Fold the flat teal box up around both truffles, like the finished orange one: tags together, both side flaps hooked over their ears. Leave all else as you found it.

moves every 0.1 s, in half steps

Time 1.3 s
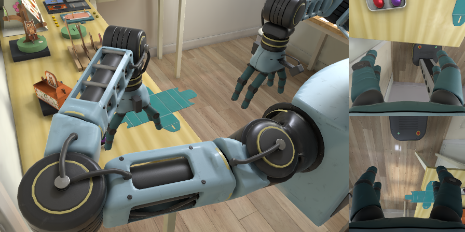C541 R562609401500600500416500446112t519434631i519566631m481566631r481434631e620566450 L482619372500600500584500554112t519566631i519434631m481434631r481566631e474577297

R502500499 L502498499
B501498502
B503494508
B507487517
L505498502 B511480526
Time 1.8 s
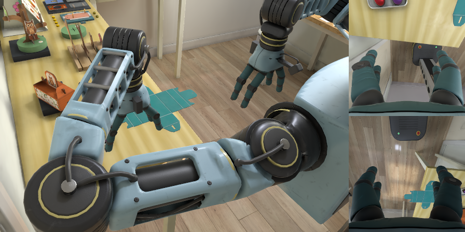C541 R562609403501600500418501443112t519434631i519566631m481566631r481434631e619566453 L482619371500600500582500557112t519566631i519434631m481434631r481566631e476576296

R506500503 B515473535
B518467543
B521461550
B524457557
B528452564
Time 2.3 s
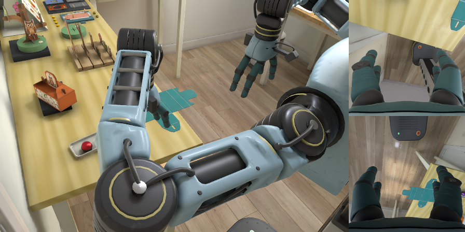C541 R561609416501600500429500430112t519434631i519566631m481566631r481434631e609566474 L488619371500600500571500570112t519566631i519434631m481434631r481566631e493576296

B531448569
B533444574
B535442578
B536440581
B537438583
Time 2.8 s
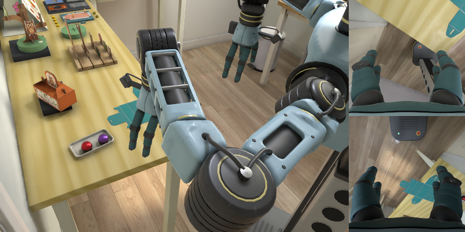C541 R554609436501600500451500413112t519434631i519566631m481566631r481434631e585566503 L497619372500600500549500587112t519566631i519434631m481434631r481566631e522576301

B538437585
B539436586
B539437585
L501500502 B538438583
B536440581
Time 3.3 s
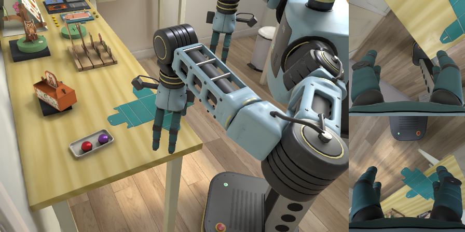C541 R541610455501600500480500402112t519434631i519566631m481566631r481434631e549566528 L506619376500600500520500598112t519566631i519434631m481434631r481566631e552577316

B534442578
B532445573
B530448568
B528453563
B525458557
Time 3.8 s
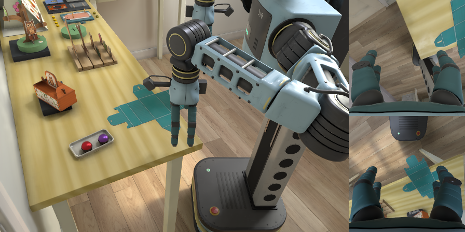C541 R526609466501600500506500400112t519434631i519566631m481566631r481434631e514566539 L512619381500600500494500600112t519566631i519434631m481434631r481566631e572577335

B521463549
B517468541
B514474534
B510481526
B506487517
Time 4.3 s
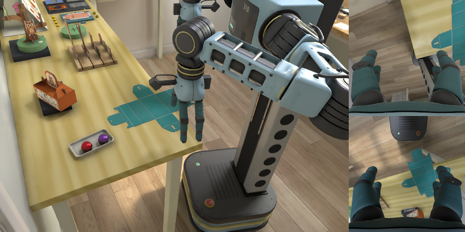C541 R517610470501600500519500402112t519434631i519566631m481566631r481434631e494566541 L514619384500600500481500598112t519566631i519434631m481434631r481566631e581577348

hold
hold
hold
hold
hold
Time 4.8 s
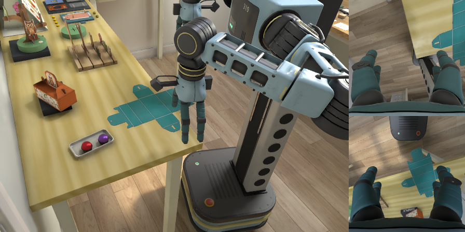C541 R517609470500600501519501402112t519434631i519566631m481566631r481434631e493566541 L515620384500600500481500598112t519566631i519434631m481434631r481566631e582577349

hold
hold
hold
hold
L489502506500490500500t500490500i500510500m500510500r500490500
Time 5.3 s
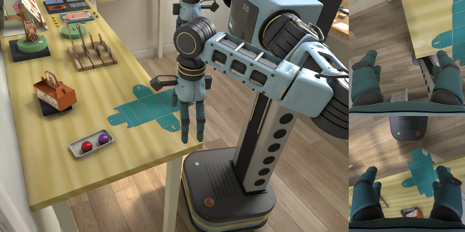C541 R517609470500600501519500402112t519434631i519566631m481566631r481434631e493566541 L515619384500600500481500598112t519566631i519434631m481434631r481566631e582577349

L473506510500478500500t500488500i500512500m500512500r500488500
L449514515500462500500t500489500i500512500m500512500r500488500
L428520522500446500500t500489500i500511500m500511500r500489500
L414524525498434501500t500489500i500511500m500511500r500489500
L404526528498428501500t500489500i500511500m500511500r500489500
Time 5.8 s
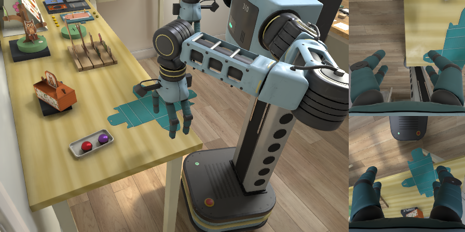C541 R517610470500600501519500402112t519434631i519566631m481566631r481434631e493566541 L503623387501600500452500588079t519547631i519452631m481452631r481548631e571573350

L402526529499424503500t500489500i500511500m500511500r500489500
L400528530499424503500t500489500i500511500m500511500r500489500e404480533
L400528530499422503500t500489500i500511500m500511500r500489500e405480539
L400528530499422503500t500488500i500511500m500511500r500489500
L400528528499422503500t500495500i500511500m500511500r500489500
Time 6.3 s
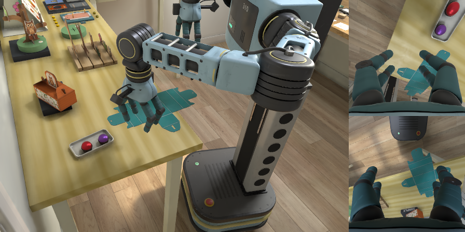C541 R517609470500600501519500402112t519434631i519566631m481566631r481434631e493565541 L483628392501600500415501552047t519530632i519467632m481467632r481533632e553569357

L400528528499422503500t500495500i500505500m500505500r500495500
L401530527499424503500t500499499
L404534528499424503500t500494498i500506498m500506498r500494498
L410540527499426503500t500499499i500502499m500502499r500498499
L418544525499428503500t500496500i500507499m500507499r500493499
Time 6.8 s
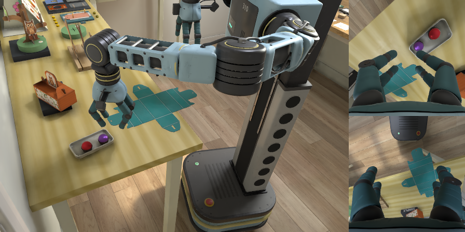C541 R517609470500600501519500402112t519434631i519566631m481566631r481434631e493565541 L464635398501600500400501504036t519526630i519474631m481474631r481527631e536570368

L436542520499440503500t500494499i500511498m500511498r500489498
L456534514499456503500t500492498i500512497m500512497r500488497
L475522509499474503500t500503501i500497501m500497501r500503501
hold
Li500491502m500491502r500509502
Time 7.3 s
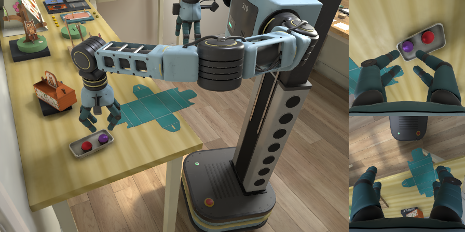C541 R517609470500600500519500402112t519434631i519566631m481566631r481434631e493565541 L457641400500600500402500479032t519525631i519477631m481477631r481523631e529574375

hold
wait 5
L504496503
hold
hold
hold
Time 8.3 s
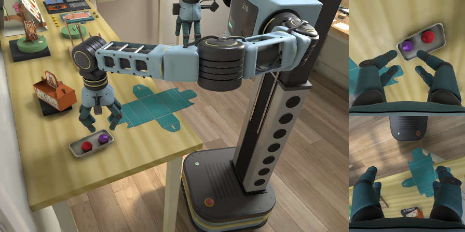C541 R517609470500600500519500402112t519434631i519566631m481566631r481434631e493565541 L457641400500600500402500479037t519527631i519474631m481474631r481526631e529573375

L503516501
L503532501
L503546501
L503548501
L501536502
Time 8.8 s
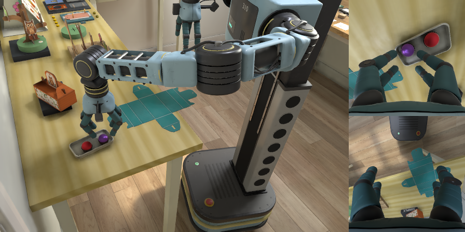C541 R517609470500600500519500402112t519434631i519566631m481566631r481434631e493565541 L457648400500600500402500479037t519527631i519474631m481474631r481526631e528576375

hold
hold
hold
hold
Lt500494500i500506500m500506500r500494500
Lt500488500i500512500m500512500r500488500
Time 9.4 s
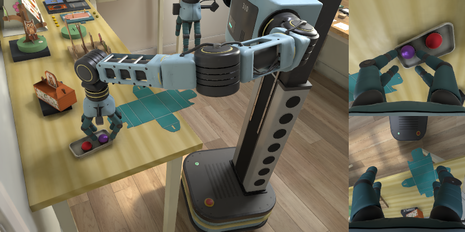C541 R517609470500600500519500402112t519434631i519566631m481566631r481434631e493565541 L457649400500600500402500479032t519524631i519476631m481476631r481524631e528577375

Lt500488500
Lt500496500i500503500m500503500r500497500
L503496501t500499498i500502498m500500499r500500499
L503486501t500500498
L503474501t500496499i500507498m500503499r500497499
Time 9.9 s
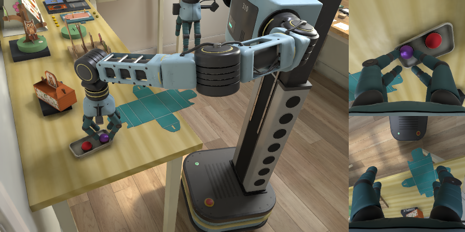C541 R517610470500600500519500402112t519434631i519566631m481566631r481434631e493565541 L457649400500600500402500479024t519519631i519480631m481482630r481518630e528577375

L503462501
L503458501
L503468501t500496499i500505499
L501480502
hold
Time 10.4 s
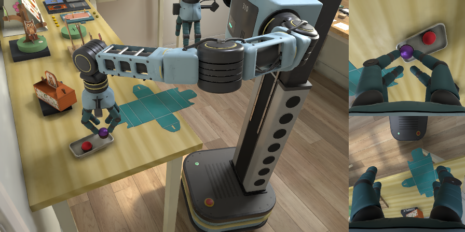C541 R517609470500600500519500402112t519434631i519566631m481566631r481434631e493565541 L457643400500600500402500479022t519518631i519480631m481485630r481515630e529575375

hold
hold
L514490513500496500500e500490500
L527482529500492500500e507478496
L552478556500484500500e514474488
L573482579499480498500
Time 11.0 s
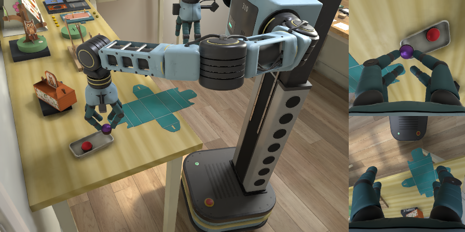C541 R517610470501600500519500402112t519434631i519566631m481566631r481434631e493565541 L460641403500600500403500476022t519518631i519480631m481485630r481515630e530572374

L590490597499476498500
L597498607500474500500
L600502612500472500500
L603506613502472499500
L603506613501472497500
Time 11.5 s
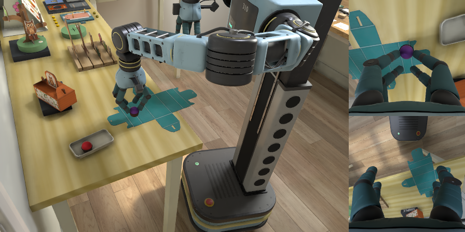C541 R517609470501600500519500402112t519434631i519566631m481566631r481434631e493565541 L478640423499600499409499459022t519518631i519480631m481485630r481515630e532568372

L598510609502474499500
L582524590502480499500
L562540567502484499500e479504525
L539550540
L520550521
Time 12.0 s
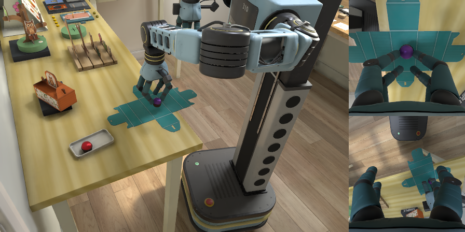C541 R517610470500600500519500402112t519434631i519566631m481566631r481434631e493566541 L492645439499600499415499447022t519518631i519480631m481485630r481515630e529567376

L509536509
hold
hold
hold
hold
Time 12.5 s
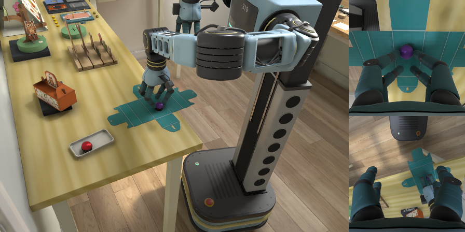C541 R517609470500600500519500402112t519434631i519566631m481566631r481434631e493566541 L493650440500600500415500447022t519518631i519480631m481485630r481515630e528569377

L500498500t500497499i500504499
L500496500t500499500i500501500
Lt500501500i500499500m500499500r500501500
L503492501t500504500i500497500m500496500r500504500
L503480501t500506500i500495500m500494500r500506500
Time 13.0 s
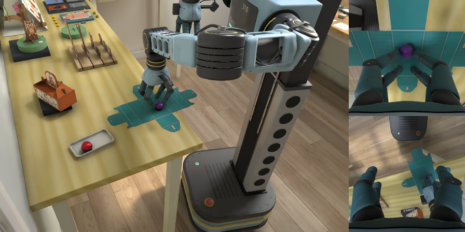C541 R517610470500600500519500402112t519434631i519566631m481566631r481434631e493566541 L493650440500600500415500447024t519519631i519479631m481485630r481516630e528569377

L499464498t500508500i500493500m500491501r500509501
L482448478t500505500i500496500m500492501r500508501
L459440456m500494501r500506501
L434448431m500496501
L416462413r500502500
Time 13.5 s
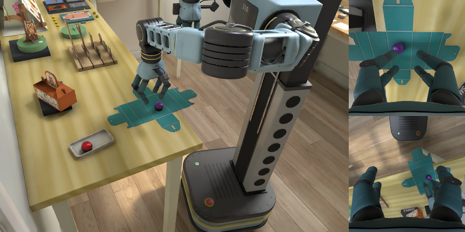C541 R517609470500600500519500402112t519434631i519566631m481566631r481434631e493566541 L488641435500600500415500447036t519526631i519474631m481475631r481525631e531567374

L405474401r500502500
L400478397m500499500
L399482395
L401482394
L400484392
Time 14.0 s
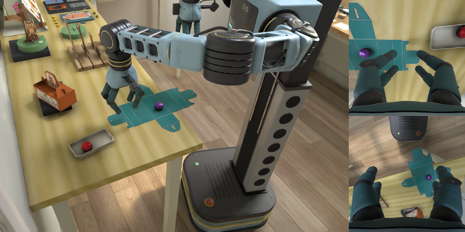C541 R517609470500600500519500402112t519434631i519566631m481566631r481434631e493566541 L468636415501600501415501447037t519526631i519474631m481474631r481527631e531569373

L401488394
L400500397
L406514403
L425528422
L448534444
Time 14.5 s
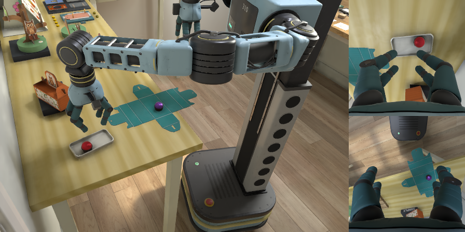C541 R517610470500600500519500402112t519434631i519566631m481566631r481434631e493566541 L449637395501600501415501447037t519526631i519474631m481474631r481527631e524574381

L472528468
hold
hold
hold
hold
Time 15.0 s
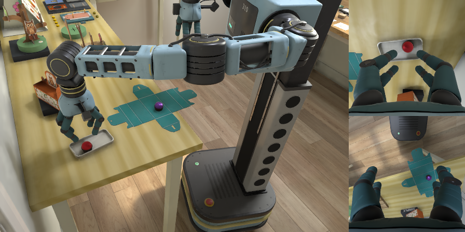C541 R517609470500600500519500402112t519434631i519566631m481566631r481434631e493566541 L445641391500600500415500447037t519526631i519474631m481474631r481527631e522577385

hold
L501516502
L501532502
L503546501
L503548501
L503536501
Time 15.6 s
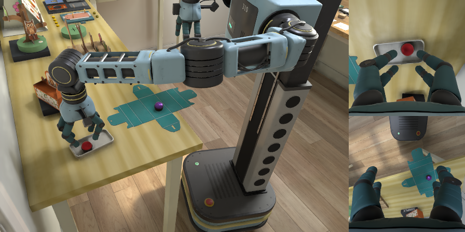C541 R517609470500600500519500402112t519434631i519566631m481566631r481434631e493566541 L445646391500600500415500447037t519526631i519474631m481474631r481527631e521580386

hold
hold
hold
hold
Lt500493500i500507500m500506500r500494500
Lt500487500i500513500m500513500r500488500
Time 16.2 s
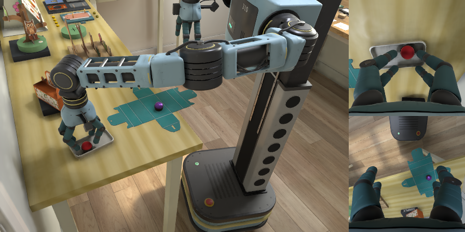C541 R517609470500600500519500402112t519434631i519566631m481566631r481434631e493566541 L445649391500600500415500447035t519525631i519474631m481474631r481526631e521581386

Lt500487500i500513500
Lt500494500i500506500m500506500r500490500
Lt500500499i500501499m500505500r500495500
Lt500495498i500507498m500503499r500499500
L503498501t500494498i500508497m500504498r500499499
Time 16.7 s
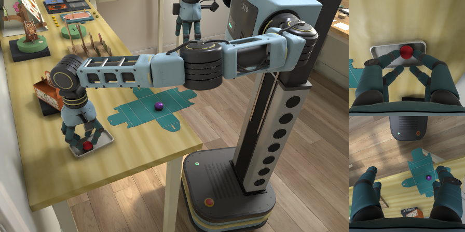C541 R517610470500600500519500402112t519434631i519566631m481566631r481434631e493566541 L445649391500600500415500447022t519518632i519480632m481486631r481514631e521581386

L504486503i500508498
L504472503
L504460503
L503456501
L503468501
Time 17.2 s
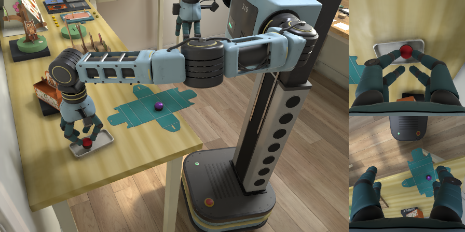C541 R517609470500600500519500402112t519434631i519566631m481566631r481434631e493566541 L445644391500600500415500447019t519516631i519481632m481489629r481513630e521579385

hold
L503492501
hold
hold
hold
L512490514
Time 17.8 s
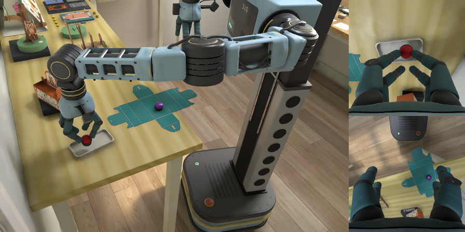C541 R517609470500600500519500402112t519434631i519566631m481566631r481434631e493566541 L445642391500600500415500447019t519516631i519481632m481489629r481513630e521578385

L522482529e509476486
L542478555e518470470
L560480579e525462466
L576486598e525468466
L582494608
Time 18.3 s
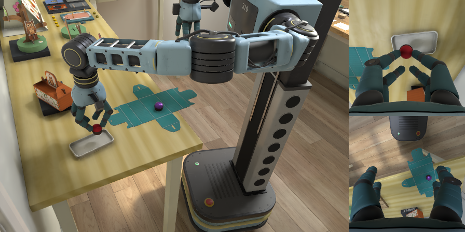C541 R517610470501600500519500402112t519434631i519566631m481566631r481434631e493565541 L452639402499600499415499447019t519516631i519481632m481489629r481513630e526572379

L587500613
L586502615
L586504615
L587504617
L588504616
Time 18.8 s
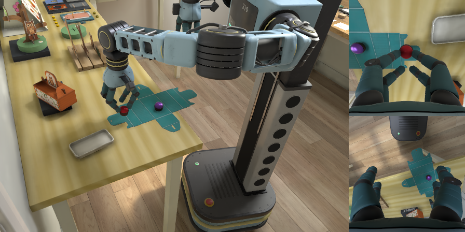C541 R517609470501600500519500402112t519434631i519566631m481566631r481434631e493566541 L469640423499600499415499447019t519516631i519481632m481489629r481513630e528568377

L587506617
L585506614
L579510607
L565524585
L546538562
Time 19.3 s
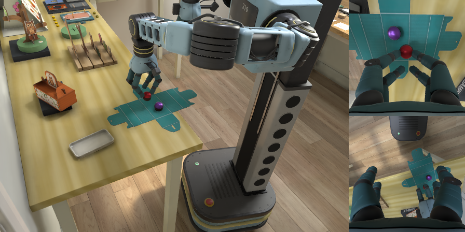C541 R517609470500600500519500402112t519434631i519566631m481566631r481434631e493566541 L484642444499600499415499447019t519516631i519481632m481489629r481513630e525567383

L528548535
L514546518
L508534507
hold
hold
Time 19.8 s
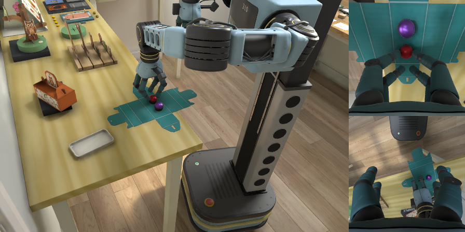C541 R517610470500600500519500402112t519434631i519566631m481566631r481434631e493566541 L488649449500600500415500447019t519516631i519481632m481489629r481513630e522570385

hold
hold
hold
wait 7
R491504509500490500500t500506500i500494500m500494500r500506500 L500500500t500497499i500506498
R479510520500478500500t500512500i500488500m500488500r500512500 L500498500t500499500i500502500
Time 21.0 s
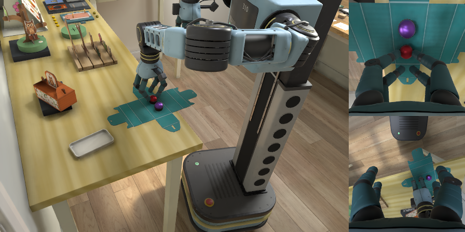C541 R516610471501600500521500402110t519437631i519563631m481563631r481437631e493566542 L488649449500600500415500447019t519516631i519481632m481489629r481513630e523570385

R456520537500458500500t500512500 Lt500501500i500499500m500499500r500501500
R439530551500442500500t500511500i500489500m500489500r500511500 L501494502t500503500i500497500m500496500r500504500
R426536562500428500500t500511500i500489500m500489500r500511500 L501486502t500505500i500495500m500494500r500506500
R419540565501422502500t500511496i500489498m500489498r500511498 L505474502t500517499i500484499m500482501r500517501
R421542560501420502500t500511490i500489493m500489493r500511493 L523458506497500504500t500515499i500487499m500482501r500517501e508468498
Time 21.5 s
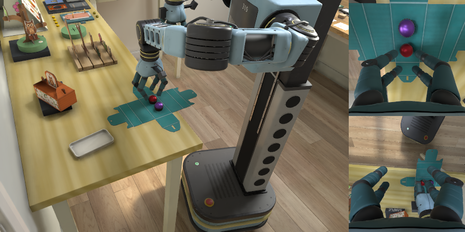C541 R504616481501600500559499420073t519456630i519546631m481546631r481454631e494574554 L488647449500600500415500447039t519527631i519472632m481479630r481522631e523569385

R423544547501418502500t500506493i500490488m500490488r500510488 L546448514494500510500t500510499i500491499m500485501
R432546525501418502500t500505492i500494491m500494491r500506491 L576460523490500519500t500503500
R438550503499418503500t500501499i500497500m500497500r500503500 L601480533486500525500
R447554476499418503500t500507497i500491500m500491500r500509500e491522480 L617500538484500529500i500501500m500498500
R453558455499416503500t500501500i500497499m500497499r500503499 L624508538485500531500
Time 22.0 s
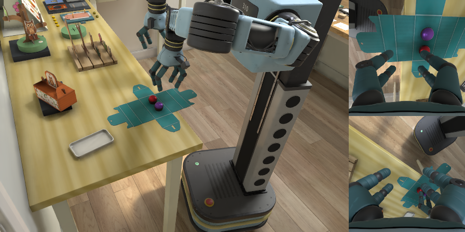C541 R491626484501600500593499463055t519464621i519535624m481535624r481465624e496580560 L504642454485599492417483447050t519533631i519466631m481468631r481532631e524560387

R460560433499416503500t500504499i500493496m500493496r500508496 L624510538485502531500
R464562419499416503500t500505499i500490496m500490496r500510496 L618510535485502528500
R468564410499418503500i500491497m500491497r500509497 L599508529488502524500
R471566407499418503500t500497500i500505500m500505500r500495500 L577508522491500518500
R474568412499420503500t500494499i500510500m500510500r500490500 L550504514495500512500
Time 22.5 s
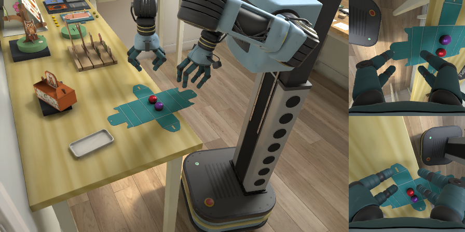C541 R483638468501600501598499518046t519467621i519529620m481529620r481471620e492585545 L523643460468593484421464450050t519533631i519467631m481468631r481532631e520555404

R477568422499422503500r500489500
R484562445497436504500
R492552468496452502500
R499534485496472502500
R502516495498486501500
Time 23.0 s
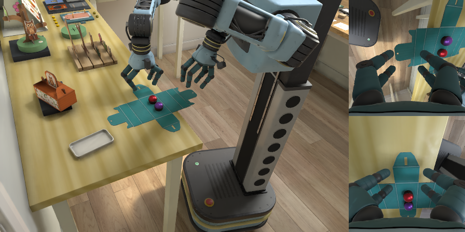C541 R480649460501600500585499552058t519463620i519537620m481537620r481463620e491590535 L525644460467593483421463451050t519533631i519467631m481468631r481532631e519555408

hold
hold
R502500499
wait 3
R503498501
hold
R504498500
hold
hold
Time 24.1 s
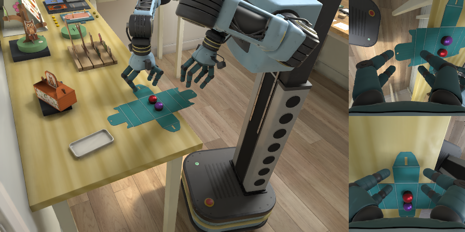C541 R481649460501600500585500553058t519463620i519537620m481537620r481462620e491591535 L525644460467593483421463451050t519533631i519467631m481468631r481532631e519555408

hold
R503508501 L503510501
R501520502 L501522502
R501530502e502506499 L501540502e491516521
R501534502 L500554500
R503534501 L502554499
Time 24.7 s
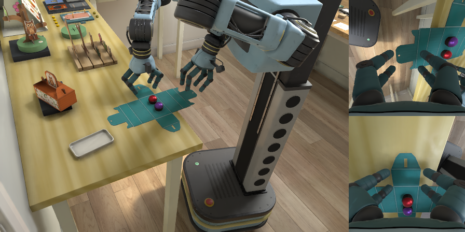C541 R481653460501600500585499553058t519463620i519537620m481537620r481462620e491592535 L525649461467593483421463451050t519533631i519467631m481468631r481532631e518558411

R503528501 L502546499
R503520501
L502514499
hold
Ri500501500m500501500 L502502499
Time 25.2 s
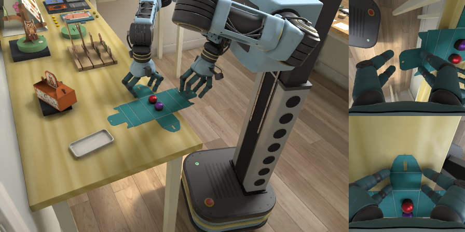C541 R481656460501600500585500553058t519463619i519537619m481537620r481462620e491593535 L525655461466593483422463451050t519533631i519467631m481468631r481532631e517561413

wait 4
Rt500499501i500501501 L499500498
hold
Rm500501501
hold
hold
Rt500507494i500492494m500492494r500508494 L495500496
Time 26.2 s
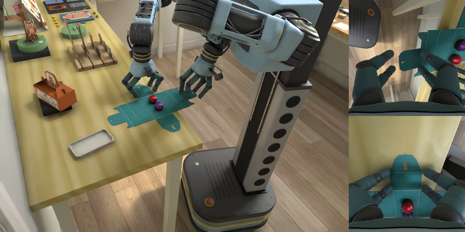C541 R481656460500600500585500553058t519463619i519537619m481537619r481463619e491593535 L525655460467593483421463451050t519533631i519467631m481468631r481532631e517561413

L489500492
Rt500508494i500492494m500492494r500508494 L483500489
Rt500502499i500497499m500497499r500503499 L482500487
Rt500504499i500493498m500494498r500506498 L488500490
Rt500507498i500489497m500489497r500511497
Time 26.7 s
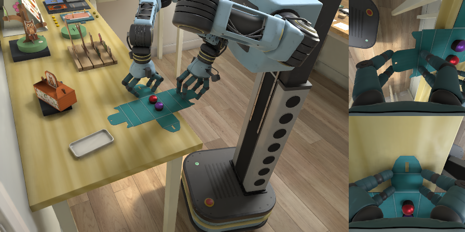C541 R481657460501600500585499553047t519469615i519532615m481532615r481468615e491593535 L522655459467593483421463451050t519533631i519467631m481468631r481532631e517560410

R502500499i500488496m500488496r500512496
hold
L500498500
hold
L500494500
L498466496506502503500
L494434492512506505500i500500499
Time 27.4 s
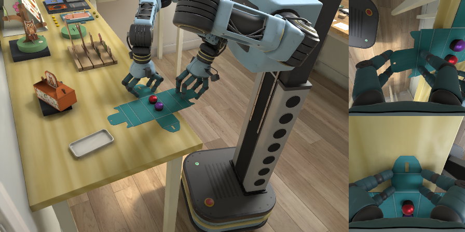C541 R481657460501600500585499553047t519469615i519532615m481531615r481468615e491593535 L521654458466593484421463450050t519533631i519467631m481467631r481532631e517559409

L483410484514506504500
L469404476e553444411
L450410465508502494500
L437420458509500486500m500500501
L427436452515500476500i500500501
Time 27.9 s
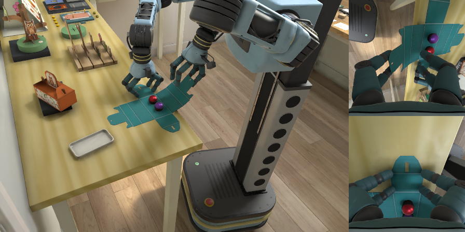C541 R481657460501600500585500553047t519469615i519532615m481531615r481468615e491593535 L514637454467594492420468450050t519533631i519466630m481466631r481532631e527551391

L426454451517500473500
L444472462516500478500
Li500501500m500502500
hold
Lm500502500
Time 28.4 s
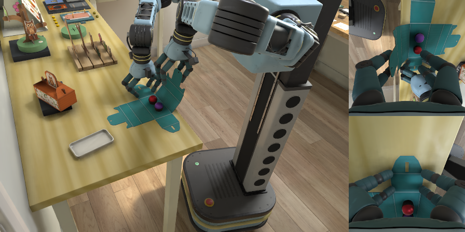C541 R481657460501600500585500553047t519469615i519532615m481531615r481468615e491593535 L505631447480598500416483448050t519533631i519466631m481466632r481532631e534554377

hold
Lm500502499
Lm500502499
Lm500502499
L501500502
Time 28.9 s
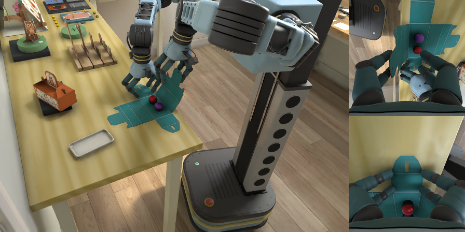C541 R481657460501600500585500553047t519469615i519532615m481531615r481468615e491593535 L505631447480598500417483448050t519533631i519467631m481467631r481532631e534554377

hold
hold
L497498499510500485500t500488500i500512500m500500501r500488500
L491496496518500470500
L484494491526500459500t500488500i500512500r500488500
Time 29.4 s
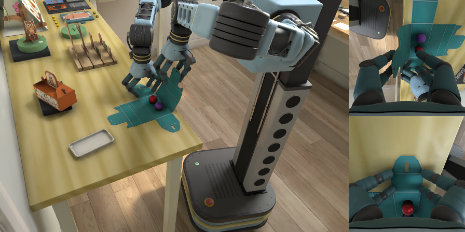C541 R481657460501600500585500553047t519469615i519532615m481531615r481468615e491593535 L504631447489599505415493447032t519523631i519475631m481467631r481524631e534556375

L480496488529500456500t500487500i500496500r500488500
L484498491523500467500t500495500i500502500m500502500r500496500
Lt500496498i500511497m500512498r500492497
Lt500491494i500526491m500525493r500483491
Lt500483490i500535483m500535486r500472484
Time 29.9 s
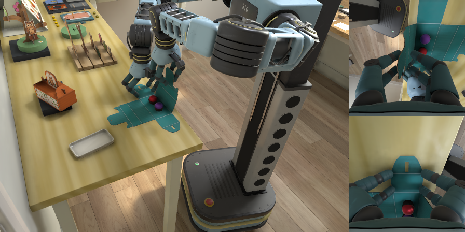C541 R481657460501600500585500553047t519469615i519532615m481531615r481468615e491593535 L502630446506598517416514448006t519511628i519489628m481482629r481508627e535562371

L503498501t500484491i500528484m500529487r500475485
Lt500485494i500523487m500522489r500479488
Lt500488495m500516492r500479488
hold
Li500524485
L500500500499500498500m500517491
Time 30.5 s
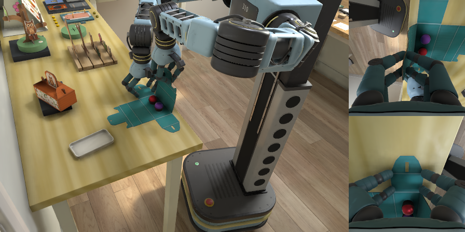C541 R481657460501600500585499553047t519469615i519532615m481531615r481468615e491593535 L502630446506598517416514447000t519505626i519493627m481491626r481503626e535562371

L494506497504500491500
L486512491510500481500
L480520488512502480500
L475526484
L472526481497502504500
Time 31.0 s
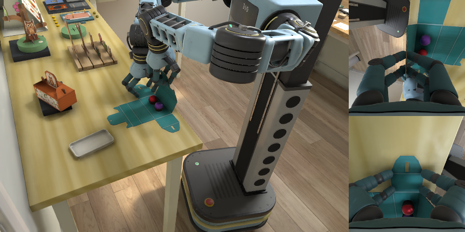C541 R481657460501600500585500552047t519469615i519532615m481531615r481468615e491593535 L499632444515596522418524448000t519505626i519493627m481492626r481504626e534566371

L468524478486500521500m500516492r500478486
L468522478475500538500e500472509
L472522481468502551500m500514492r500477484
L476520485468502551500
L483518489471502544500
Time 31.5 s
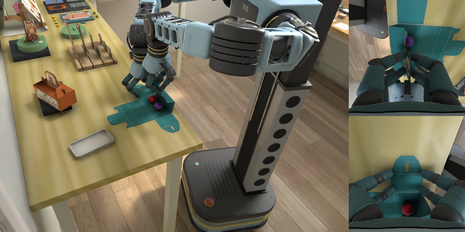C541 R481657460501600500585500552047t519469615i519532615m481531615r481468615e491593535 L493637440493599508416499446000t519506627i519494627m481493626r481505627e534562372

L489514492478502535500
L493510495484502525500
L496506497491502516500
hold
hold
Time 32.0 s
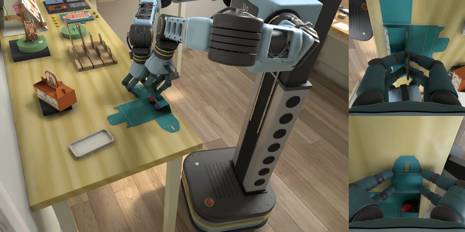C541 R481657460501600500585500552047t519469615i519532615m481531615r481468615e491593535 L490639439476597498418479447000t519505627i519494627m481493626r481504627e533560374

Lm500513493r500476483
L503500501
hold
hold
L505486502t500490495i500520488m500511495r500480487
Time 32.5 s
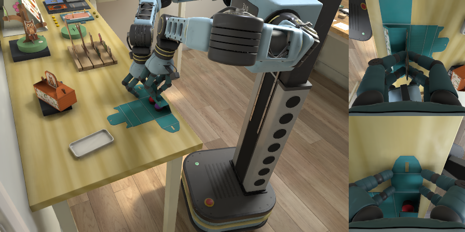C541 R481657460501600500585500552047t519469615i519532615m481531615r481468615e491593535 L490639439476597498418478447000t519505626i519494627m481493626r481504627e533560374

L506466503499502498500t500496498i500508496m500504498r500492496
L507436505503502492500t500501500i500499500m500499500r500501500
R504498503 L504414503508502485500t500503500i500497500m500497500r500503500
R507494505497498504500 L484410491516500471500t500505500i500496500m500496500r500505500
R511488508495498507500 L459424474523500463500t500520503i500483502m500480503r500521502
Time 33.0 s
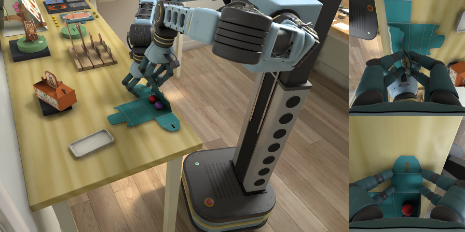C541 R481657460500600500585500553047t519469615i519532615m481531615r481468615e491593535 L491628439482598501416486447004t519508627i519488628m481489626r481508627e536557373

R516484509492498511500 L432458457529500456500t500522504i500476502m500478504r500527503
R517480511493500513500 L411496443529502457500t500519503i500479502m500482504r500521503
R520480512493500513500 L403532436527500461500i500489502
R517480511492500511500 L403556436523500467500t500505501i500497501m500496501
R514486509495500507500 L414578444518500475500
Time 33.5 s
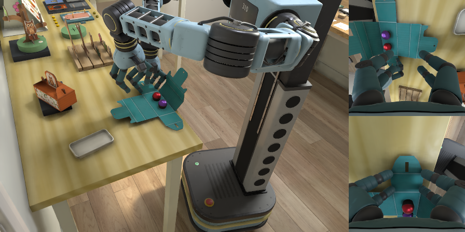C541 R484653462492600495584509553047t519469615i519532615m481531615r481468615e491592540 L475626429511598519417520448048t519531631i519467631m481469631r481532631e531566374

L426592451512500480500m500498500
L449598464509500486500r500501500
R504498503 L468594478504500491500
L485582490
R503498501 L496564497499500498500
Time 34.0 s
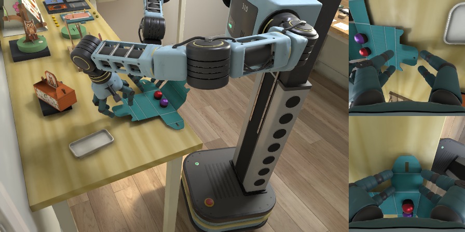C541 R484652462491599494584511553047t519469615i519532615m481531615r481468615e492591542 L464644422522594526420533450049t519533631i519467631m481467631r481532631e523578382

R495498496 L503540501500500500500
R486498491
R480498488 L506506503
R479500486 L506498503
R485504490501500497500 L509488504501500497500
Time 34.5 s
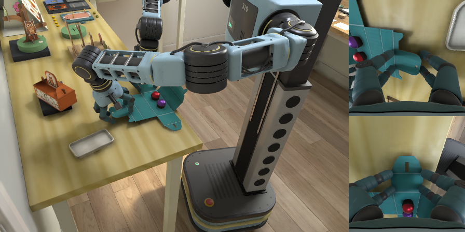C541 R482652460491599494584511553047t519469615i519532615m481531615r481468615e491591540 L465649423522594526420533450049t519533631i519467631m481467631r481532631e523580382

R493510495503500494500 L510476506503500494500
R497516499506500490500 L520454512e506478494
R500518500508500489500 L535432522r500500501e514462484
R500520500508500489500 L552422534497500506500r500499501
R502518499506500490500 L569424545491500514500
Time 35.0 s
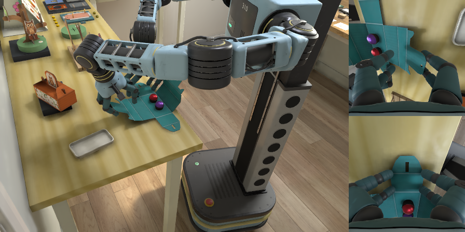C541 R481655460497600498585504553047t519469615i519532616m481532615r481469615e491593537 L469640425524593527421535450050t519534631i519467631m481467631r481534631e525575379

L579438551487500523500
R502504499503500496500 L581454550483500527500r500498500
R501500502 L561472538486500521500t500499499
R501500502
Lr500500499
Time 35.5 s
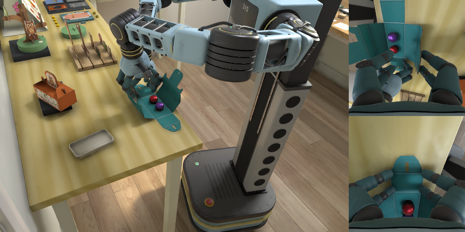C541 R481657460500600500585500553047t519469615i519532615m481532615r481469615e491594535 L481631433509598518417518447050t519533631i519467631m481467631r481533631e533566372

Lt500499500
hold
hold
L507496505491500516500i500506500m500506500r500494500
L513494507482500530500t500500501i500512500m500512500r500488500
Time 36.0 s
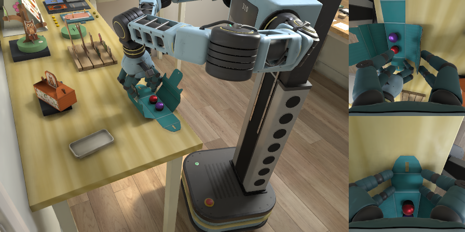C541 R481657460500600500585500553047t519469615i519532615m481532615r481469615e491594535 L482631433506599516416514447047t519533631i519469631m481469631r481531631e533566372

L520492512474500541500i500512500
L524494515471500544500t500501500i500512500m500512500r500502500
L520496512479500534500i500512500m500512500
Lt500499500i500506500m500506500r500499500
Lt500489498i500511495m500510496r500481496
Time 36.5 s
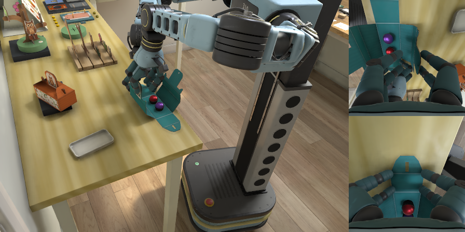C541 R481657460500600500585500553047t519469615i519532615m481532615r481469615e491594535 L484630435483599502416487447032t519533631i519485631m481485631r481528631e536560372

Lt500480495i500521488m500520489r500467489
Lt500475492i500528482m500528483r500462482
Lt500483494i500522487m500522487r500474486
Lt500486495i500520488m500520488r500475486
Lt500491497
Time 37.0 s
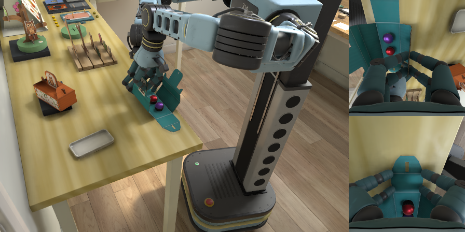C541 R481657460500600500585500553047t519469615i519532615m481532615r481469615e491594535 L484630435483598502417487447000t519511626i519499625m481498625r481509627e536559372

Li500520488m500520488r500474486
L504500503498502501500
L510508506490502512500
L521516514480502526500r500473484e492476520
L528522519479502529500e489474526
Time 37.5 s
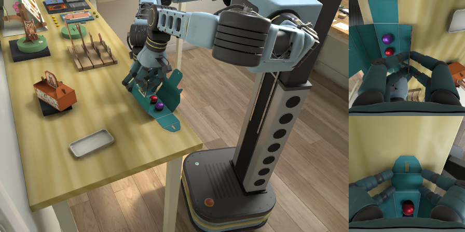C541 R481657460500600500585500553047t519469615i519532615m481532615r481469615e491594535 L486632436475597497418477448000t519511626i519499626m481498626r481510628e535558373

L532522522484502522500i500520486
L535522522498502501500
L537520523510500481500
L536520522523500463500m500521486
L533520519531500452500m500521485
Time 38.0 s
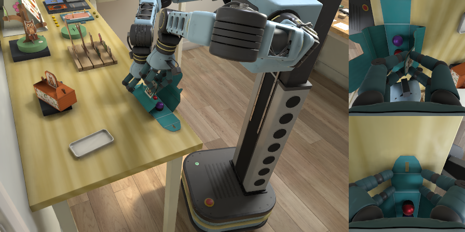C541 R481657460500600500585500553047t519469615i519532615m481532615r481469615e491594535 L492636440479598499417482447000t519511626i519498626m481496627r481509627e534557375

L527518517532502449500i500521485m500522484
L522516516530502455500m500523483
L515514512523502463500
L511512508517500473500
L506508503511500483500t500492497r500474485
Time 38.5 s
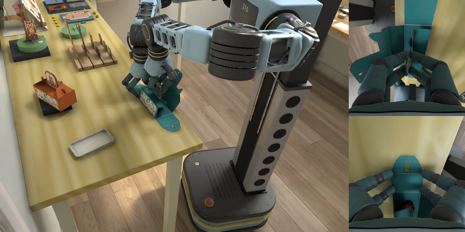C541 R481657460500600500585500553047t519469615i519532615m481532615r481468615e491594535 L496639442505599516416513447000t519511626i519499626m481497626r481509627e534565372

Lm500522484
hold
L501500502r500474484
Lm500521485
hold
L501498502502502499500t500493497i500518487m500518487r500477486
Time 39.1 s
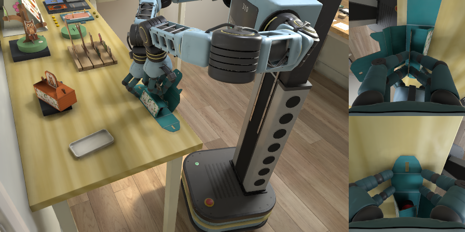C541 R481657460500600500585500553047t519469615i519532615m481532615r481468615e491594535 L496639442508598518417516447000t519511627i519499626m481498626r481509628e534566371

L490488494509502486500t500497499i500508496m500508496r500490496
L475472486518502470500t500501500i500499500m500499500r500501500
L464456478520502469500t500503500i500497500m500497500r500503500
L460446476515502476500t500505500i500496500m500495500r500504500
L467440481t500518503i500476503m500477503r500517502
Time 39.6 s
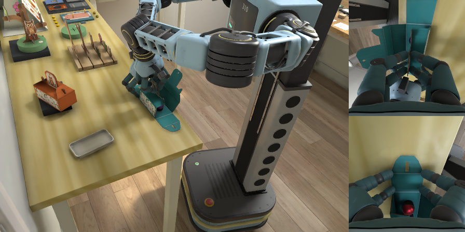C541 R481657460500600500585500553047t519469615i519532615m481532615r481469615e491594535 L492633440521594526420532449002t519514627i519496626m481495627r481512628e533569371

L480438488t500530504i500461504m500463504r500532502
L503446501502500499500t500539504i500454504m500455504r500540502
L524460515501500497500t500535502i500458503m500459503r500538502
L544476527500500500500i500473501m500473501r500525501e508482498
L557490535497500504500t500513499i500481499m500481499r500517499e510480497
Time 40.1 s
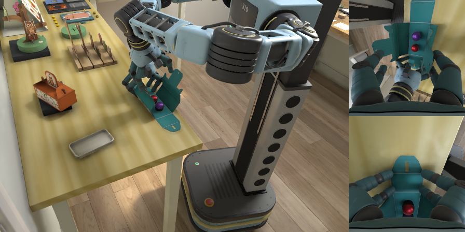C541 R481657460500600500585500553047t519469615i519532615m481532615r481468615e491594535 L492624440524593527421535450101t519561632i519444633m481444633r481557632e533566372

L561502538491500514500
L558512537483500523500
L545526530477502533500
L529538521470502538500
L509542509470502536500
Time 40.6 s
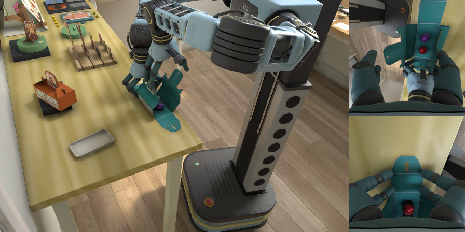C541 R481657460500600500585500553047t519469615i519532615m481532615r481468615e491594535 L502627446509598516416516447112t519566631i519434631m481434631r481565631e535560372

L491538496471500531500
L474526484478500518500
L462512475485500506500
L458500472492500497500
L462492475497500495500
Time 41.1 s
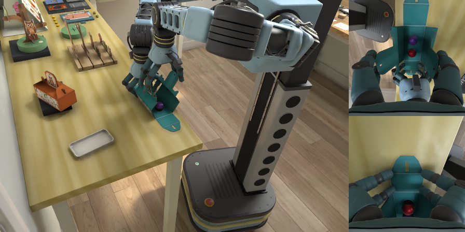C541 R481657460500600500585500553047t519469615i519532615m481532615r481468615e491594535 L497632443497600502415498447112t519566631i519433631m481434631r481565631e533558376

L473492483500500496500
hold
hold
hold
hold
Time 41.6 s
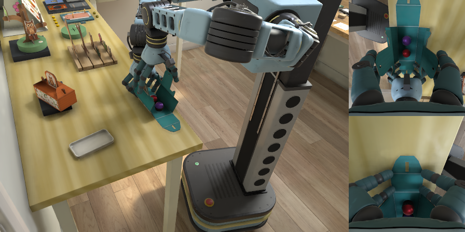C541 R481657460500600500585500553047t519469615i519532615m481532615r481469615e491594535 L493631441499600502415500447112t519566631i519433631m481434631r481565631e532558376

hold
hold
hold
hold
R501498502i500489496m500490497r500510497 L503502501497500499500t500497500i500504500m500504500r500496500
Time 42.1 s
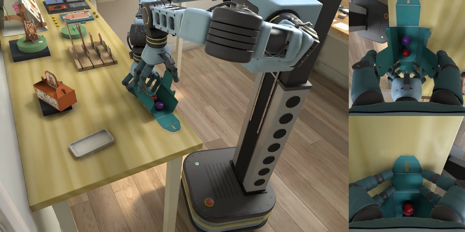C541 R481657460500600500585500553047t519469615i519532615m481532615r481469615e491594535 L493631441499600502415500447112t519566631i519433631m481434631r481565631e532558376

R501496502t500503499i500495499m500496499r500504499 L503506501496500497500t500488500i500512500m500512500r500488500
R501494502t500499501i500501501m500501501r500499501 L501508502i500512500r500488500
R501492502t500495504i500505504m500505504r500495504 L501510502t500489500i500511500m500510500r500489500
R499490503 L501512502t500489500i500511500m500510500r500489500
R498490505 L503516501t500489500i500511500m500510500r500489500
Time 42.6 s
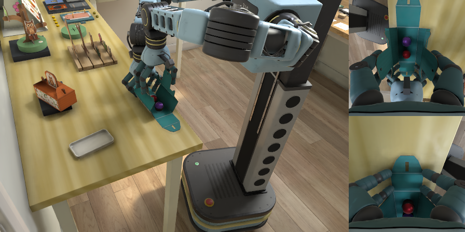C541 R481656460500600500585500553054t519465618i519535618m481535618r481465618e491593535 L493633441501600500415500447088t519551632i519448631m481447632r481551631e531559377

R494494514 L503516501t500489500i500511500m500510500r500489500
R489496522t500499500 L503516501t500489500i500511500m500510500r500489500
R483498532 L503512501t500489500i500511500m500510500r500489500
R479498538 L501510502t500489500i500511500m500510500r500489500
R475500543 Lt500489500i500511500m500511500r500488500
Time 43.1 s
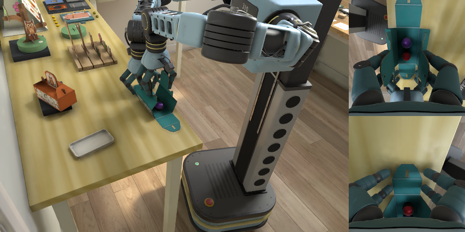C541 R478655464500600500585500553058t519463619i519537619m481537619r481463619e492593539 L493636441500600500415500447055t519535632i519463631m481461632r481536632e531560377

R475500543 Lt500488500i500512500m500511500r500488500
R476500540 Lt500487500i500512500m500512500r500487500
R479498534 Lt500487499i500513499m500513499r500487499
R487498523 Lt500487499i500513499m500514499r500487499
Lt500494499i500513499m500514499r500494499
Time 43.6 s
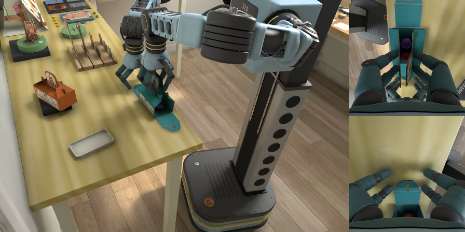C541 R473655471500600500585500553058t519463619i519537619m481537619r481463619e492592545 L493636441500600500415500447021t519517631i519479631m481478631r481518631e531560377

Lt500495500i500507500m500511500r500495500
Lt500501500i500498500m500505500r500496500
Lt500498499i500503499m500503499r500497499
Lt500492497i500512495m500511495r500489495
Lt500487494i500522491m500519490r500481491
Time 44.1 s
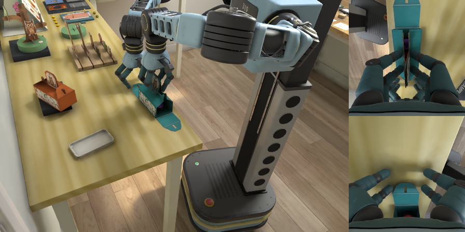C541 R473655472500600500585500553058t519463619i519537619m481537619r481463619e492592546 L493636441500600500415500447009t519512630i519487630m481488631r481512630e531560377

Lt500486494i500522490m500521489r500479490
Lt500491496i500514493m500514493r500485493
Lt500493497i500511495m500512494r500488494
L502498499t500494497i500510495m500511494r500489494
Lt500495498i500509496m500510495r500490495
Li500508496m500509496r500491496
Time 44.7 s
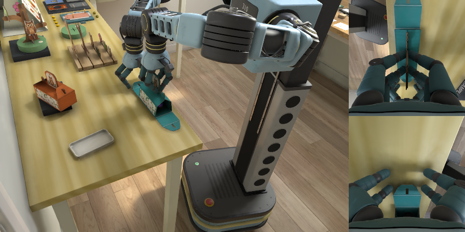C541 R473655472500600500585500553058t519463619i519537619m481537619r481463619e492592545 L493636441500600500415500447000t519508629i519493628m481493628r481507628e531560377

Lm500508496r500492496
L503498501t500496498i500507497
hold
Li500506497m500507496r500493496
hold
L503492501t500492496i500512493m500513493r500487493
L503480501t500491495i500514492m500515492r500485492
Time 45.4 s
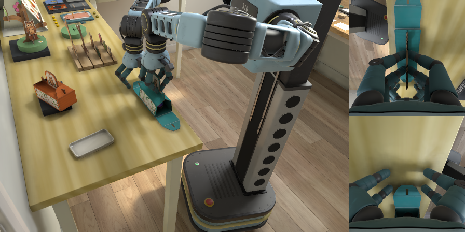C541 R473655472500600500585500553058t519463619i519537619m481537619r481463619e492592545 L493636441500600500415500447000t519507628i519493628m481493628r481507628e531560377

L503470501
L503462501t500491496
L502468499
L502478499
hold
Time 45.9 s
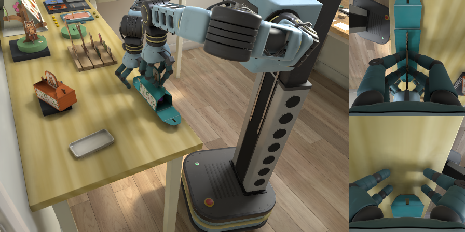C541 R473655472500600500585500553058t519463619i519537619m481537619r481463619e492592545 L493630440500600500415500447000t519507628i519493628m481493628r481507628e532558377

hold
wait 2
R503502501t500512490i500488490m500488490r500512490
R504504500
R504508498t500511492i500489491
R504510495t500509497i500492495m500492495r500508495 L503500501
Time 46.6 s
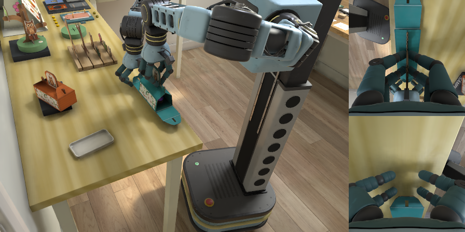C541 R473656472500600500585500553035t519475610i519526611m481526611r481474611e492593545 L493630440500600500415500447000t519507628i519493628m481493628r481507628e532558377

R504510495t500510499i500490498m500490498r500509498 L503506501
R505508497t500505499i500491499m500490499r500509499e499500494 L503516501
R504504498496500497500t500505500i500495500m500495500r500505500e500500500 L503530501
R504498498493500495500t500501500i500499500m500499500r500501500e501498506 L503542501
R504490498484500491500t500503499i500497498m500498498r500503498 L503548501
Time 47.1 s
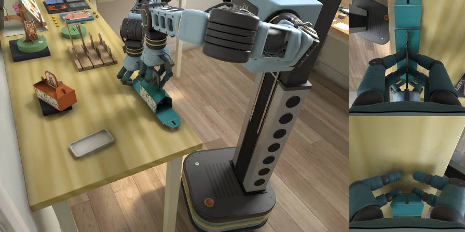C541 R474657471501600499585500553017t519484609i519517609m481517609r481483609e492593545 L493634440500600500415500447000t519507628i519493628m481493628r481507628e531559377

R508480494476500485500t500500501i500499500m500499500r500501500 L503550501
R511470487469500480500t500502499i500497498m500496498r500504498 L503542501
R515464481465500478500t500503498i500495497m500494497r500506497 L503534501
R520462474462500475500t500501500i500500501m500500501r500501501 L502522499
R522462465459500474500t500499501i500501502 L502514499
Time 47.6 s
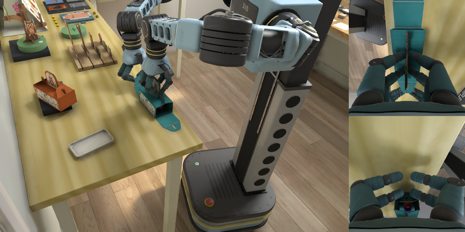C541 R476652468513597479585500553010t519487607i519513607m481512607r481487607e494595551 L493641441501600500415501447000t519508628i519494627m481494627r481508628e529562377

R525466462459500474500 Li500513494m500513494
R526470459460500476500
R525478462463500477500r500499500 Li500512494r500483491
R522486465469500480500
R515492476479500486500
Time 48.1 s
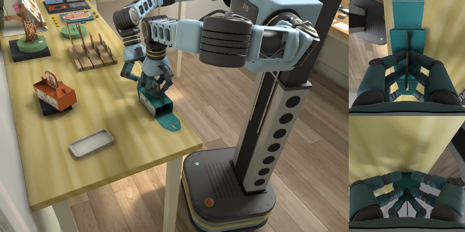C541 R481647460528585456585500553014t519485609i519515609m481515609r481485609e496600554 L493641441501600500415501447000t519508629i519494627m481494627r481508629e529563377

hold
R506498494
R504498498497500499500
hold
hold
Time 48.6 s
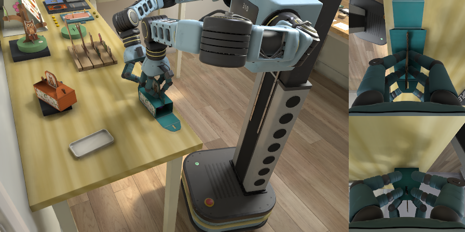C541 R482646458531582451585500553014t519485609i519515609m481515609r481485609e497601554 L493641441501600500415501447000t519508629i519494627m481494627r481508629e529563377

hold
R504500495496500497500
R505498493494500497500
R508498489493500495500 Lt500490495m500512495r500483490
R509496486494500497500
R510496485
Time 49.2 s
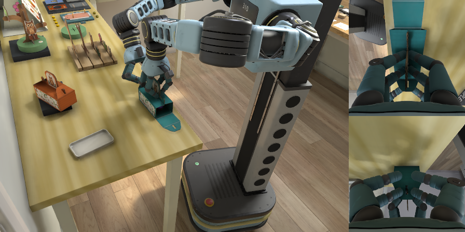C541 R483646456532580449585500553014t519485609i519515609m481515609r481485609e497602554 L493641441501600500415501447000t519508629i519494627m481494627r481508629e529563377

R510496485
R512496485
R512498485e494496489
R513502482e494496489 Le498494505
R513506482 L500504500
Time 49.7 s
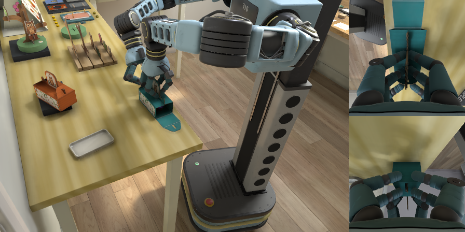C541 R485645453533579448585500553014t519485609i519515609m481515609r481485609e496602552 L493642441501600501415501447000t519508629i519494627m481494627r481508629e529563377

R511508483 Lm500511495r500482489
R510508485
hold
R504504495
R495488512
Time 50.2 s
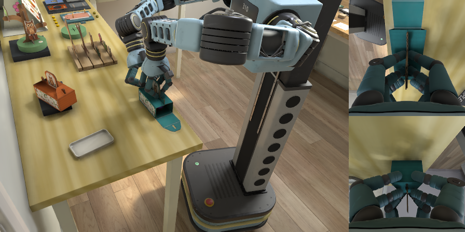C541 R486646451533579448585500553014t519485609i519515609m481514608r481486608e496603551 L493642441501600500415501447000t519508629i519494627m481494627r481508629e529562378

R482472530m500501502r500499502
R467466554506500503500r500499501
R460470566513500507500
R468482555m500500499
R481490533507500505500m500500499
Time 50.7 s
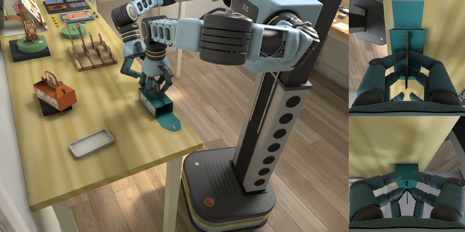C541 R481642460531582451585500553014t519485609i519515609m481515610r481485609e497599556 L493642441501600500415501447000t519508628i519494627m481494627r481508629e529562378

R491496514
hold
hold
hold
R498504505506500503500 L502488499t500492496i500509496m500508497r500484490
R493510513513500507500 L502472499498502501500t500495497i500505498m500504499r500488493
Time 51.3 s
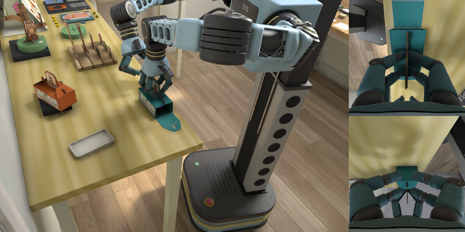C541 R479642462530583453585500553014t519485609i519515609m481515609r481484609e497599556 L493641441501600500415501447000t519507628i519494628m481494628r481508628e529562378

R487520523525500516500 L502460499499514503500t500497499i500502500m500501501r500491495
R483528532535500522500 L502454499499530503500t500499500i500502499m500501500r500494497
R480540535544500529500e486468478 L503462501500552500500t500500501i500501499m500501500r500497498
R482548534549500533500 L503474501500574500500t500501501m500501500r500499500
R483554527552500534500 L503486501500600500500i500501500m500500499r500499500
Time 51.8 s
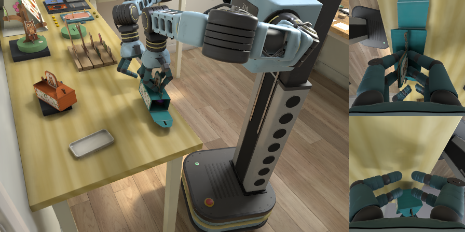C541 R476648468517595473585500553014t519485609i519515609m481515609r481484609e495594554 L493634441500600500405500468001t519507629i519490629m481491630r481507628e531560377

R488554520548500531500 L502494499500620500500t500502501m500501500r500500501
R491546514539500527500 L504496498500632500500t500500501i500503499m500503499r500498499
R496536509529500521500 L504498495500638500500i500502499e501514493
R498520505518500513500 L507500492500640500500t500499500i500502500r500498500
L511500490500642500500m500502500
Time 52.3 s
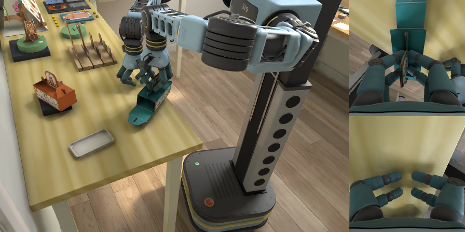C541 R473657471501600498585500553014t519485609i519515609m481515609r481484609e492593546 L493634440500600500414500551001t519508630i519491629m481491630r481508629e531563375

L514500484500642500500t500499500
R503500501 L516500478500642500500i500503499
L516498475500642500500r500498499e518512475
L518498475500642500500e519510476
L517498477500642500500i500502499e518508479
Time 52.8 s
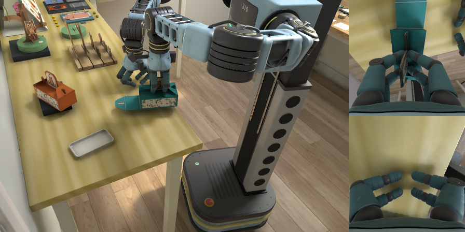C541 R473657471500600500585500553014t519485609i519515609m481515609r481484609e492592545 L496634436500600500492500600001t519508630i519491630m481491630r481508629e534565371

L515500481500640500500t500499499e514512484
L510500488500632500500e510512485
L505502497500620500500e502512495
L497502508500598500500
L491502521500576500500
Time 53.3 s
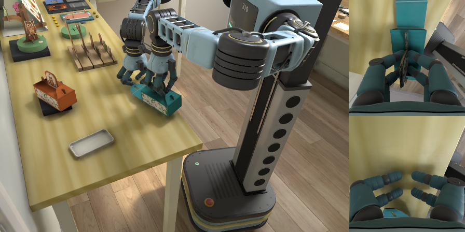C541 R473657471500600500585500553014t519485609i519515609m481515609r481484609e492593545 L497634434500600500570500571001t519508629i519491630m481491630r481508629e536567369

L483502532500550500500
L478504539500528500500t500499500
R504496498494500497500 L480512535m500503499
R506492494486500491500 L486522525
R511482490476500485500 L494530514
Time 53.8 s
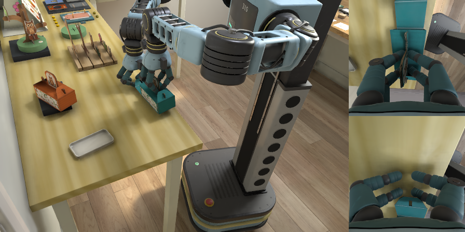C541 R473657471502600497584500553014t519485609i519515609m481515609r481484609e492593546 L493636440500600500584500554001t519508630i519491630m481491630r481508629e531569374

R512472485469500480500 L497534508i500503499
R517464480463500477500 L500530504
R520462474459500474500 L503524501
R523462467458500472500 Li500502499
R526466464458500472500r500501500 Lm500501499
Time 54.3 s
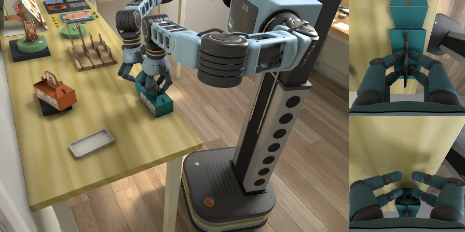C541 R477651466516595474585500553014t519485609i519515609m481515609r481484609e494596552 L493641441500600500584500554001t519509630i519492630m481492630r481509629e529571375

R525472462459500474500
R522480464464500478500
R516486475475502484500
R510492485
hold
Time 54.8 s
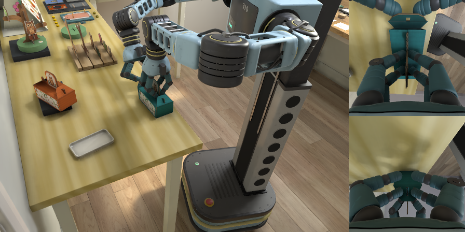C541 R481647460529585455585500553014t519485609i519515609m481515609r481485609e496600554 L493641441500600500584500554001t519509630i519492629m481492629r481509629e529571375

R503498496497500499500
hold
hold
R509498491494500497500 Lt500496499i500503499m500503500r500494498
R514496484487500493500 Lt500491496i500511495m500510496r500487494
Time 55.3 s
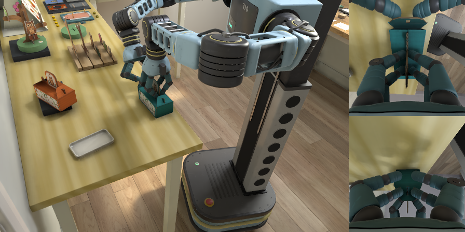C541 R481646459529584453585500553014t519485609i519515609m481515609r481485609e496601554 L493641441500600500584500554001t519509630i519492629m481492629r481509629e529571375

R517496480486500491500 Lt500486493i500518490m500518491r500480489
R514494479489500492500 Li500519490m500519491r500480489
R514494479e497500490 Lm500517491
R514496479
R516498478
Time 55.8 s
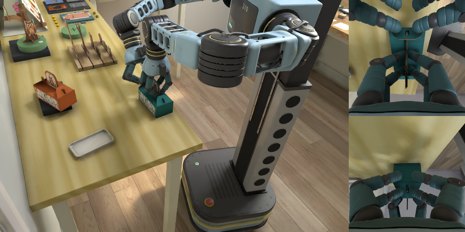C541 R483645455533579448585500553014t519485609i519515609m481515609r481485609e497602553 L493641440500600500584500554000t519507629i519493629m481494629r481507629e529571375

R516502478
R517506480r500499500
R513510482
R511510487r500499500
R506504494m500500501
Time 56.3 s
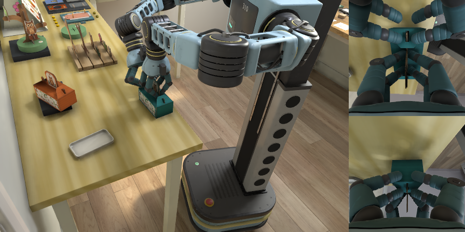C541 R486646451533579448585500553014t519485609i519515609m481515608r481486608e496603551 L493641440500600500584500554000t519507629i519493629m481493629r481507629e529571375

R496488509
R486472525m500501503r500498502
R472464546504500503500m500501502
R465468557506500503500r500500501
R472480546
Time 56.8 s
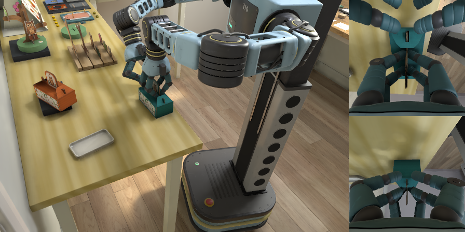C541 R483642457532580449585500553014t519485609i519515609m481515610r481484609e497601555 L493641440500600500584500554000t519507629i519493629m481494629r481507629e529571375

R483490527504500503500m500500499r500501500
R495496512
hold
hold
hold
R497492508501500502500t500489501i500511501m500511501r500489501 L500500500500502500500t500494497i500509496m500508496r500490495
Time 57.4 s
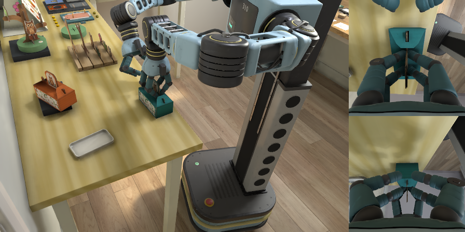C541 R480641460531581450585500553014t519485609i519515609m481515609r481485609e497600556 L493641440500600500584500554000t519507629i519493629m481494629r481507629e529571375

R491484516504500503500t500485505i500515505m500515505r500485505 Lt500501500i500501500m500500499r500501500
R481468533507500505500 L500498500t500502500i500498500m500498500r500502500
R472456546513498507500m500508504e497462515 L503494501t500504500i500496500m500496500r500504500
R466446556515500510500 L503484501t500511501i500488501m500489501r500511501
R466444559516500509500 L503470501t500525501i500474501m500476502r500524501
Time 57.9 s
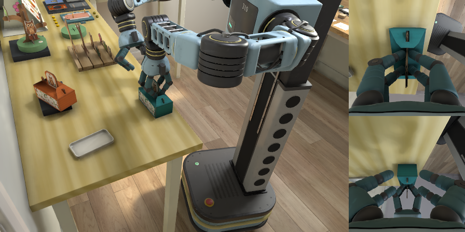C541 R476635467529584454585500553043t519470614i519529614m481529614r481471614e497595559 L493641440500600500585500553007t519512630i519489629m481489629r481512629e529571375

R471452552514500509500 L503442501t500521501i500478502m500479502r500521502
R479464538510500506500 L503416501i500485501e508462503
R487478523 L503398501m500493500e511454503
L502392499e513452502
L502406499m500498500
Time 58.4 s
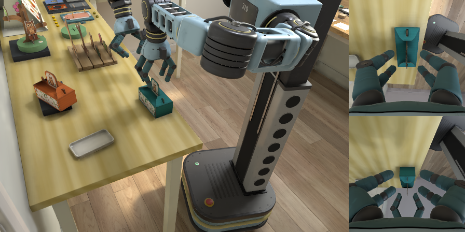C541 R472629474525588460585500553044t519470614i519530614m481530614r481470614e497590561 L493626440500600500585500553049t519533631i519468631m481468631r481532631e531564374

L502428499i500499500
L503456501
hold
hold
hold
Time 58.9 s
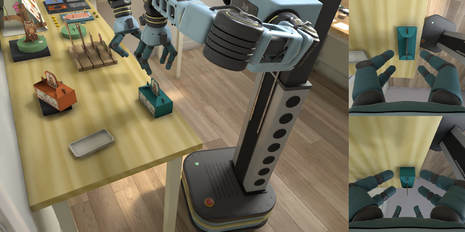C541 R471629474525588460585500553044t519470614i519530614m481530614r481470614e497590561 L493616441500600500585500553049t519533631i519467631m481468631r481532631e532561375

hold
hold
hold
hold
hold
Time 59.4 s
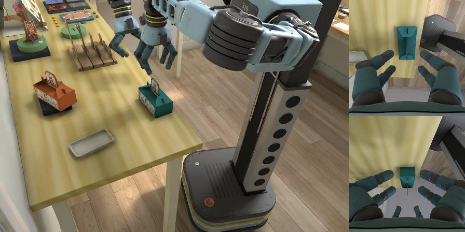C541 R472629474525588460585500553044t519470614i519530614m481530614r481470614e497590561 L493616441500600500585500553049t519533631i519467631m481468631r481532631e532561375

hold
hold
hold
hold
hold
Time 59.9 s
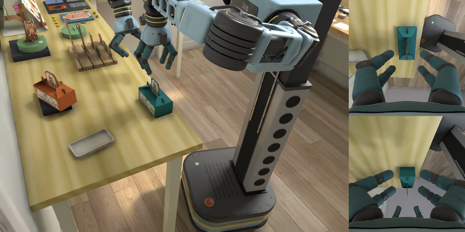C541 R471629474525588460585500553044t519470614i519530614m481530614r481470614e497590561 L493616441500600500585500553049t519533631i519467631m481468631r481532631e532561375

done
